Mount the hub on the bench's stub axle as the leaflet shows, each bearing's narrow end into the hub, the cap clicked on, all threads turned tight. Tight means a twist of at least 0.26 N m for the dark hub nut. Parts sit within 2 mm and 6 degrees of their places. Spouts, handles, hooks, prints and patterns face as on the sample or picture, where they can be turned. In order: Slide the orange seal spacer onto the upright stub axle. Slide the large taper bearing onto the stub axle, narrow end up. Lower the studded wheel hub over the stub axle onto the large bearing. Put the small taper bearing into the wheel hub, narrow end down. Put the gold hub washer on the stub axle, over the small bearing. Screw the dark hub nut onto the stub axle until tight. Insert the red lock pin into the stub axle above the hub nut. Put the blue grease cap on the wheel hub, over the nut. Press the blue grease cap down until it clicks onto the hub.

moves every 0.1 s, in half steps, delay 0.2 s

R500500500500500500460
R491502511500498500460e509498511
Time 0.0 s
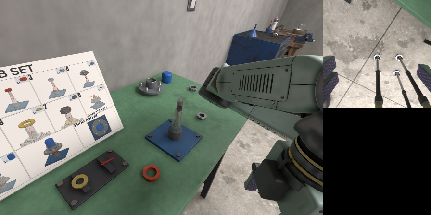C535 R545572278500600500514500599120e547553358

R475508527500494500460e525492530
R454512547500488500460e543488550
R436516565500484500460e561478562
R427518574500482500461e566470560
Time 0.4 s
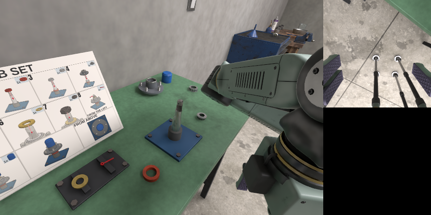C535 R540574284500600500509500600101e552552364

R423520578500482500500e568462551
R423520578500482502500e562460540
R423520578500480502500e557454528
R420520580500480502500e540472520
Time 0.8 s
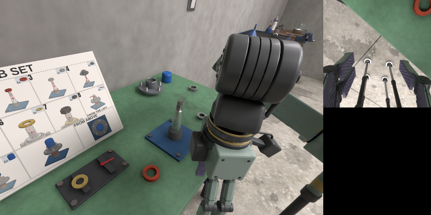C535 R524578300501600500496500600065e565545375

R421524578500482502500e515504513
R429538572500482502500
R440554562500482502500
R456558543500484502500
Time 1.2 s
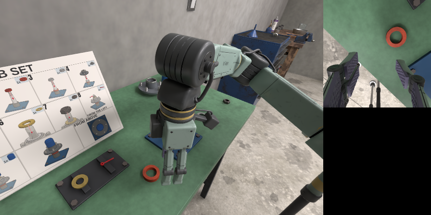C535 R508584317501600500482500598062e570544378

R476554521500488502500
R492536505
R498516500502498502500
hold
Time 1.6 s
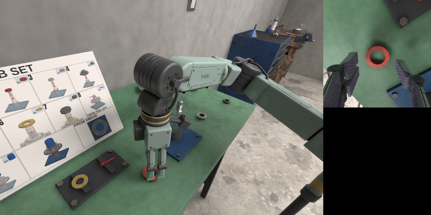C535 R502595323500600499473501596062e570551380

hold
R502502500
R502514500
R502528500
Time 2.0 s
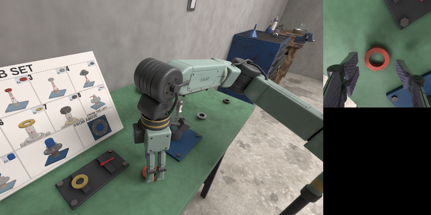C535 R502595323500600500473500596062e569551380

R500530498
R500522500
R500510500
hold
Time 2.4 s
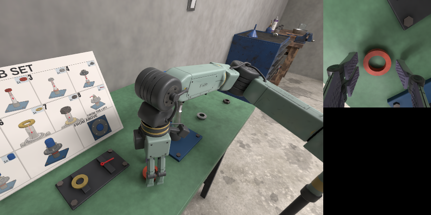C535 R502601323500600500473500596062e570554381

hold
R500500500500500500481
hold
hold
hold
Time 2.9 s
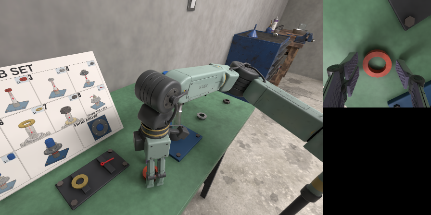C535 R502601323500600500473500596058e570554381

hold
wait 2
R500500498500500500495
hold
R500500500
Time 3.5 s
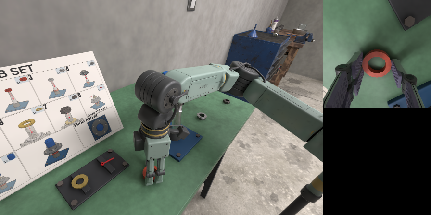C535 R502601323500600500473500596047e570554381

hold
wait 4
R500478500
R500452500500502500500
R500424500500510500500
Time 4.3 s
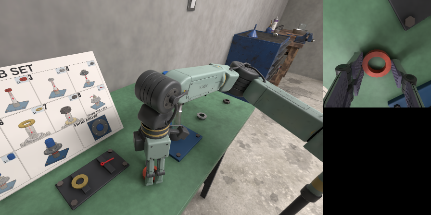C535 R502601323500600500473500596046e570553381

R500406500500518500500
R500392500500522500500
R502392504500522498500
R510398517500522498500
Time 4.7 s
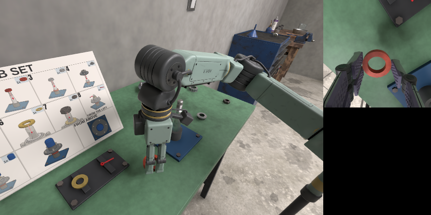C535 R502583323499600500482500598046e570543378

R518404536500522500500
R530430561500522500500
R538454583500522500500
R544474594500522500500
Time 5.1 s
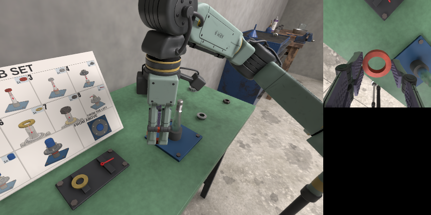C535 R505562328500600500498500600046e575534377

R546484596500522500500e572498533
R546492594500522498500e583484526
R543500588500520498500e582478518
R533510565502514500500e558492514
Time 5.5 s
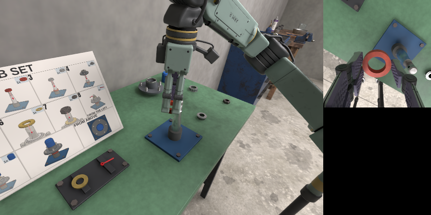C535 R514556348499600499515501599046e591532384

R520518540502508500500e533506513
R508514519
hold
hold
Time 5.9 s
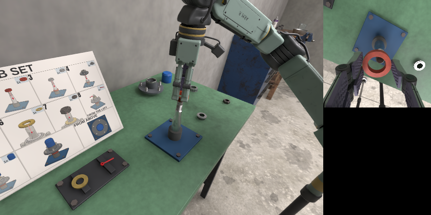C535 R520559361500600500524500597046e600532387

hold
R500522500
R502548500
R502564500
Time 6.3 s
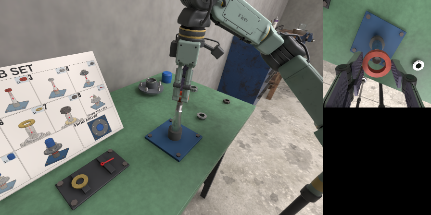C535 R520560361500600500524500597046e600533387

R500568500
R500568500
R500568500
R500564498
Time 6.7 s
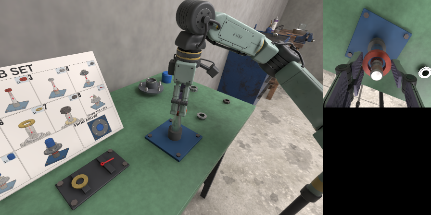C535 R521573361500600500524500597046e601538390

R500558500
R500540500
R502524500
R500510500
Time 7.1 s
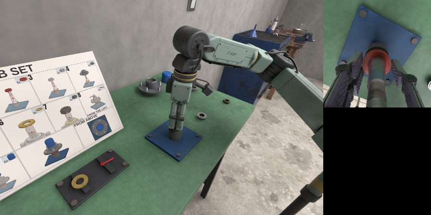C535 R520587361500600500524500597046e603547393

hold
R500500500
hold
R500500500500500500510
hold
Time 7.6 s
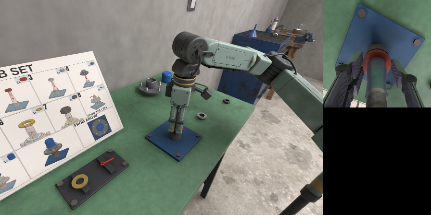C535 R520589361500600500524500597046e603547393

hold
hold
R500496500
R500478500
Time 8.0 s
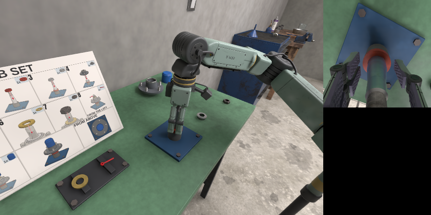C535 R520589361500600500524500597057e603547393

R500454500
R500426500e499458488
R502410500
R500402500
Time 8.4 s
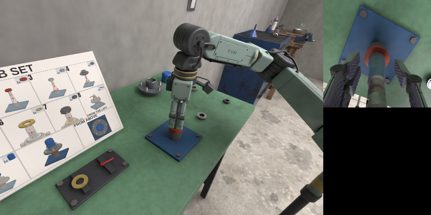C535 R521579361500600500524500597057e602542391

R500406500500500500507
R500428500
R500448500
R500476500
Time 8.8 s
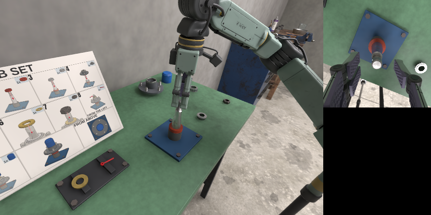C535 R521560361500600500524500597061e600533387

R498494500
hold
R500500500
hold
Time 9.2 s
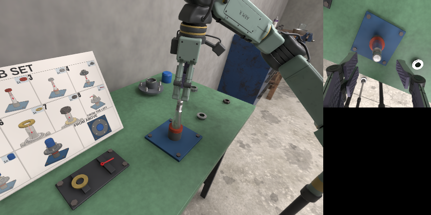C535 R521557361500600500524500597064e600531387

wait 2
B501499497
B503498487
B507496473
B511494460
B513491449
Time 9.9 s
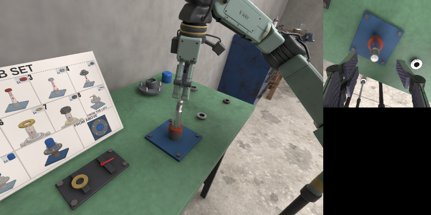C535 R522557365500600500527500596064e602531391

B515489440
B517488432
B518488428
B519488427
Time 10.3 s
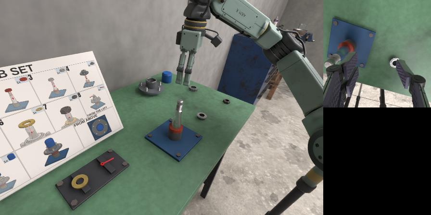C535 R529557394500600500542500591064e613531407

B518488430
B516489436
B514490443
B511493455
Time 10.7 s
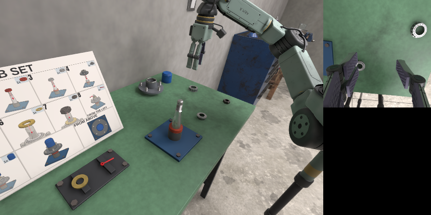C535 R546557430500600500560500580064e631531424

B509495466
B505497479
hold
hold
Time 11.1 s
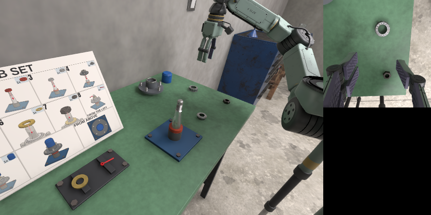C535 R560557449500600500570501572064e642531431

hold
hold
hold
hold
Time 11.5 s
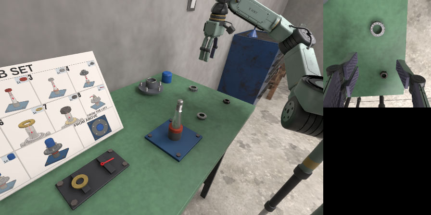C535 R560557449500600500570500571064e642531431

R496518502
R491540509
R487562513
R483576516
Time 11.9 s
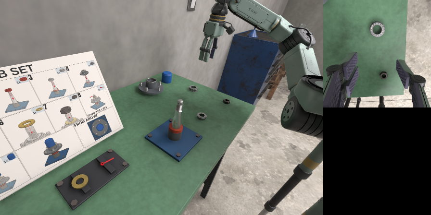C535 R560560450500600500570500571064e642533432

R482586516
R482592518
R482586518
R483578516
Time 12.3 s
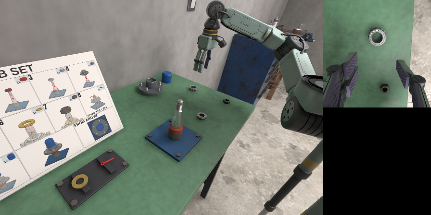C535 R556577453500600500570500571064e641543436

R487562513
R491540509
R496518504
R500504500
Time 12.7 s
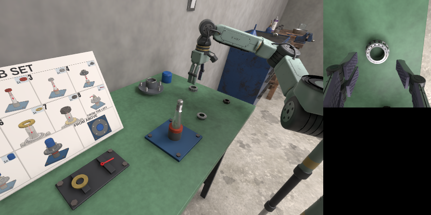C535 R553592456500600500570500571064e639549438

hold
R500500500
R500502500
R500516500
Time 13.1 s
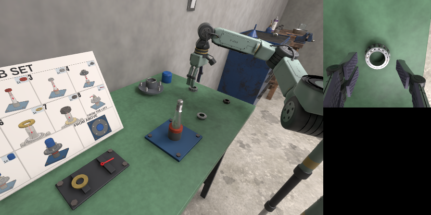C535 R553593457500600500570500571064e640550438

R500532500
R500540500
R500538500
R500530500
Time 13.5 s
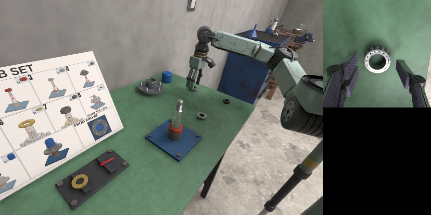C535 R553599457500600500570500571064e640553438

R500520500
R500510500
hold
hold
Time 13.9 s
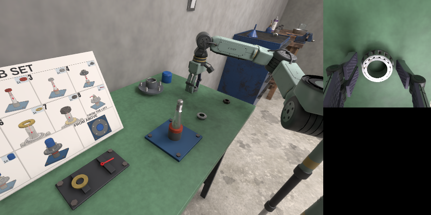C535 R553603457500600500570500571064e641555439

R500506500500500500490
R500506500500500500490
R500506500500500500490
R500506500500500500488
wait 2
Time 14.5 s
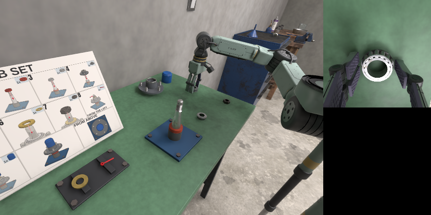C535 R553603457500600500570500571053e640555439

hold
R500508500500498498496
hold
R500508500500500500500
hold
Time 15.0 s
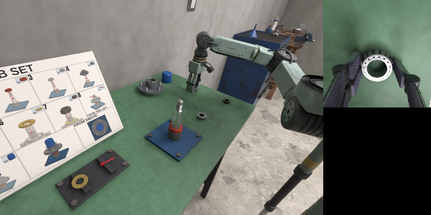C535 R553603457500600500570500572053e640554439

hold
R500500500
R500488500
R500470498500498500500
R497454494500494500500
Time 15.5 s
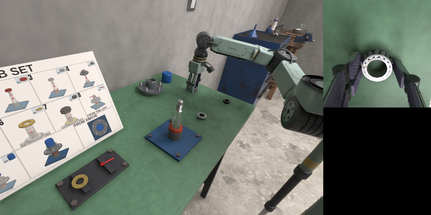C535 R553603457500600500570500571053e641554439

R494438482500488500500
R489428469500484500508
R483426447500480500507
R477436428500478498500
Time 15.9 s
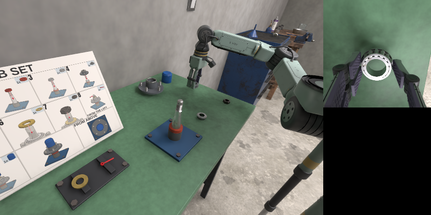C535 R552592454500600500565500576052e639548438

R469446415500476498500
R469458411500478500500e468470497
R468464407498478500500e465468495
R468466405498476500500
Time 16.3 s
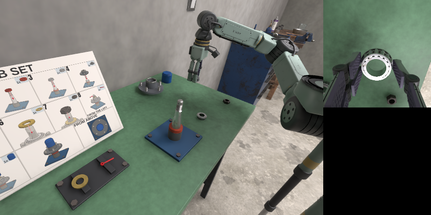C535 R546579438500600501552499586052e632541437

R468466407498476500500
R468466407500476500500
R468468407500478500500
R466466403498478500500
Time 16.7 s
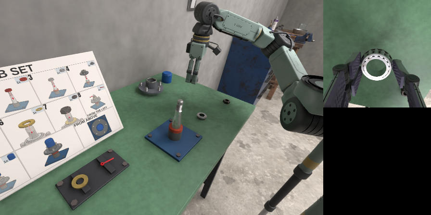C535 R540571418500600500536500593052e623535436

R466468407498478500500
R466468405498476500500e436466480
R468468403500476500500
R468470403500476500500
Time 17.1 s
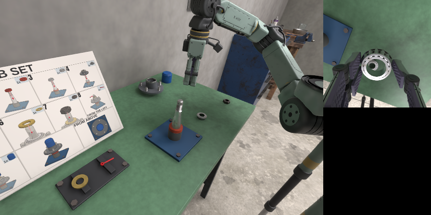C535 R532564397500600501520499598052e609528433

R466478405498478500500
R466484403498478500500e419492472
R471492410500478502500e415510476
R474500424500482502500
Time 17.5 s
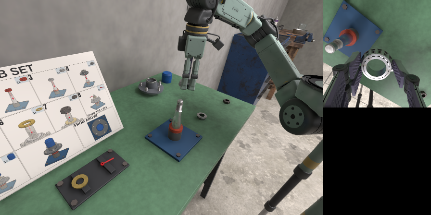C535 R525559376501600500502500600052e592523427

R480512446498488500500
R489516467498494500500
R497512486
R500504496
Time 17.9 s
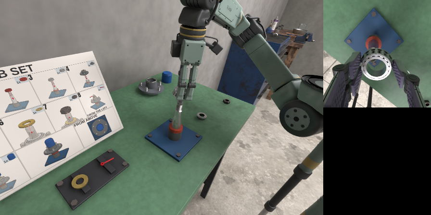C535 R520560361500600501490499600052e580525423

hold
hold
R502518504494500499500
R505538508490500499500
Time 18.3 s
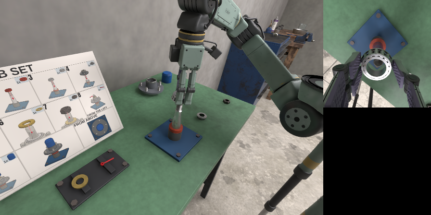C535 R520561360500600500490500599052e580525423

R503550508
R500554502
R500556498
R500556500
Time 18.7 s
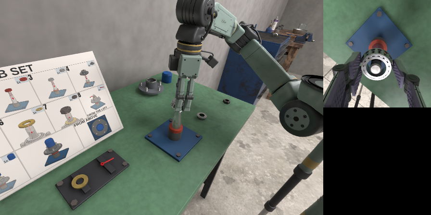C535 R521569361500600496490505599052e581530426

R500552502e503518510
R500546500
R500540500
R502532500
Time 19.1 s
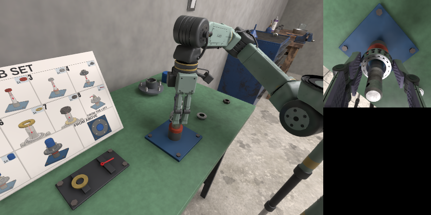C535 R521582361500600496490504599052e581536429

R500524500
R500520500
R500512500
hold
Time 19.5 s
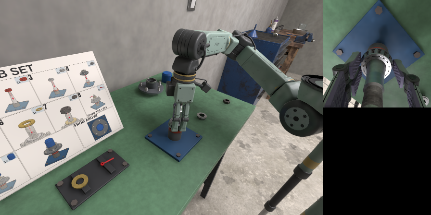C535 R521588361500600496490504599052e581539430

hold
R500500500
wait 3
R500500500500500500510
hold
hold
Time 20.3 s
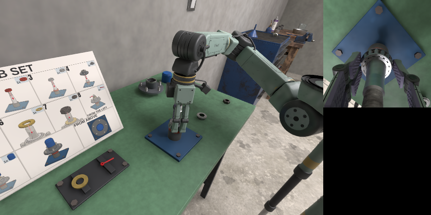C535 R521588361500600496490504599053e581539430

hold
R500492500
R500474500
R500448500
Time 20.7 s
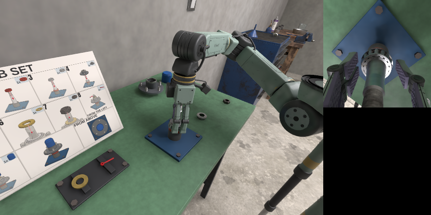C535 R521588361500600496490504599062e581539430

R500422500
R500408500500500498500
R500402502
R497414510500506500500
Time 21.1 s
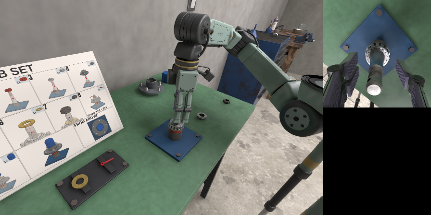C535 R521572361500600495490505599062e581533427

R491440531500520500500e517466490
R485466550502532498500
R480486562502538498500
R480500562500536500500
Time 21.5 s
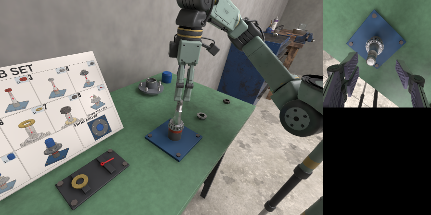C535 R519558367500600496503504600062e584526425

R481506566500536500500
R480510564502536500500
R480512564502538500500
R480516562502536500500
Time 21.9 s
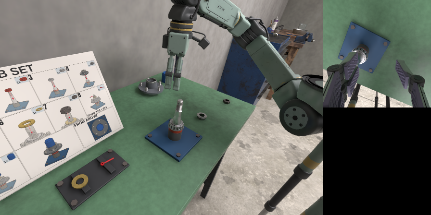C535 R515559381500600496530504595062e589526427

R480518564502536500500
R482520562502536500500e514496503
R482520562502538500500
R482518562502536500500
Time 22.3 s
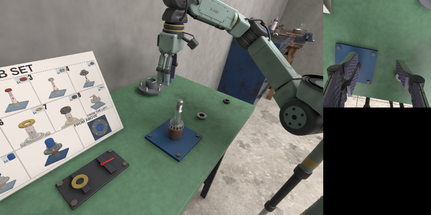C535 R510563395500600497555503583062e592526428

R480518560502536500500
R480520562502536500500
R482520562502536500500
R482522562502536500500
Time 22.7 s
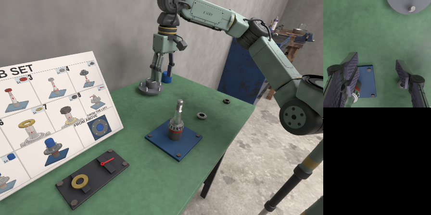C535 R506567408500600498576502565062e592527429

R480522562502536500500
R480520562502536500500
R480520562502538500500
R482520560502536500500
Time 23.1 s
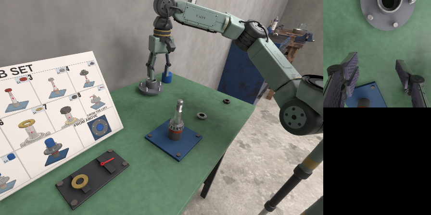C535 R502572422500600499591501542062e591529429

R482522560502536500500
R482522562502536500500
R482524560502536500500
R484526556502534500500
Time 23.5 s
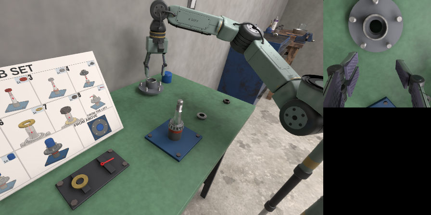C535 R498576435500600499599500516062e587532429

R486526544502530500500
R489520529502522502500
R495512515
hold
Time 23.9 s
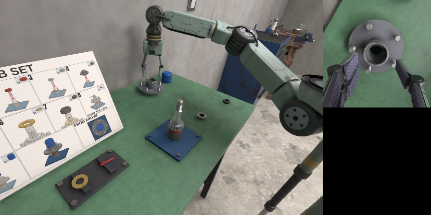C535 R495582445500600500600500493062e583535429

R500500500500500500500
hold
R500500500
R502508500
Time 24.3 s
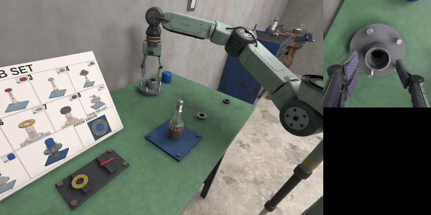C535 R495582446500600500600500492062e583535429

R502526498
R500544498
R500554500
R500548500
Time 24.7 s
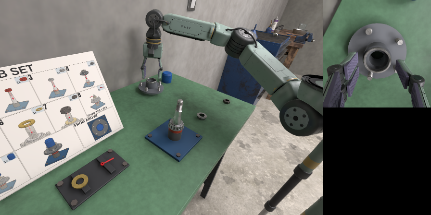C535 R495587445500600500600500492062e584537430

R500536500
R500520500
R500510500
hold
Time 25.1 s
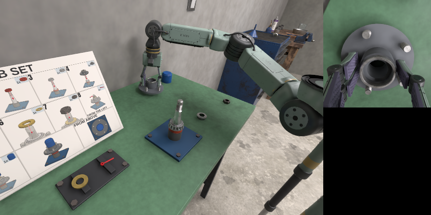C535 R495595445500600500600500492062e584541432

hold
R500498500500500500475
hold
hold
hold
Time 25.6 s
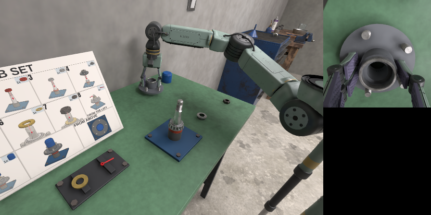C535 R495595445500600500600500492061e584541432

hold
hold
hold
hold
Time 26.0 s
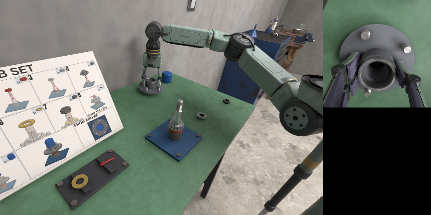C535 R495595445500600500600500492055e584541432

hold
hold
R500494498
R500488498
R500480498
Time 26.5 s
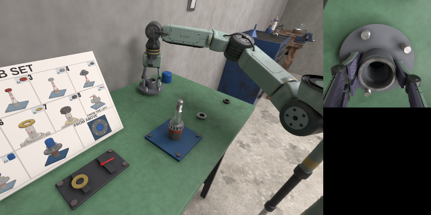C535 R495595445501600500600499492055e584541432

R500472498
R500462498500498502500
R502452496500494502500
R503436490500484502500
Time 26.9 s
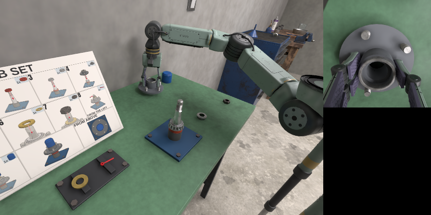C535 R495594445501600500600499493055e584540432

R506412481500474500500
R512404465500468500500
R517416448500464502500e515460488
R520432438500462502500e521464492
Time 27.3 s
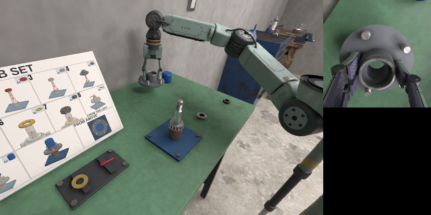C535 R496580441501600500599500510055e585534430

R521440434500464500500e519470492
R525446427500462500500e518474494
R525450425500462500500e516478494
R524454421500462500500e513478493
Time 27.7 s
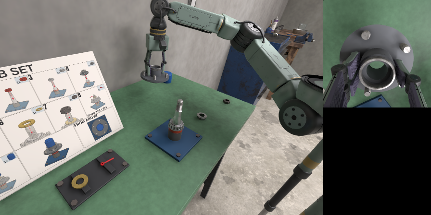C535 R500570427500600500592500538055e589528429

R522454423500464500500e509480491
R522456423498462500500e505482491
R524456423498462500500e503484492
R524456423500464500500e501484490
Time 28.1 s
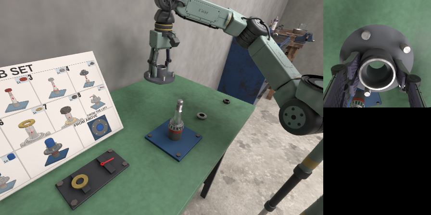C535 R505563410500600500577500563055e592525427

R524454423500462500500e497484488
R524456423500462500500e493484489
R522458423500464500500e491486487
R524460421498464498500e486486485
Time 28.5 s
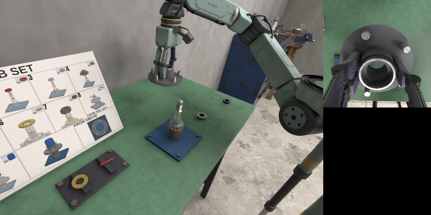C535 R510557394500600501556500583055e591522426

R524464421498462498500e484488485
R524468421500462500500e482490486
R524474419500462500500e478492486
R524480421500464500500e477494486
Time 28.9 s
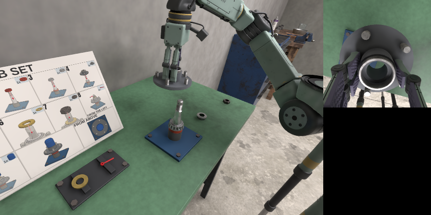C535 R515552377500600500531500595055e588520423

R521488430500468500500e479496488
R517496450498480500500e483502492
R511502467498490500500e482514500
R505498485e486512501
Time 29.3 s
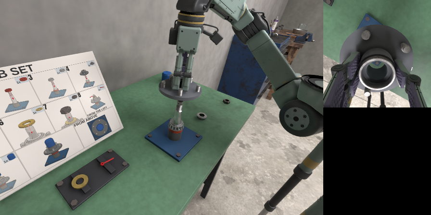C535 R520552362500600500508500600055e583520421

Re494504501
hold
hold
hold
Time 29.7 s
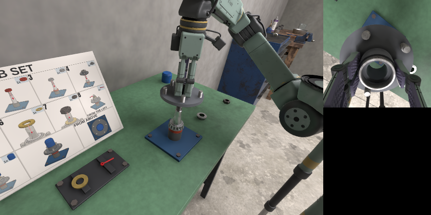C535 R520554361500600500507500600055e581522421

hold
hold
R504484500
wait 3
R500500500504500500500
R500518500506500501500
R500530498
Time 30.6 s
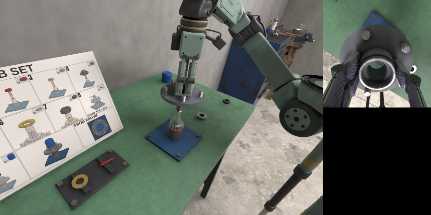C535 R520554361500600500507500600055e581522421

R502534498e503516512
R502538500e503518514
R502538500e501516512
R502538500e501514510
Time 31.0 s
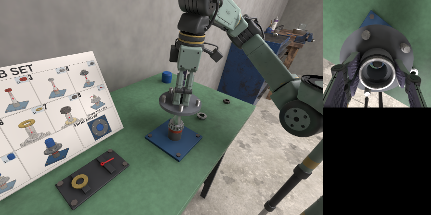C535 R520563360499600502507498600055e580525423

R502534500e501516510
R502526500e501514508
R502518500e501510506
R502508498e500504504
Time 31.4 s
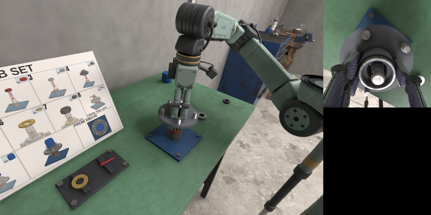C535 R520576361499600502507498600055e580531426

R502502498e500502502
R502500500e500502502
R502500500e502500502
R502502500e502500502
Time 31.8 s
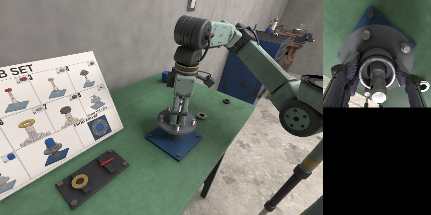C535 R520580361499600502507498600055e580532426

Re502502502
hold
hold
R500486500500500500500
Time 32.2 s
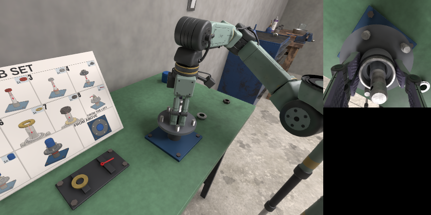C535 R520580361499600502507498600055e580532426

hold
hold
hold
hold
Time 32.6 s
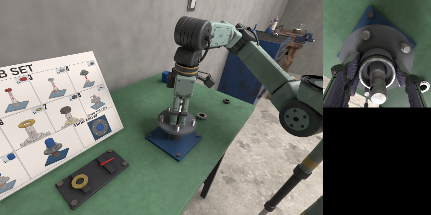C535 R520580361499600502507498600055e580532426

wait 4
R502498500500500500510
R502498500500500500508
hold
hold
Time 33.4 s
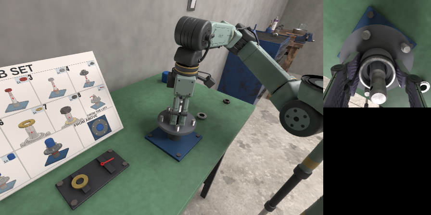C535 R520580361499600502507498600060e580532426

R500496500
R502480500
R502452500
R500420500
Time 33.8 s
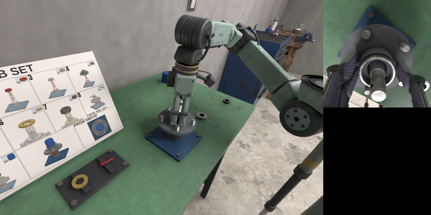C535 R520578361499600502507498600063e580531426

R511410511500498500494
R529420531500496500500
R550450555500494498500
R566480572500494498500e576518539
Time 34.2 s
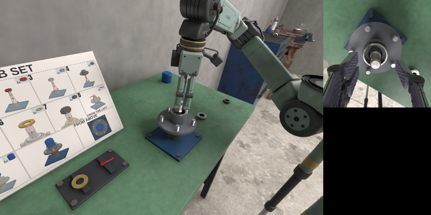C535 R523561363498600502506498600057e584526425

R574504579500492498500e587534545
R576516579500492498500e595540543
R572530577500492498500e606530532
R565546570500492498500e607530523
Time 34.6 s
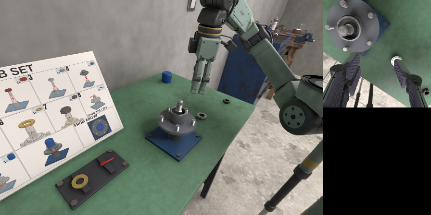C535 R538560379499600501500499600057e602532434

R556566559500492498500e604526514
R540586540500492498500e577534510
R525596526500494498500e546550513
R514600515500494498500e528560517
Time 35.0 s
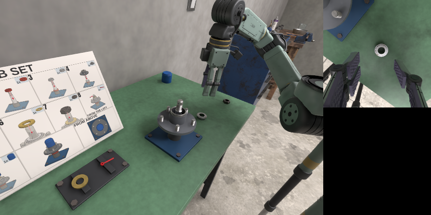C535 R550573392499600501494499600057e623539438

R507586507500494500500e513550511
R502562502500494500500
R500538500
R500516500
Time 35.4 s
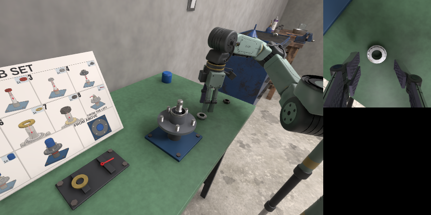C535 R552592394500600500490500599057e627550440

hold
hold
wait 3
R498500502
hold
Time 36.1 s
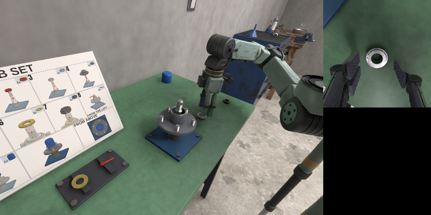C535 R552594394500600500489500599057e627551441

hold
hold
R500516498
R500532498
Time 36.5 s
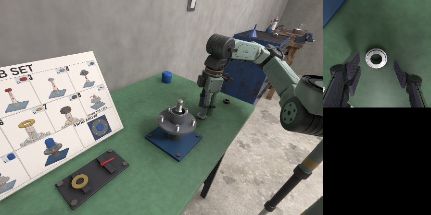C535 R552594394500600500489500599057e627551441

R500534498
R500524498
hold
R500504500
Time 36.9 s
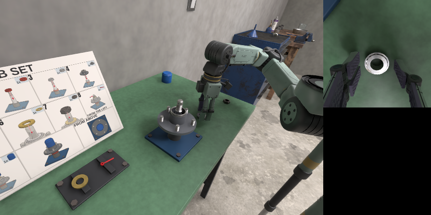C535 R552600394500600500489500599057e627555441

hold
R502500500500500500479
hold
hold
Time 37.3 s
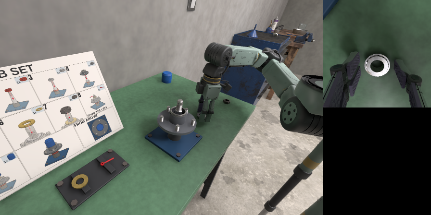C535 R552601394500600500489500599056e627555441

hold
hold
hold
hold
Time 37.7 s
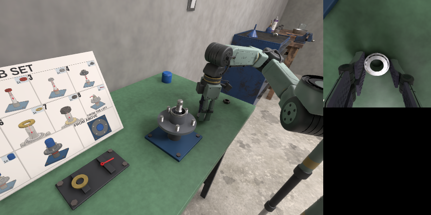C535 R552601394500600500489500599040e627555441

R500500500500500500494
hold
hold
hold
hold
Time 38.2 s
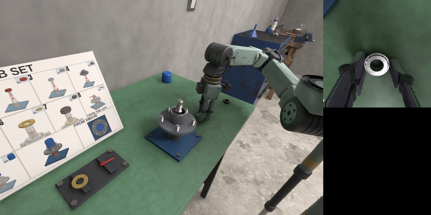C535 R552601394500600500489500599040e627555441

R498478500
R498454500
R498426498
R498408496
R493394493e480438486
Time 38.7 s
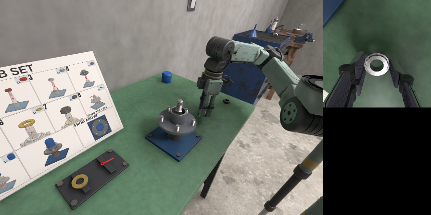C535 R552592394500600500489500599040e626551441

R487396487e474434483
R475400476e460432480
R466408463
R450430447
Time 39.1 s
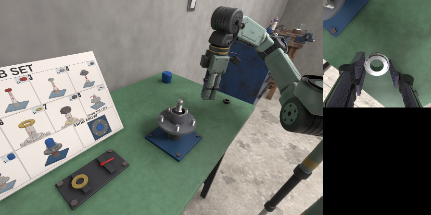C535 R549569391500600500489500599040e620537437

R437454434
R426470425e410446461
R426482421e402470464
R428492425e396494468
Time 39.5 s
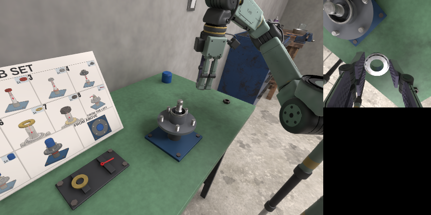C535 R536557377501600500489500599040e603524430

R431502431
R448512447
R468518465
R487514487
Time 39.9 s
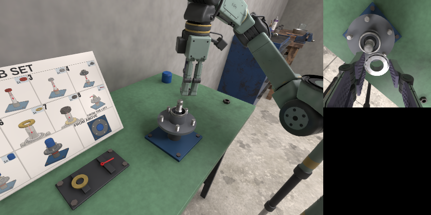C535 R522557362501600501489500599040e584522423

hold
R500500500
hold
R500502500
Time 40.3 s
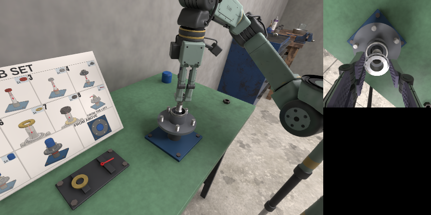C535 R520559361500600500489500599040e582523422

R500510502
R500520502
R502530500
R502536500
R500534500
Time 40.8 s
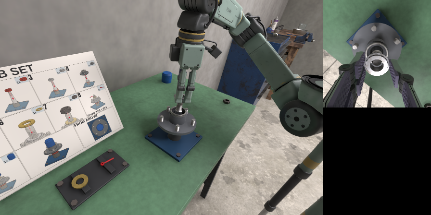C535 R520562361500600500489500599040e582524423

R498528500
R500522500
R500516500
R500514500
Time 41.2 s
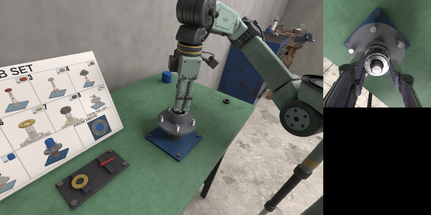C535 R520569361500600500489500599040e581527425

R500514500
hold
R500502500
R500502500
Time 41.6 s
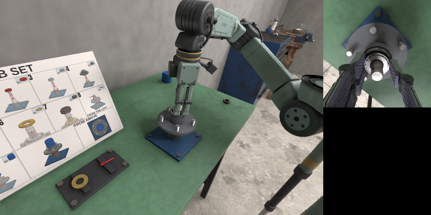C535 R520572361500600500489500599040e581528425

hold
R500502500500500500510
hold
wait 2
R500496500
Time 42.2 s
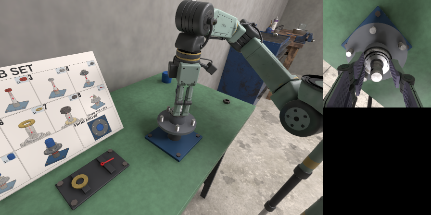C535 R520572361500600500489500599049e581529425

R500478500
R498456498e503476486
R485436487e483470474
R465432473500500500503e448490465
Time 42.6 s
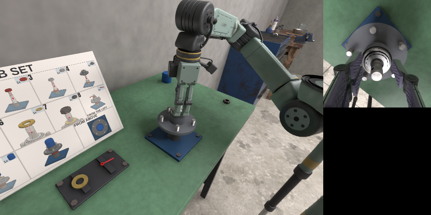C535 R520569361500600500489500599050e582526424

R439456454e423500454
R424494441
R415514434
R415526434
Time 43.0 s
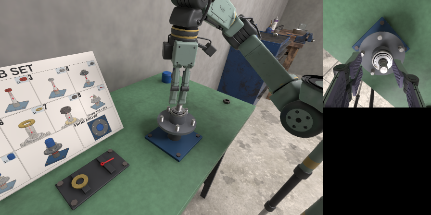C535 R511558354500600500489500599053e568525414

R417536436
R417542438
R417546438
R419546438
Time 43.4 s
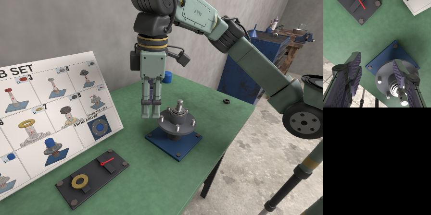C535 R493564340501600500489500599053e552527400

R419546438
R419546438
R422550440
R422554442
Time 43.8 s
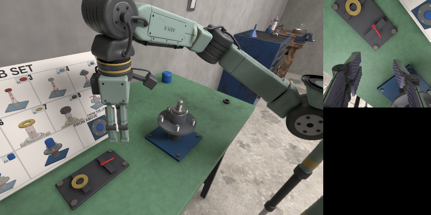C535 R476573327501600500489500599053e540533383

R428562447
R439566454
R463560472
R483548490
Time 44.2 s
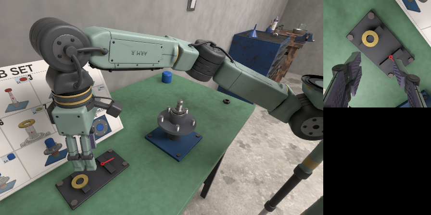C535 R461584315501600500489500599053e532542364

R494528499
hold
hold
hold
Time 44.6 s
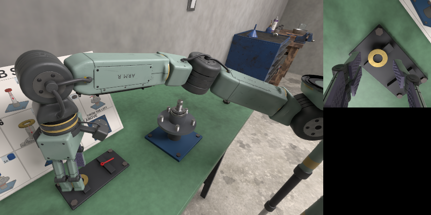C535 R457593312500600500489500599053e530545363

R500516502
R500530502
R500532502
R500522500
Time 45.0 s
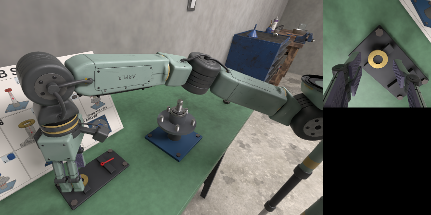C535 R457595312500600500489500599053e530546364

R500510500
hold
hold
R500500500500500500480
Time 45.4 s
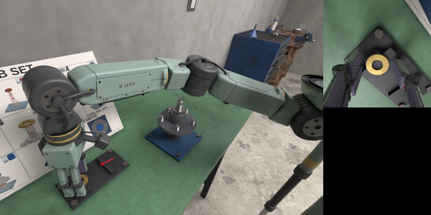C535 R457599312500600500489500599053e530548365

hold
hold
hold
hold
hold
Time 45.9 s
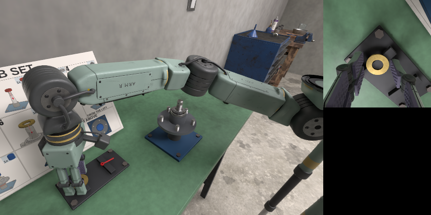C535 R457599312500600500489500599037e530548365

hold
R500502500500500500495
hold
hold
hold
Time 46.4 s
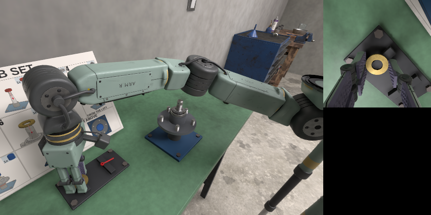C535 R457599312500600500489500599036e530548365

hold
R500482500
R502458502
R513432509500498500500
R526418517500496500500
R539420532500494500500
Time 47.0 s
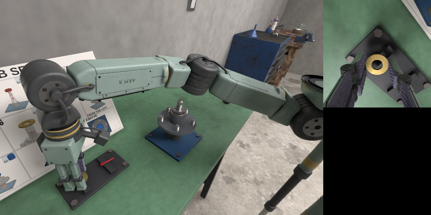C535 R458593313500600500489500599036e531544365

R555428545500494498500
R568440553500494498500e538456579
R574452555500494498500
R576460557500494498500
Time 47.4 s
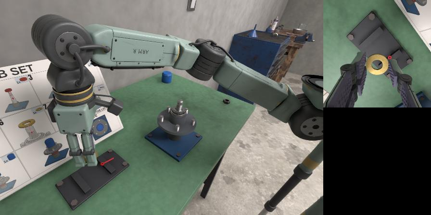C535 R467576320499600500485500599036e538534378

R580462560500494498500
R581464562500496498500
R578464560500496498500
R578466560500494496500
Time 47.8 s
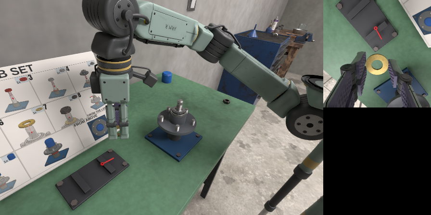C535 R484567333499600500481500598036e549528396

R578470560500494496500
R581474562500494498500
R583478564502494498500e574492561
R581488562500494498500
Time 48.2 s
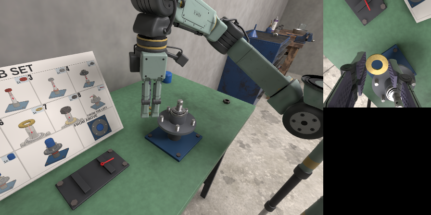C535 R501560346499600500477500597036e563526411

R574498557500496498500
R555510545
R535518527500498498500
R515514513
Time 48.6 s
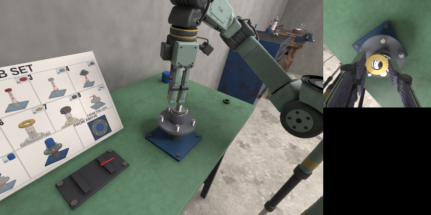C535 R517559358499600500473500596036e577528422

R504506504
hold
hold
R500504500
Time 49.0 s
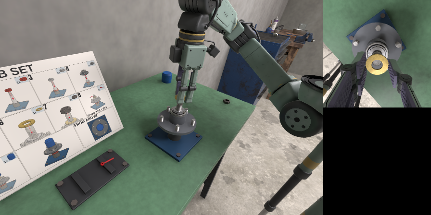C535 R520561361500600500472500596036e578529424

R500510500
R498512500
R498514500
R500518500
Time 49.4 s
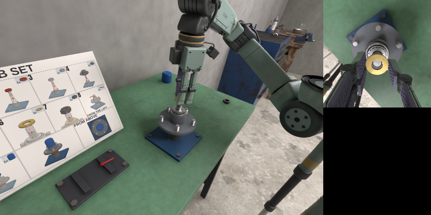C535 R520563361500600500473500596036e578530424

R500524500
R500528500
R500528500
R500522500
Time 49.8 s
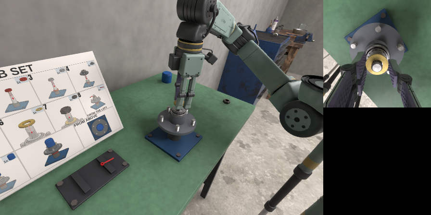C535 R520567361500600500472500596036e578532425

R500516500
hold
hold
R500502500500500500510
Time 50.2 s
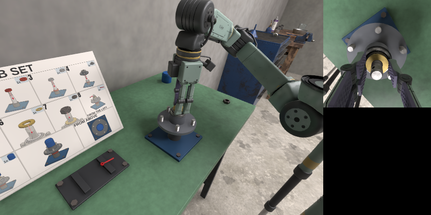C535 R520571361500600500473500596037e578534426

hold
hold
hold
R500496498
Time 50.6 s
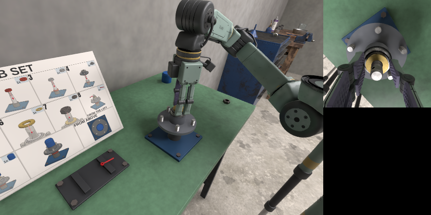C535 R520571361500600500473500596047e578534426

R500478498e503482494
R502456502
R514442515500510500500
R529442527500520500497
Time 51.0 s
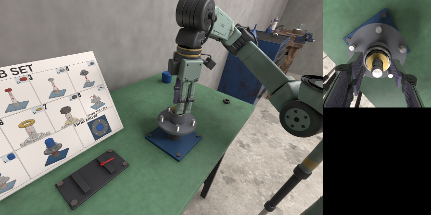C535 R520567361500600500473500596047e579531425

R543462544500528500500
R554486553500534498500
R558504558500538498500
R560512558502538500500e589504527
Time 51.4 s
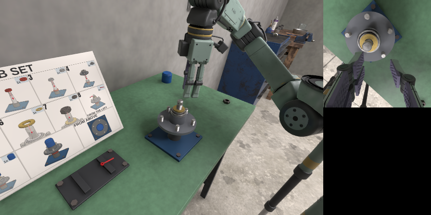C535 R529558369500600499492501600044e590528429

R560516558500536498500e591508523
R558518556500536498500
R558524558500538498500
R558526556500538498500
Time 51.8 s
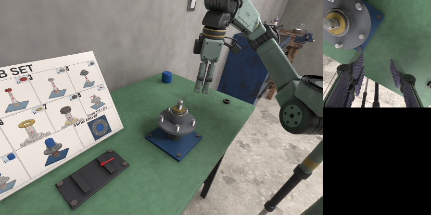C535 R542561382500600499520501598044e610530434

R556526555502536500500
R556526557502536500500e591520501
R556524555500536498500e595506488
R556524555500536498500e604490473
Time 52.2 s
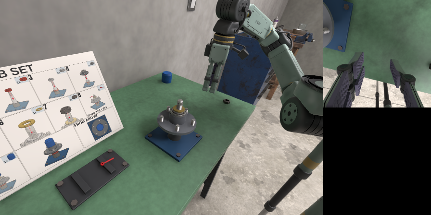C535 R554567394499600500546500589044e629536436

R556526555500536498500e597496470
R558526556500538500500
R556526555500536500500
R558526556502538498500e581504462
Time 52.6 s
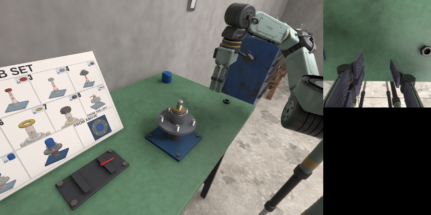C535 R567573406500600499569501573044e650537431

R558528556502538498500e583488449
R558528554500536500500e574500452
R554530555500536500500e561516464
R552536553500536500500e553522467
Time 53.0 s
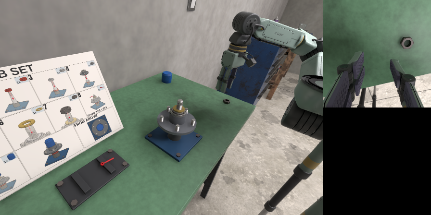C535 R579579418500600499586501551044e667538422

R547546548502536500500
R540554538502536500500
R525552524502530498500
R509542511502520498500
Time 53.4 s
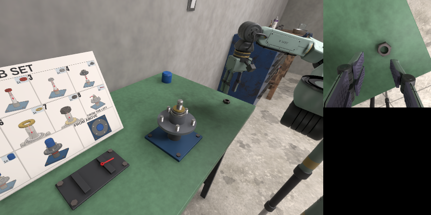C535 R590589428500600499597501525044e678544415

R502526504500512500500
hold
hold
hold
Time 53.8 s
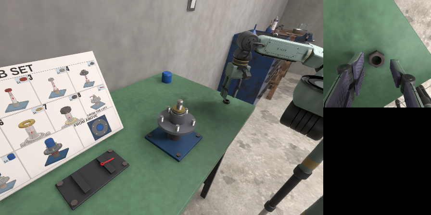C535 R591595430500600499599500515044e679546414

R498518496502500500500
R497536494
R500536496
R500526498
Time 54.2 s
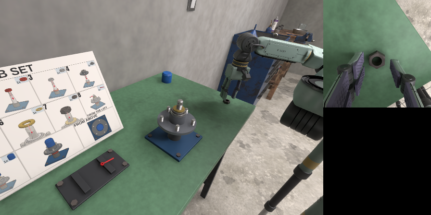C535 R591598429500600500599500515044e679547415

hold
R500504500
hold
R500500500500500500482
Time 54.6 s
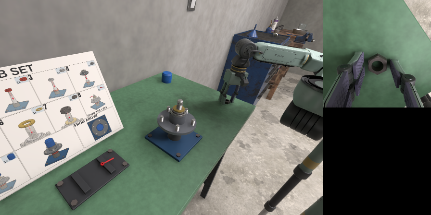C535 R591602429500600500599500515044e680549415

hold
hold
hold
hold
hold
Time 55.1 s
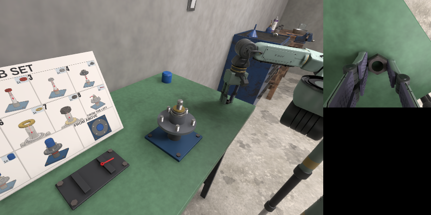C535 R590602429500600500599500515030e680549415

hold
R500500500500500500495
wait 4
R500480500
R500456498500496500500
R493438493500484500500
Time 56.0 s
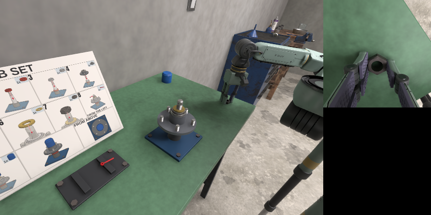C535 R590600429500600500599500515030e679548415

R482430484500472500500
R471432473500466498500
R462440464500464498500e460464522
R453452456500462500500
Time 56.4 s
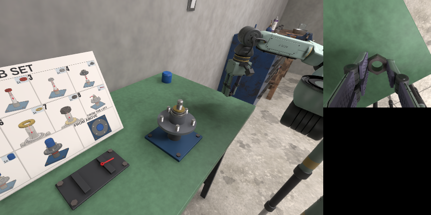C535 R587586426500600501595500532030e675543417

R449460451498462500500
R447468449498464500500
R444470445498464500500
R444474445500464500500e434474527
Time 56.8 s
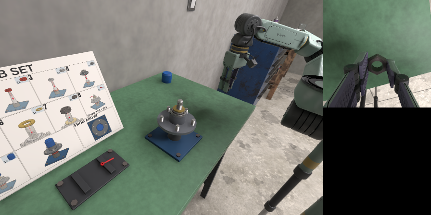C535 R576577415500600500582500557030e664537423

R444474445500464500500e432472523
R444474445500464500500e428474521
R444474445498464502500e426478520
R444474445498464502500e421480516
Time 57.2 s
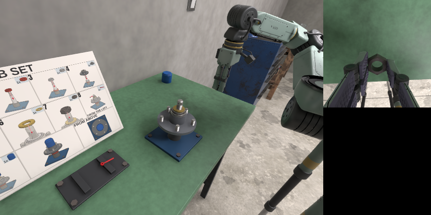C535 R564571403501600501563499577030e648531429

R444474445500462500500e417478512
R444476445500462500500e416478506
R444476445498464500500e418480502
R444474445498464500500e415480497
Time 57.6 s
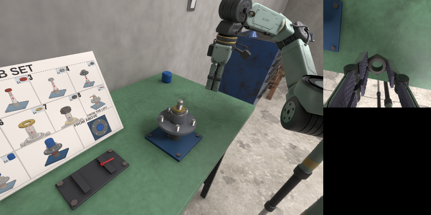C535 R552565392501600501539499592030e630526431

R444476447500464502500e408498501
R444478447500464502500e396514503
R442480446500464502500
R442486444500466500500
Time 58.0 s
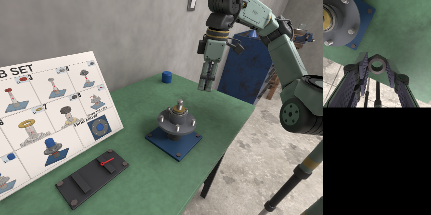C535 R540560380500600500513500599030e609525431

R442488442500464500500
R442494444500464502500
R444502445498466502500
R458512458498476502500
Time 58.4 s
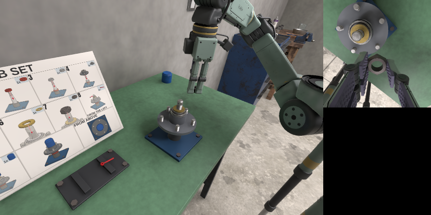C535 R527558367501600501486499599030e590523426

R473518473500486500500e469502487
R487512487
hold
R500500500498500502500
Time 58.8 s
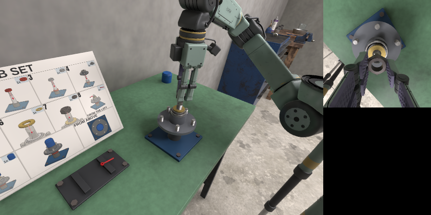C535 R521560361501600501474500596030e581524423

hold
hold
R500504502
R502510502
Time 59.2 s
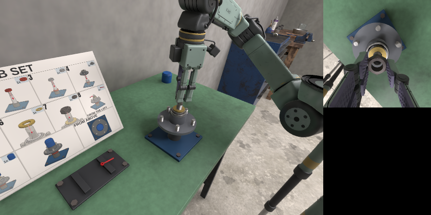C535 R520560361500600500473500596030e581524423

R502516502
R500518500
R500520500
R500522500
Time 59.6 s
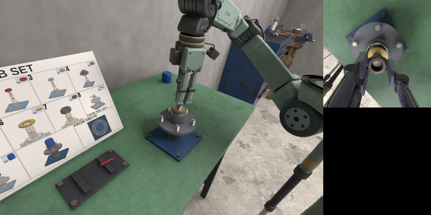C535 R521563361500600500474500596030e581526424

R500522500
R500516500
R500508500
hold
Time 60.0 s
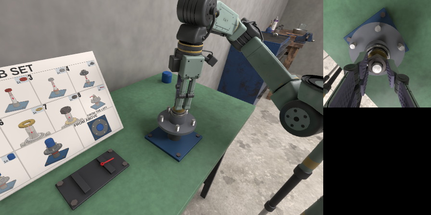C535 R521568361500600500474500596030e581528425

hold
R500502500500542500500e498502500
R500504500500586500500e502496498
R500504500500602500500e502496498
R498504500500604500500e498500498
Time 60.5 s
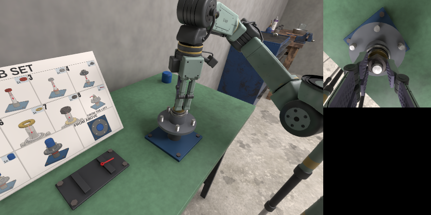C535 R521568361500600500495500600030e581527425

R498504500500606500500e502496498
R498504500500604500500e500500500
R498504500500604500500e502496500
R498504500500606500500e502498500
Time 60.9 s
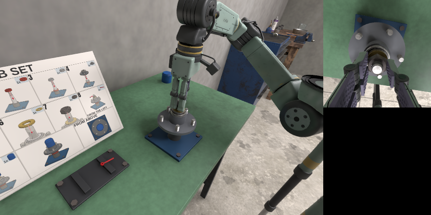C535 R521568361500600500566500576030e581527424

R498504500500606500500e496508502
R498504502500606500500e498504502
R498504502500606500500e502500502
R500504502500606500500e502502502
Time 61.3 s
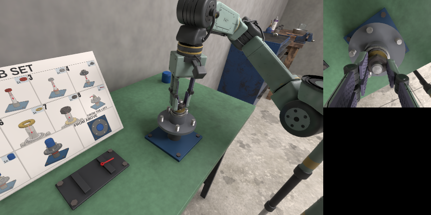C535 R520568361500600500600500508030e581527424

R500504502500604500500e500504502
R500504502500606500500e500504502
R500504502500606500500e500504502
R500504502500606500500e504496500
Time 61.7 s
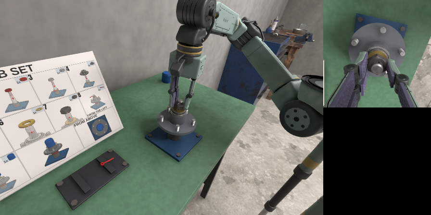C535 R520568361500600500577500436030e581527424

R500504502500606500500e502500502
R500504502500606500500e496510504
R500504502500604500500e500502502
R500504502500606500500e500502502
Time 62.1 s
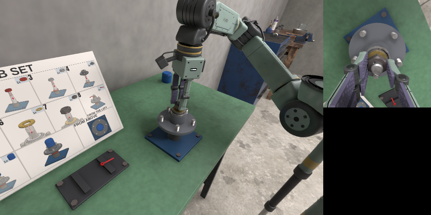C535 R520568361500600500511500401030e581527424

R500504502500604500500e504498500
R500504502500606500500e504498500
R500504502500606500500e502500502
R500504502500606500500e500502502
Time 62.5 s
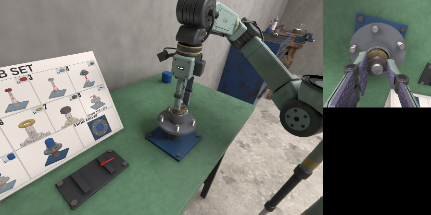C535 R520568361500600500438500422030e582527424

R500504500500606500500e500504502
R500504500500604500500e510488497
R500504500500606500500e508490499
R500504500500598500500e510486497
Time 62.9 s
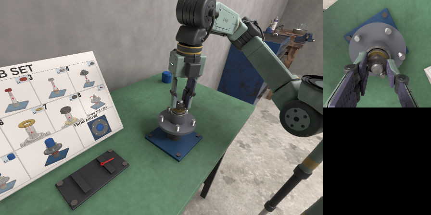C535 R520568361500600500401500488030e582526424

R500504500500562500500
hold
hold
hold
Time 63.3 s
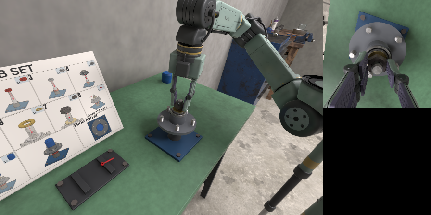C535 R521568361500600500409500542030e584523423

R500500500
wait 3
R500500500500500500511
hold
hold
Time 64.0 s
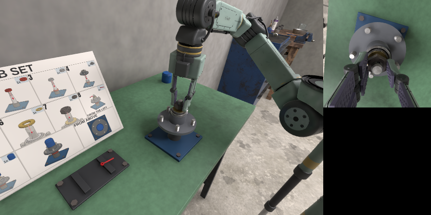C535 R521568361500600500409500542030e584523423

hold
R500502500500484500500
R500502500500444500500
R500502500500408500500
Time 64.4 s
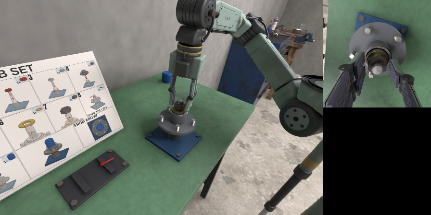C535 R521568361500600500408500538041e584524423

R498502500500392500500e465558514
R500500500500394500500
R500500500500392500500e482528504
R500500500500392500500e494512503
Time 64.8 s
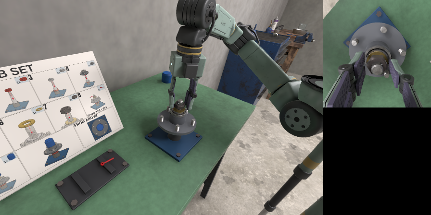C535 R520568361500600500406500466041e577534426

R500500500500392500500e498502500
R500500500500394500500e502498500
R500500500500392500500e498504500
R500500500500390500500e500500500
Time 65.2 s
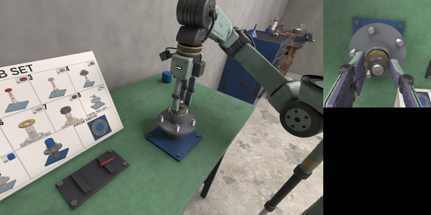C535 R520568361500600500459500409041e577535426

R500500500500390500500e506490499
R500500500500392500500e502496500
R500500500500390500500e502500502
R500500500500392500500e498506502
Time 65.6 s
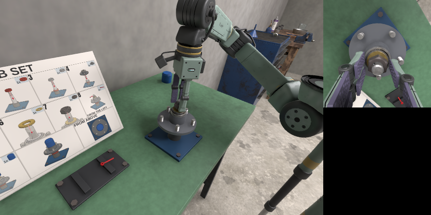C535 R520568361500600500538500407041e577535426

R500500500500394500500e500500500
R500500500500390500500e502500502
R500500500500394500500e498506502
R500500500500394500500e500500500
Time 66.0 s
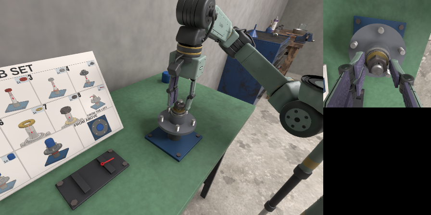C535 R520568361500600500593500464041e577535426

R500500500500392500500e498502500
R500500500500392500500e500500500
R500500500500392500500e504494500
R500500500500394500500e502498500
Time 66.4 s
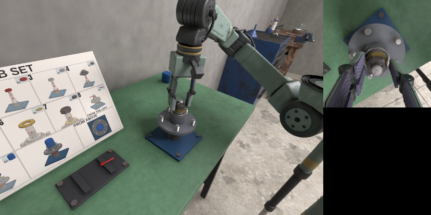C535 R520568361500600500591500542041e576536426

R500498500500390500500e500500500
R500500500500390500500e500498500
R500500500500392500500e498502500
R500500500500410500500e498504500
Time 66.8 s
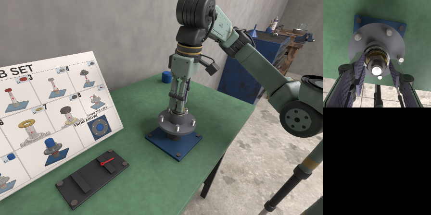C535 R520568361500600500533500594041e576535426

R500500500500450500500
hold
hold
R500500500500502500485
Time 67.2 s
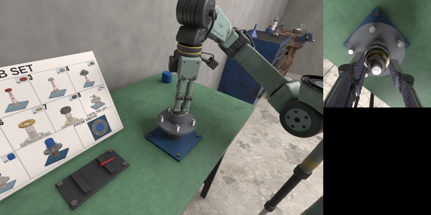C535 R521568361500600500491500600041e576536426

hold
R500500500500500500500
hold
hold
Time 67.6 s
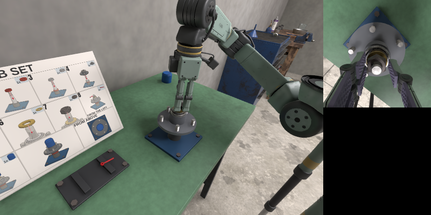C535 R521568361500600500492500600031e576536426

hold
R500500502500518500495
R500500502500558500500
R500500502500592500500e531450493
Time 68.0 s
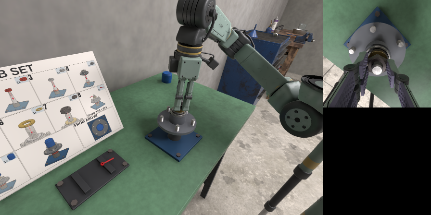C535 R521568361500600500497500600030e576535426

R500500502500608500500e533448491
R500500502500610500500e518472494
R500500502500612500500e506492497
R500500502500610500500e502496498
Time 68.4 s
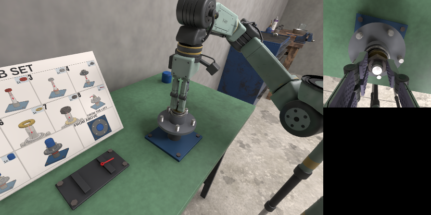C535 R520568361500600500565500576030e581527425

R500500502500610500500e500500500
R500500502500610500500e500500500
R500500502500610500500e500498498
R500500502500610500500e500500500
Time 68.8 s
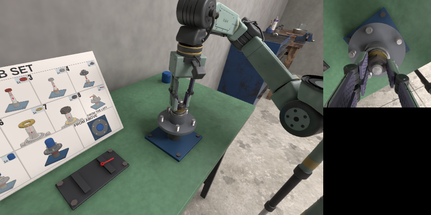C535 R520568361500600500600500505030e582527425

R500500502500610500500e500500500
R500500502500610500500e502498500
R500500502500612500500e500502500
R500500502500610500500e496508502
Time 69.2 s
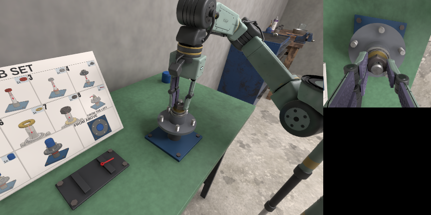C535 R520568361500600500573500431030e582527424

R500500502500610500500e500500500
R500500502500610500500e504496500
R500500502500610500500e498504502
R500500502500610500500e502498502
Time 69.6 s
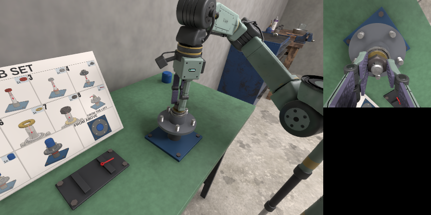C535 R520568361500600500500500400030e582527424

R500500502500608500500e504496500
R500500502500610500500e498506502
R500500502500610500500e502500502
R500500502500610500500e504496500
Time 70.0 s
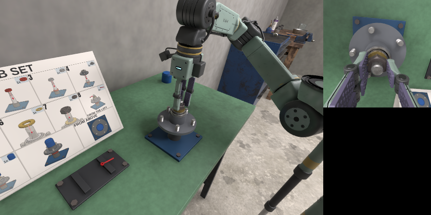C535 R520568361500600500427500432030e581527424

R500500502500608500500e504498500
R500500502500610500500e508490497
R500500500500612500500
R500500500500592500500e525460487
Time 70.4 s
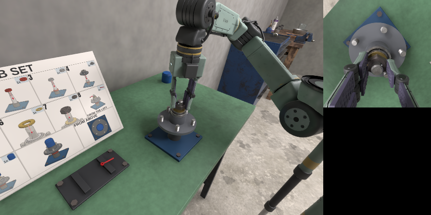C535 R520568361500600500400500506030e582526424

R500500502500552500500
hold
hold
R500500500500500500511
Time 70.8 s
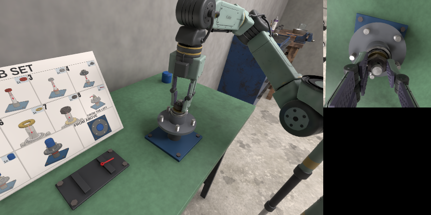C535 R520568361500600500412500547030e585520422

hold
hold
R500500500
R500500500500496500500
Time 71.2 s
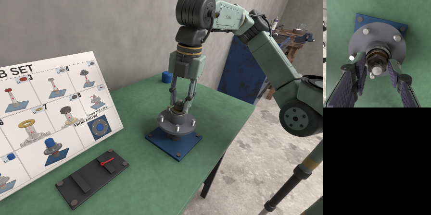C535 R520568361500600500412500548041e586520422

R500500500500464500500
R500500500500420502500
R500500500500398502500e468556517
R500500500500392500500
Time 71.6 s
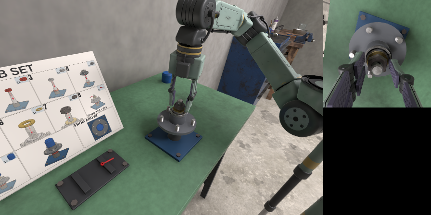C535 R520568361500600500402500521041e583524424

R498502500500392500500
R500500500502390500500
R500500500502392500500e486520501
R500500500500392500500e500498500
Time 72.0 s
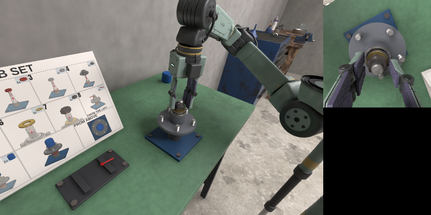C535 R520568361499600500417499444041e577536426

R500500500500392500500e506490499
R500500500500392500500e502496500
R500500500500394500500e502498500
R500500500500392500500e498504500
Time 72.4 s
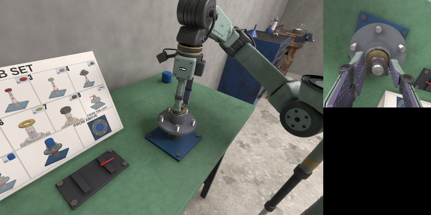C535 R520568361500600500473500404041e577535426

R500500500500390500500e500500500
R500500500500390500500e500500500
R500500500500394500500e498504500
R500500500500392500500e500500500
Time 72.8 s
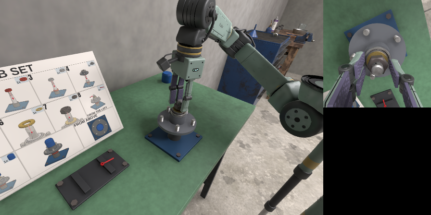C535 R520568361500600500560500420041e577535426

R500500500500390500500e496504500
R502500500500392500500e500500500
R500502500500392500500e506492499
R500500500500392500500e500500500
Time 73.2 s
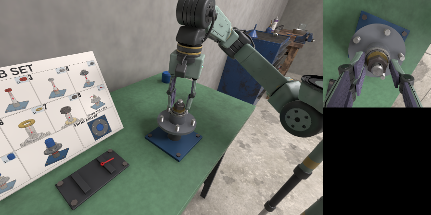C535 R521568361500600500599500487041e576536426

R500498500500390500500e500498500
R500500500500390500500e500500500
R500500500500394500500e498502500
R500500500500392500500e500500500
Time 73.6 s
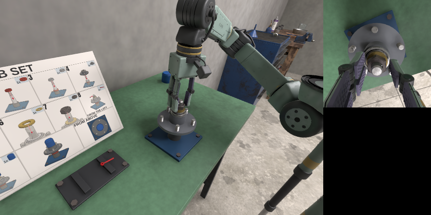C535 R520568361500600500578500563041e576535426

R500500500500392500500e498504500
R500500500500396500500e502498500
R500500500500428500500
R500500500500470500500
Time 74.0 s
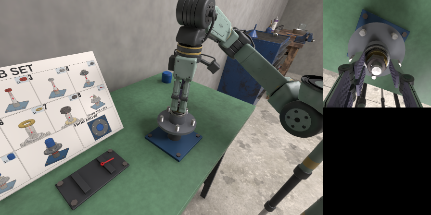C535 R521568361500600500519500598041e576536426

hold
R500500500500500500485
R500500500
hold
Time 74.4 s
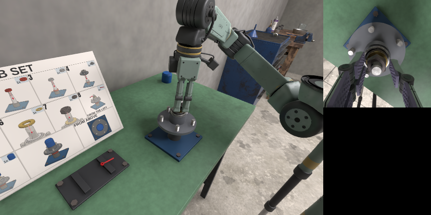C535 R520568361500600500496500600040e576536426

hold
hold
hold
R500500502500504500495
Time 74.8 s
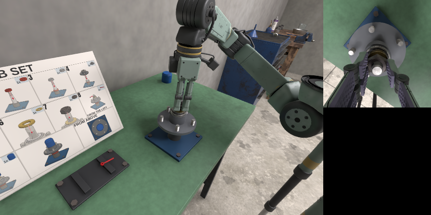C535 R521568361500600500496500600030e576536426

R500500502500536500500e516476498
R500500502502580500500
R500500502502604500500
R500500502500610500500e521468494
R500500502500610500500e514480495
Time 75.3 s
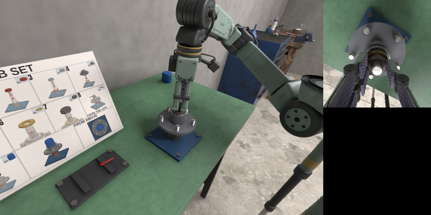C535 R521568361500600500533500594030e580529425

R500500502502610500500e504492498
R500500502502610500500e498504502
R500500502500612500500e502498500
R500500502500610500500e504496500
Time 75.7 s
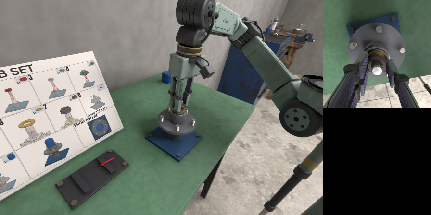C535 R520568361500600500591500542030e581527425

R500500502500610500500e498504502
R500500502500612500500e502498500
R500500502500608500500e502498500
R500500502500608500500e498506502
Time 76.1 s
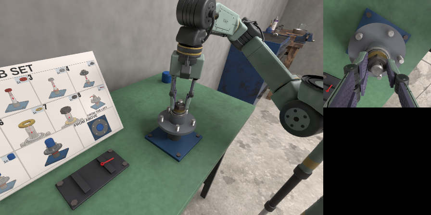C535 R520568361500600500592500462030e582527425

R500500502500608500500e502498500
R500500502500610500500e502498500
R500500502500610500500e498506502
R500500502500612500500e502498500
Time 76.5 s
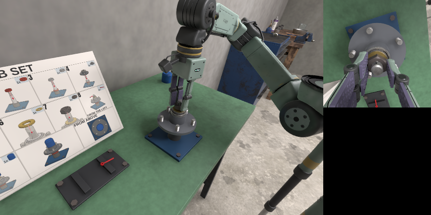C535 R520569361499600500538500407030e582527424

R500500502500610500500e502496500
R500500502500610500500e498504502
R500500502500610500500e502498500
R500500502500608500500e502498500
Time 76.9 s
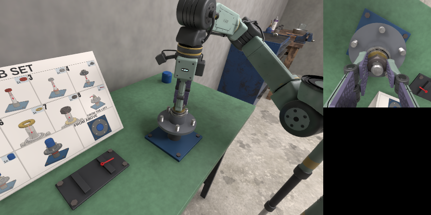C535 R520569361500600500458500409030e582527425

R500500502500610500500e498506502
R500500500500608500500e502498500
R500500500500608500500e504496500
R500500500500610500500e512482497
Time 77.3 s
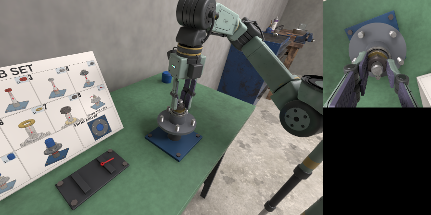C535 R520569361500600500405500468030e582527424

R500500502500606500500
R500500502500572500500
R500500502500530500500
hold
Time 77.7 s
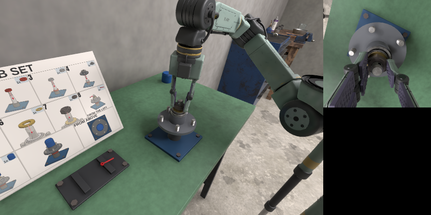C535 R520569361500600500410500543030e585521422

hold
R500500500500500500511
hold
hold
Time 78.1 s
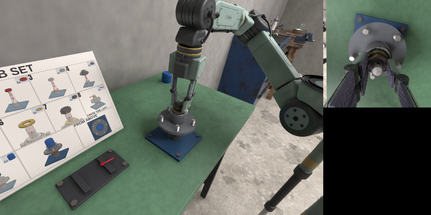C535 R520569361500600500413500549030e585520422

R500500500
R500500500500482500500
R500500500500442500500e481534512
R500500500500408500500
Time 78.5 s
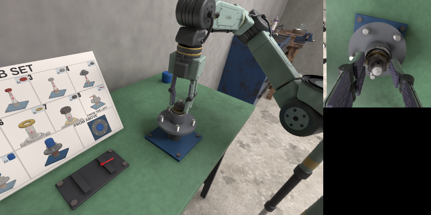C535 R521569361500600500412500547041e585521423

R500502500500394500500
R500500500500392500500e467556513
R500500500500392500500
R498502500500392500500e486522503
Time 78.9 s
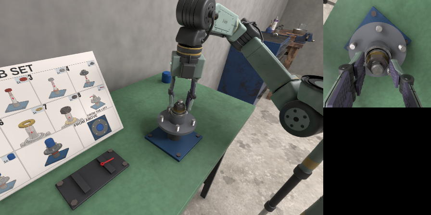C535 R521569361500600500402500482041e579532426

R500500500500394500500e502498500
R502500500500392500500e500502500
R500500500500394500500e500500500
R498500500500394500500e498502500
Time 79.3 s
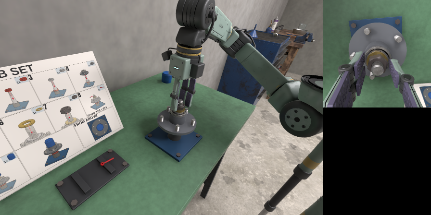C535 R521569361500600500445500417041e577536426

R500500500500394500500e500500500
R500500500500390500500e502500502
R500500500500392500500e498502500
R500500500500394500500e500500500
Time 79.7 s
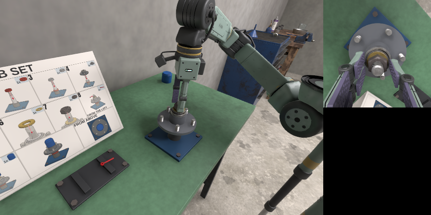C535 R520569361500600500521500402041e577536426

R500500500500392500500e498504500
R500500500500390500500e500500500
R500500500500394500500e506490499
R500500500500394500500e502496500
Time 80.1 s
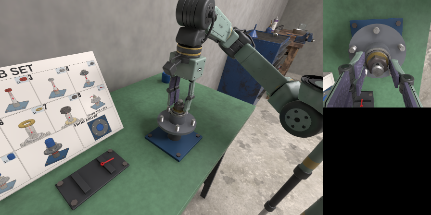C535 R520569361500600500586500448041e576536426

R500500500500392500500e500500500
R500500500500392500500e500500500
R500500500500392500500e498506502
R500500500500392500500e500500500
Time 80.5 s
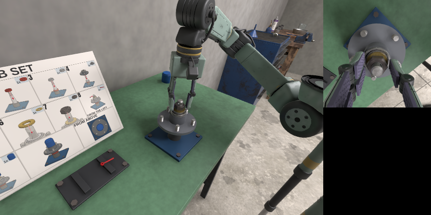C535 R520569361500600500597500525041e577535426

R500500500500392500500e498502500
R500500500500392500500e500500500
R500500500500392500500e500500500
R500500500500410500500e502498500
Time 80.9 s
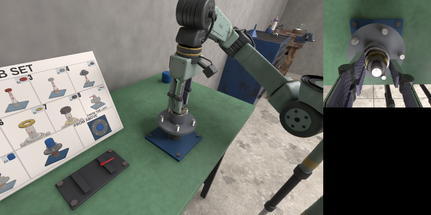C535 R520569361500600500549500587041e576536426

R500500500500450500500
hold
hold
R500500500500500500485
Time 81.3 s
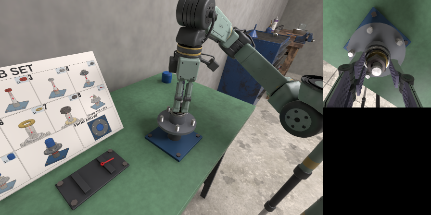C535 R520569361500600500499500600041e576536426

hold
hold
hold
hold
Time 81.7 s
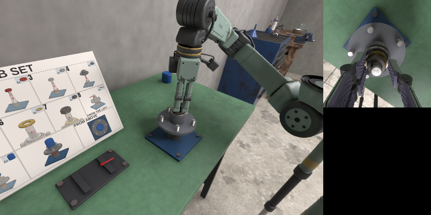C535 R520569361500600500498500600031e576536426

hold
R500500502500518500495
R500500502500558500500
R500500502500594500500e529450491
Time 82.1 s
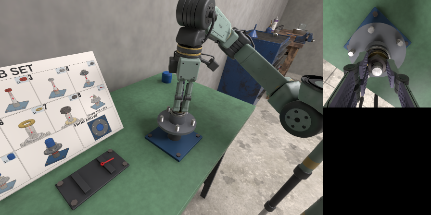C535 R520569361500600500500500600030e576536426

R500500502500608500500
R500500502500608500500e516474494
R500500502500610500500e502496498
R500500502500612500500e500500500
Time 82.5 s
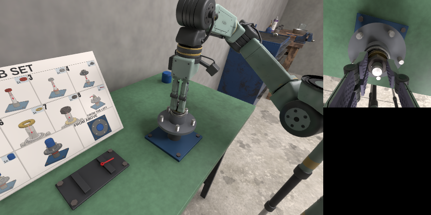C535 R520569361500600500553500585030e581528425

R500500502500612500500e500500500
R500500502500608500500e500500500
R500500502500610500500e500498498
R500500502500610500500e500500500
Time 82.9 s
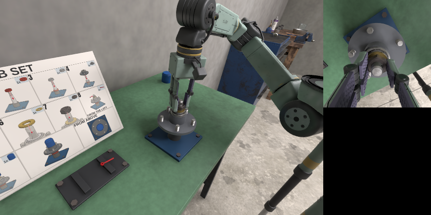C535 R520569361500600500599500510030e582527425

R500500502500608500500e500502500
R500500502500610500500e500500500
R500500502500610500500e500500500
R500500502500612500500e500500500
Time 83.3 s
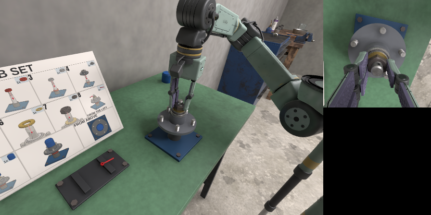C535 R520569361500600500577500436030e582527425

R500500502500610500500e500500500
R500500502500608500500e500500500
R500500502500608500500e500500500
R500500502500610500500e506494499
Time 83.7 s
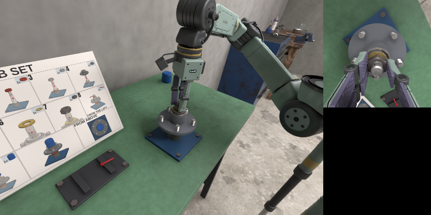C535 R520569361500600500506500400030e581527425

R500500502500610500500e502498500
R500500502500610500500e498504502
R500500502500610500500e502498500
R500500502500612500500e502500500
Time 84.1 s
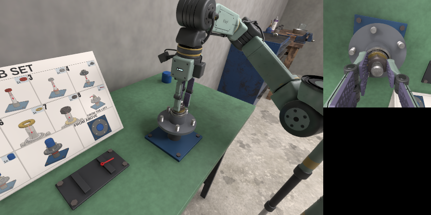C535 R520569361500600500433500426030e581527425

R500500502500610500500e504496500
R500500502500610500500e504494500
R500500502500610500500e514478495
R500500502500592500500
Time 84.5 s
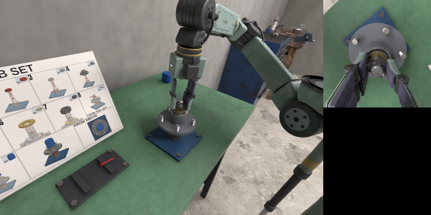C535 R520569361500600500400500498030e582526424

R500500502500554500500
hold
hold
R500500502500500500511
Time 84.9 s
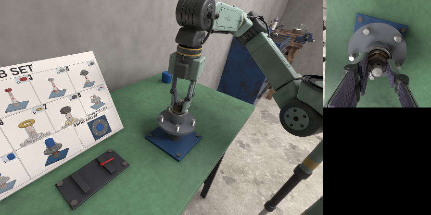C535 R520569361500600500412500548030e585521423

hold
hold
hold
R500500498500498500500
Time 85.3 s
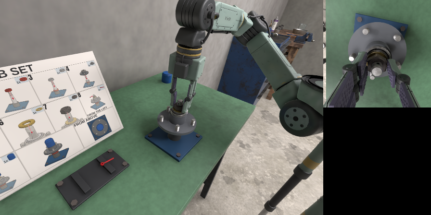C535 R520569361500600500412500548039e585522423

R500500500500464500500
R500500500500422500500e475542515
R500500500500398500500
R500500500500394502500
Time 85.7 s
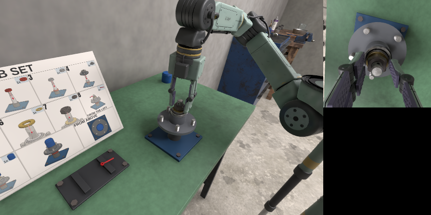C535 R521569361500600500405500531041e582526424

R500500500500394502500e469554509
R500500500502392500500e480532504
R500502500502392500500e488514499
R500500500500394500500e500500500
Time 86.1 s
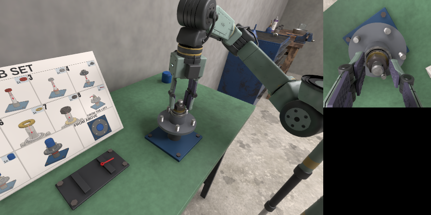C535 R521569361499600500411499454041e577536426

R500500500500394500500e500500500
R500500500500392500500e498504500
R500500500500392500500e502498500
R500500500500392500500e504492498
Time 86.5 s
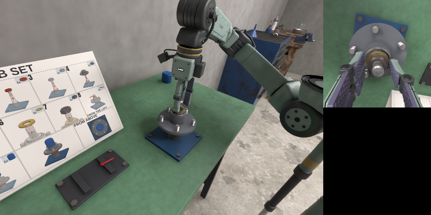C535 R520569361499600500472500404041e576536426

R500500500500394500500e502496500
R500500500500394500500e502496500
R500500500500392500500e496506500
R500500500500394500500e500500500
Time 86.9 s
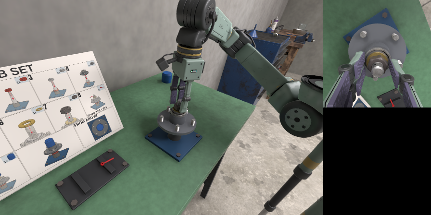C535 R520569361500600500550500413041e577535426

R500500500500392500500e500500500
R500500500500392500500e498502500
R500500500500394500500e500500500
R500500500500392500500e498504500
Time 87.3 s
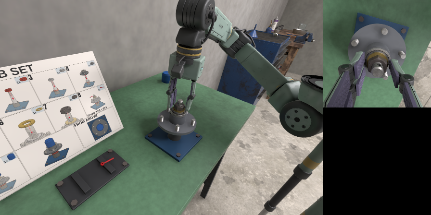C535 R521569361500600500597500475041e576536426

R500500500500392500500e500500500
R500500500500394500500e500498500
R500500500500392500500e498502500
R500500500500394500500e500500500
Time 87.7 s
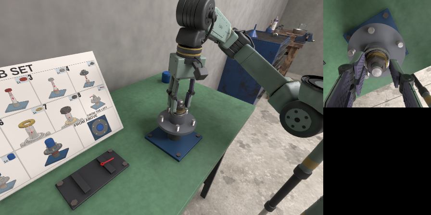C535 R520569361500600500585500553041e576536426

R500500500500392500500e504494500
R500500500500394500500e504494500
R500500500500428500500
R500500500500470500500
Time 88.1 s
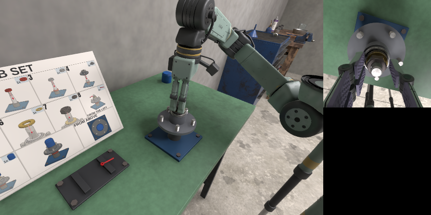C535 R521569361500600500521500598041e577536426

hold
R500500500500500500475
hold
hold
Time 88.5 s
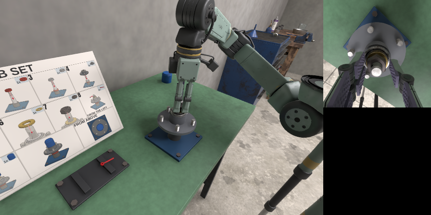C535 R521569361500600500499500600041e576536426

hold
hold
hold
hold
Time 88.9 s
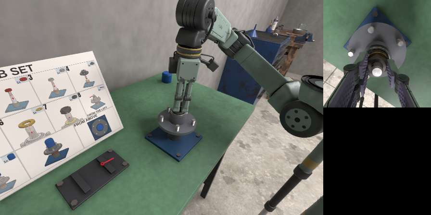C535 R520569361500600500499500600030e576536426

hold
R500500502502502500500
R500500502502524500500
R500500502500552500500
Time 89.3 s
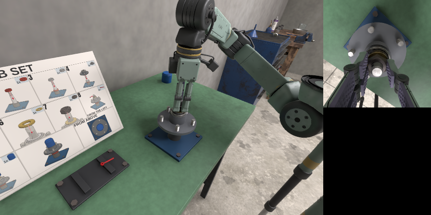C535 R520569361500600500499500600030e576536426

R500500502500558500500
R500500502502546500500
R500500502502540500500
R500500502500538500500e516474494
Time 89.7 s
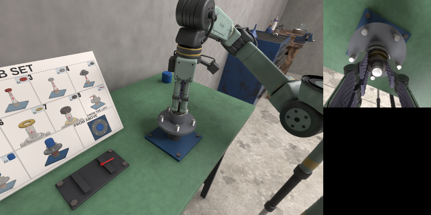C535 R520569361500600499530500595030e579532426

R500500502502536500500
R500500502502536500500
R500500502500538500500e504496500
R500500502500538500500e494510503
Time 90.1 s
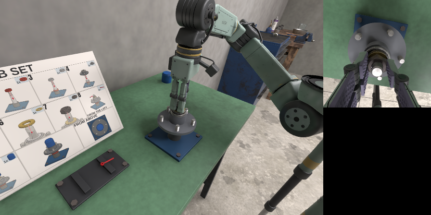C535 R520569361500600500555500584030e582527425

R500500502502538500500
R500500502502538500500
R500500502500538500500
R500500502500538500500e500498498
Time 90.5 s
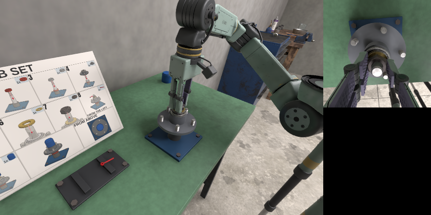C535 R520569361500600500573500569030e581528425

R500500502502530500500e494510503
R500500500500498500500e502496500
hold
R500500500
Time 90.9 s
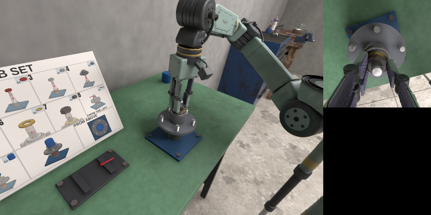C535 R520569361500600500586500551031e582527425

hold
hold
R500500500500500500511
hold
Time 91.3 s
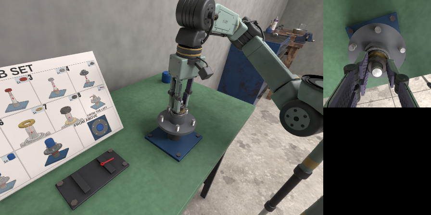C535 R520569361500600500583500555030e582526425

hold
hold
R500498500
R500480500
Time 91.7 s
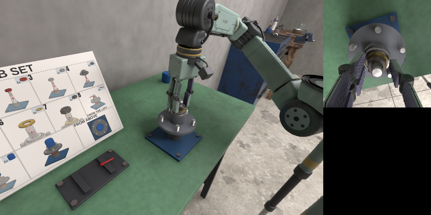C535 R520569361500600500583500555041e582527425

R498460498
R483450488500490500500
R463452476500476500477
R446468463500468500500
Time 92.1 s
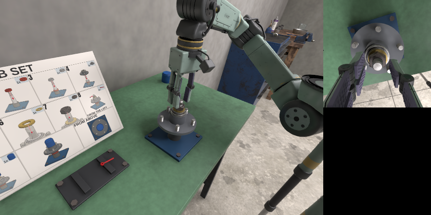C535 R519562360500600499582500557041e581524422

R439492458500466500500
R435508456500464500500
R435514456500464502500
R435520456500464502500
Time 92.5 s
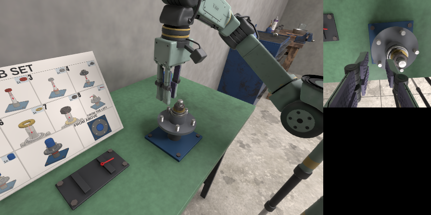C535 R506559351501600499565500576020e566525413

R435524456500462502500
R435528458500464502500
R437530458500464502500
R439530458500464502500
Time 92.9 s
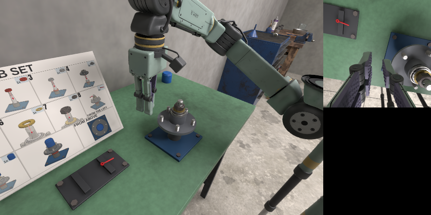C535 R492563342501600499542500591018e553529403

R437532458500462502500
R440534462500464502500
R442538462500464502500
R444544463500464502500
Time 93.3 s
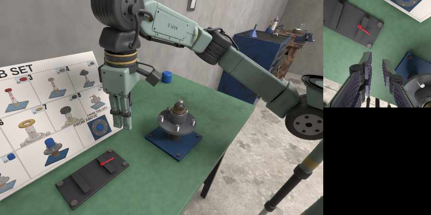C535 R479570333501600500515500599018e543535391

R450552467500464502500
R459562474498464502500
R470568481498464502500
R481562488500468502500
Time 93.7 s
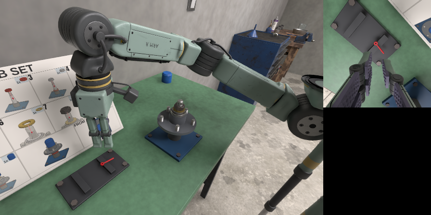C535 R470579326501600500492500600018e537539383

R491548495500476502500
R498528498500488502500
hold
hold
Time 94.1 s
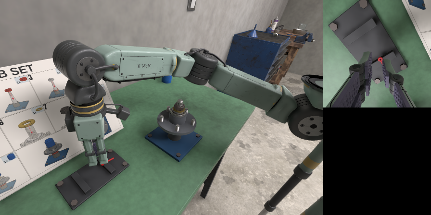C535 R466591324500600500471500596018e534547381

hold
R499520506
R495538511498502500500
R495540509
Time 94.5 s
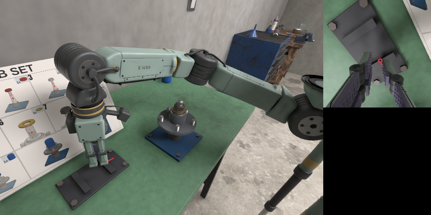C535 R466593325500600500471500596018e534548382

R498526504
R502514500
hold
R500504500500500500482
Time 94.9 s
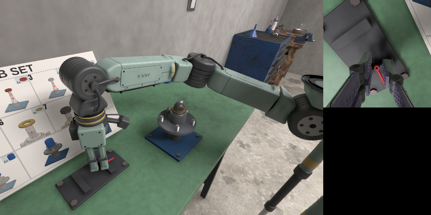C535 R466599326500600499472500596018e534551384

hold
hold
hold
hold
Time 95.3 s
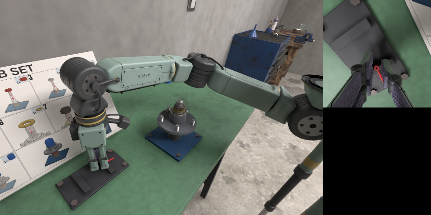C535 R466599326500600500472500596011e534551384

hold
hold
hold
hold
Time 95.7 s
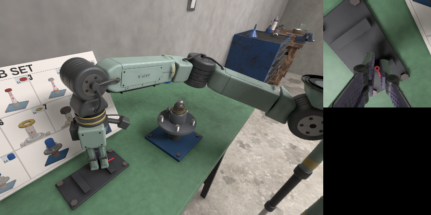C535 R466599326500600500472500596009e534551384

hold
R500482500
R502458500500498500500
R506428501500494500500
R515408505502492500500
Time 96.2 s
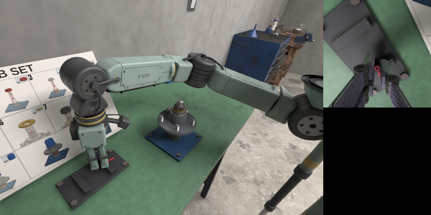C535 R465596326500600499472500596008e535549383

R527402513500492500500
R542408522500492498500
R560428532500492498500
R576448539500492498500
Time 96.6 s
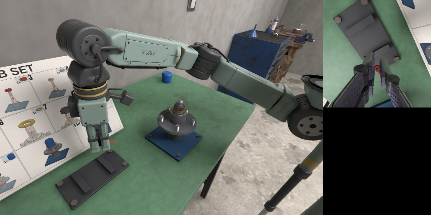C535 R470577328499600500466500594008e538539385

R587464545500492498500
R593474549500492498500
R595484549500492498500
R593492549500492498500
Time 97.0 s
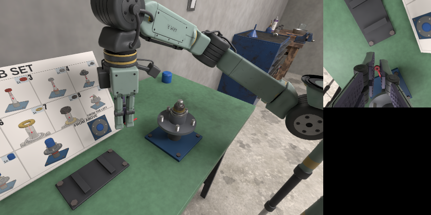C535 R487566337499600500460500592008e548535400

R583498546502494498500
R566502538502496496500e547502548
R547506529
R528506523500498498500
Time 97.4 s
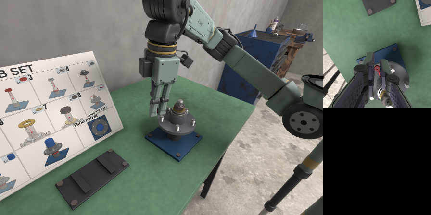C535 R506564346499600500456499590008e560535414

R513504513
hold
hold
hold
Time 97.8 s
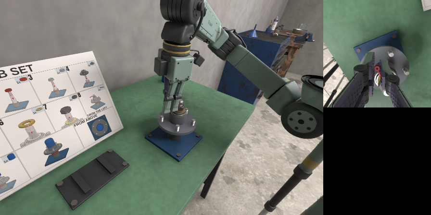C535 R511565350500600500454500589008e563536417

R500500502
R503500506
R507500509
R507500509
R507500509
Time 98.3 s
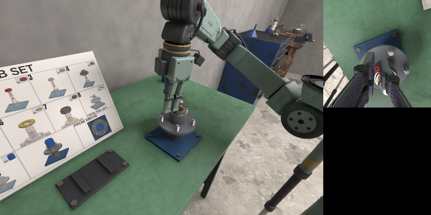C535 R512565351500600500455500589008e564536418

R507502507
R507502507
R507500509
R507500509
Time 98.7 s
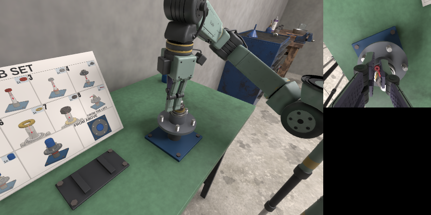C535 R513565353500600500455500589008e566537419

R509500509
R509500509
R507500509
R507500509
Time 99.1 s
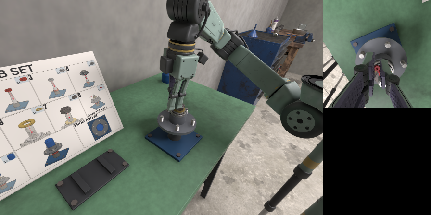C535 R515565355500600500455500589008e568537421

R507500507
R505500506
R502500504
hold
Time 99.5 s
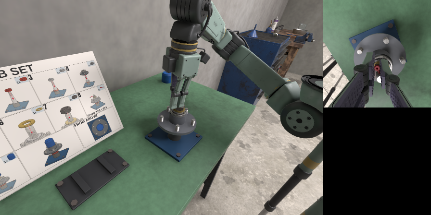C535 R516565357500600500455500589008e569538422

hold
hold
R500500500500500500510
R500500500500500500508
hold
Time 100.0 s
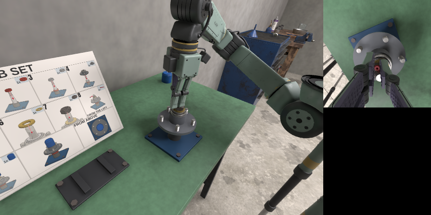C535 R517565357500600500455500589008e569538423

hold
R498494498
R498480496
R495468507500506500540
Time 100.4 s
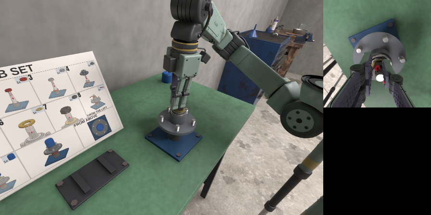C535 R516565357500600500455500589017e569537422

R495464529500516500540
R496472559500526500540
R499488589500534500540
R501504604500538500540e570490535
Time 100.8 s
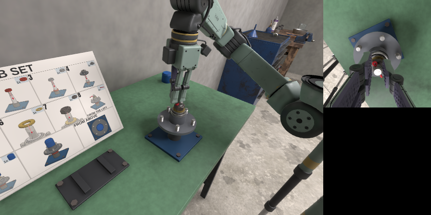C535 R515559361500600500462500592024e572534423

R501512608500538500536e579480530
R501516604500538500500e569490525
R501520604500538500500
R501524604500538500500
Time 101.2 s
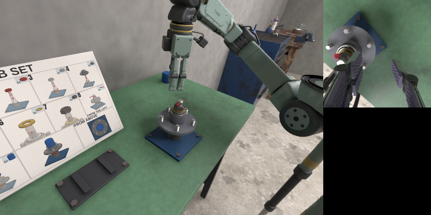C535 R516560383500600500488500599058e587533430

R501524604502538500500
R501524604502538500500
R501524604502538500500
R501524604500538500500
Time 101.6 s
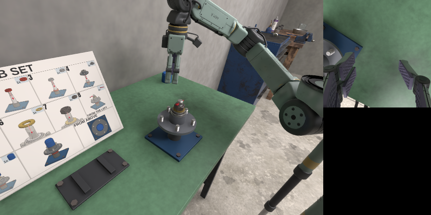C535 R516565405500600499517501599072e596536434

R500524602500538500500
R500524602502538500500
R500524602502538502500
R500524602502538502500
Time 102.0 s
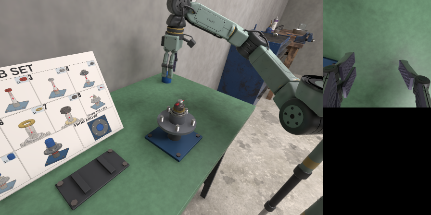C535 R516570428501600499545501589072e601539436

R500524602502538500500
R500524602502538500500
R498524603502536500500
R498526603502538500500
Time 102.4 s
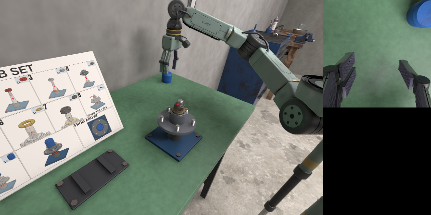C535 R516575448500600499566501575072e601541437

R498526597502536502500
R500526584502532502500
R498526559502522500500
R497520530502514500500
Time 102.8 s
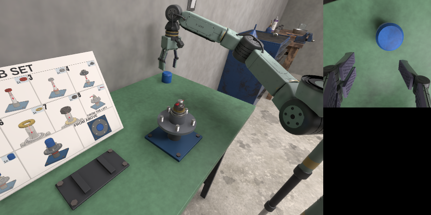C535 R517581473500600499586501551072e595544437

hold
R498500502
hold
hold
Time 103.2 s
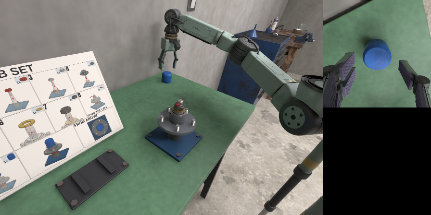C535 R516584479500600499590500544072e593545436

R500518498
R500538498
R500550498
R500546498
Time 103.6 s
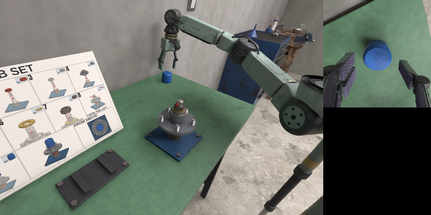C535 R516587478500600500590500544072e594547437

R500534500
R500522500
R500512500
hold
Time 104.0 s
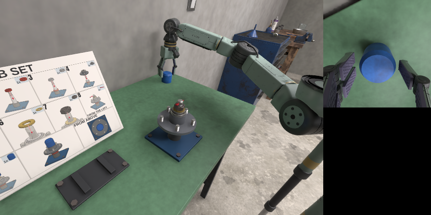C535 R516595478500600500590500544072e596551438

R500500500
R500500500500500500467
hold
hold
hold
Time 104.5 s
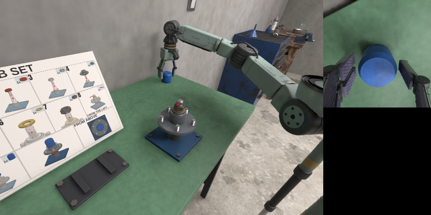C535 R516596478500600500590500544069e596552438

hold
hold
hold
hold
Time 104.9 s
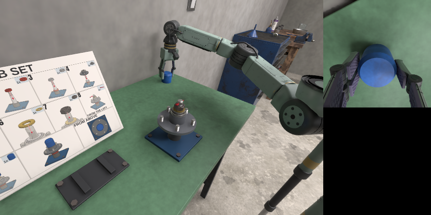C535 R516596478500600500590500544057e596552438

hold
hold
R500478500
R500452496
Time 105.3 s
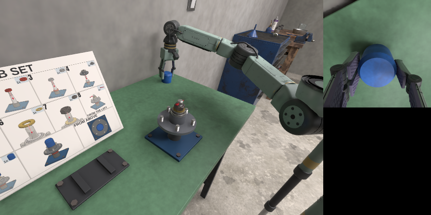C535 R516596478500600500590500544056e596552438

R502428482
R502420464
R502424439
R502436419500500500500
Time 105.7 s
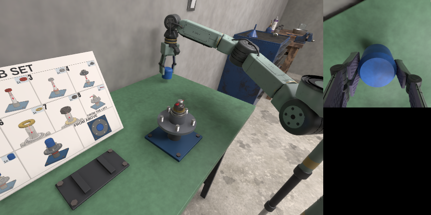C535 R516585476500600500590500544056e596545437

R503452407
R504462399
R504470399
R504474397
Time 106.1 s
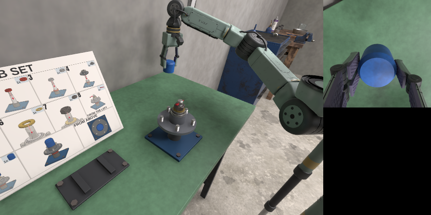C535 R517572458499600501590500544056e601538436

R503474395
R503474395
R503474395
R503474395
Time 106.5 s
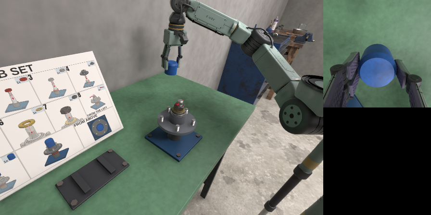C535 R518566436500600501590500544056e604534435

R503472393
R503474393
R501472393e482466480
R501474395
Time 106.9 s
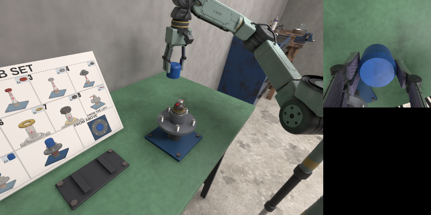C535 R519561414500600501590500544056e601529432

R504474397
R504476397
R503480395e458484478
R501484395e448496479
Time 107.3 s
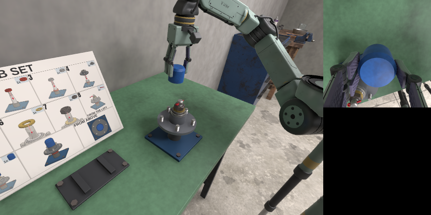C535 R520555391500600501590500544056e596522427

R502492399e447496477
R503500407e442508480
R503510429e450514487
R502518458e471512493
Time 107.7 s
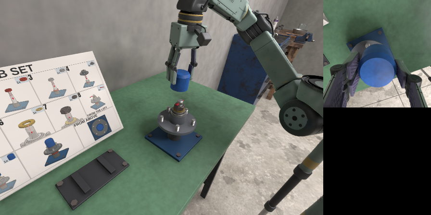C535 R520552369500600500590500544056e585521422

R500514482
hold
R500500500500500500500
hold
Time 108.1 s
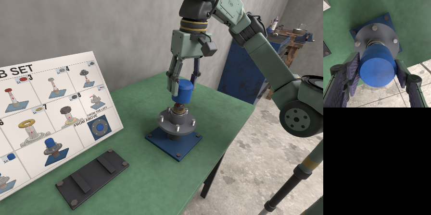C535 R520555361500600500590500544056e581523421

R500502500
R498516500
R498532498
R498540500
R500540500
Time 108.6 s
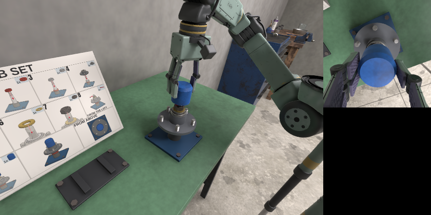C535 R520558360500600500590500544056e581524422

R500532500
R500524500
R500520500
R500518500
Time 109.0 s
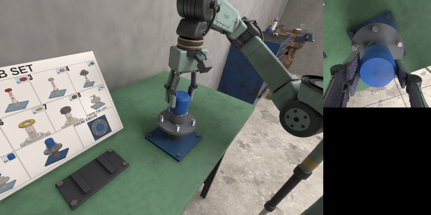C535 R520565361500600500590500544056e581527424

R500516500
R500514500
R500516500
hold
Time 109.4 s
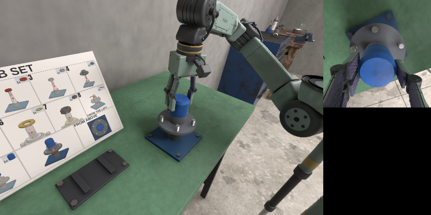C535 R520567361499600500590500544056e581528424

hold
R500520500
R500524500
R500528500
R500532500
hold
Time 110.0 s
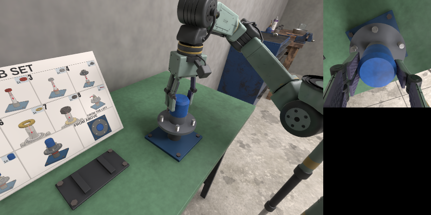C535 R520569361499600500590501543057e581528425

hold
R500508500500500498510
R500502500500500498509
R500500500
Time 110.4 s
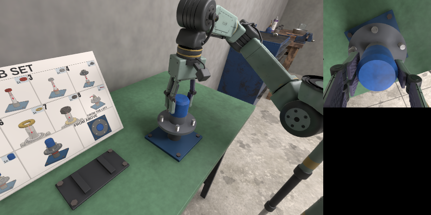C535 R520570360500600500590500544057e580529425

R500492500
R500476500
R500458500
R500450500
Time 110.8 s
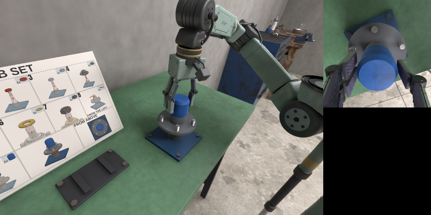C535 R520568361500600500590500544066e580528424

R500454500
R500472500
hold
hold
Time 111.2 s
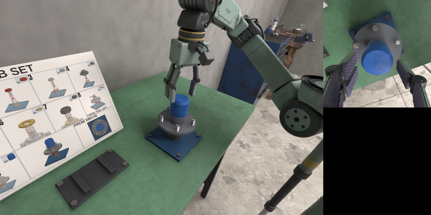C535 R520559361500600500590500544066e580524422

R500502500500500500460
R500502500500500500460
R500500500500500500460
R500500500500500500460
R500500500500500500463
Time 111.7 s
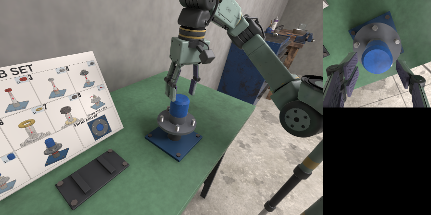C535 R520559361500600500590500544057e580525422

hold
hold
hold
hold
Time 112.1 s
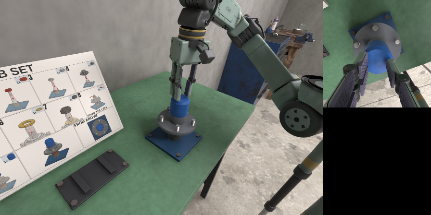C535 R520559361500600500590500544022e580524422

hold
hold
R500506500
R500512500
R500514500
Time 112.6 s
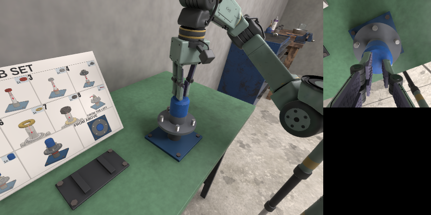C535 R520559360500600500590500544016e580525422

R500512500
R500518500
R500522500
hold
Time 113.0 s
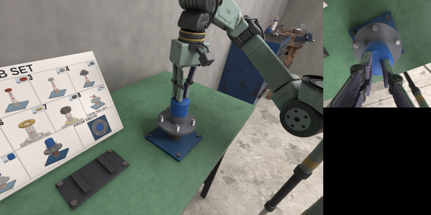C535 R520560360499600500590500544016e580525423

R498522500
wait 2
R498530500
R498536500
R498538500
hold
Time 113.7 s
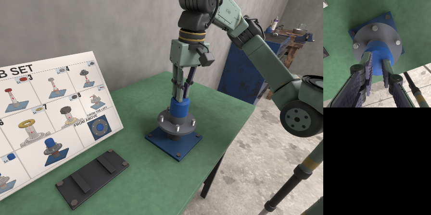C535 R520560360499600500590501544016e580525423

hold
R500524500
R500512500500500498540
R500500498500500500540
R500490498500500500540
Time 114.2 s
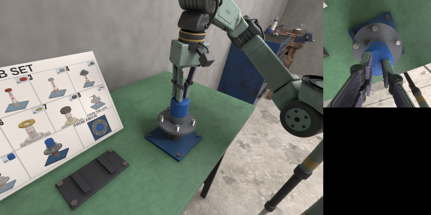C535 R520560361500600500590500543016e580525423

R500488500500498500540
R500496500500498500536
R500514500
R500528500
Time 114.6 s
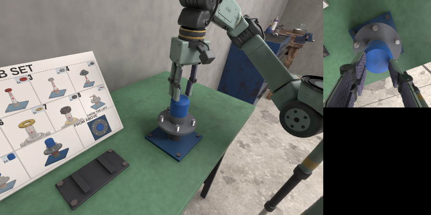C535 R520559360500600500590500544047e580525422

R500534500e503508508
R500532500
R500520500
hold
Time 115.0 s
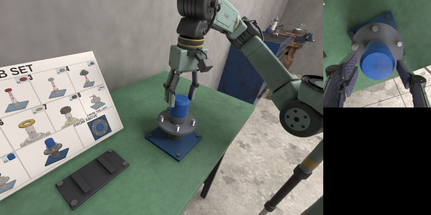C535 R520565360500600500590500544065e580527424

hold
R500498500500500500460
R500500500500500500460
R500500500500500500460
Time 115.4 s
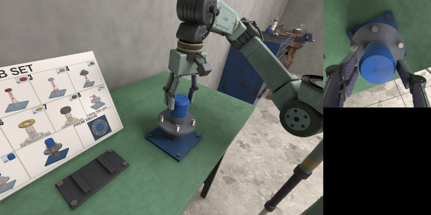C535 R520566360500600500590500544064e580527424

R500500500500500500460
R500500500500500500490
R500500500500500500490
R500500500500500500490
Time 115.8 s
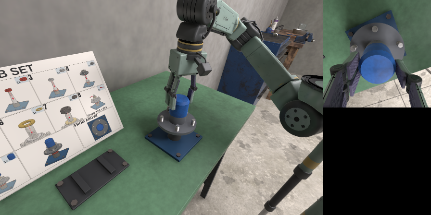C535 R520566360500600500590500544057e580527424

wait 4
R500498500
R500496500
hold
hold
R500500500
hold
hold
hold
R500500500500500500512
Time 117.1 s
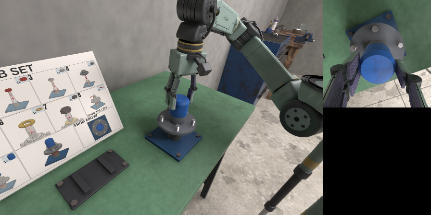C535 R520566360500600500590500544056e580527424

hold
hold
hold
hold
hold
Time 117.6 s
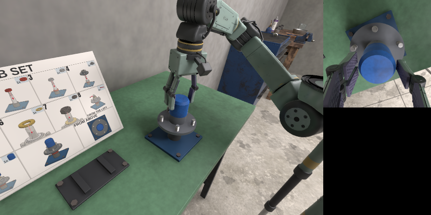C535 R520566360500600500590500544069e580527424

R500492500
R500472500
R502450500500500500522
R510430499
R526428497
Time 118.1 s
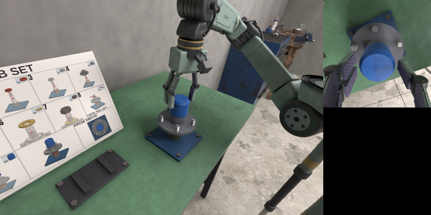C535 R520562360500600500590500544068e581525423

R552446495
R566464495
R558482496
R538494496
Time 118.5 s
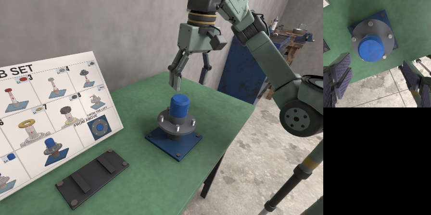C535 R528549360500600500590500544091e586520422

R516500498
R504500500
hold
hold
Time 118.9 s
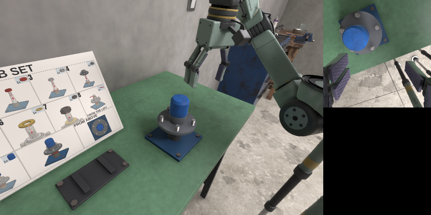C535 R535547359500600500590500544090e589520423

hold
hold
hold
hold
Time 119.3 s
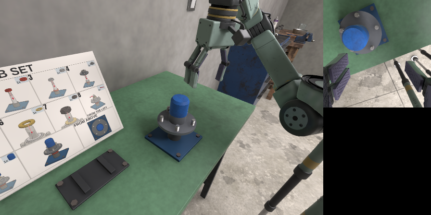C535 R535547359500600500590500544090e589520423

hold
hold
hold
hold
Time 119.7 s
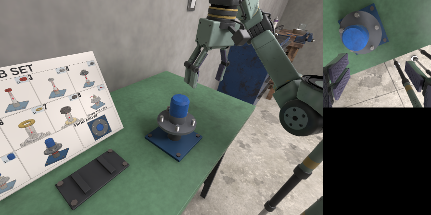C535 R535547359500600500590500544090e589520423

done
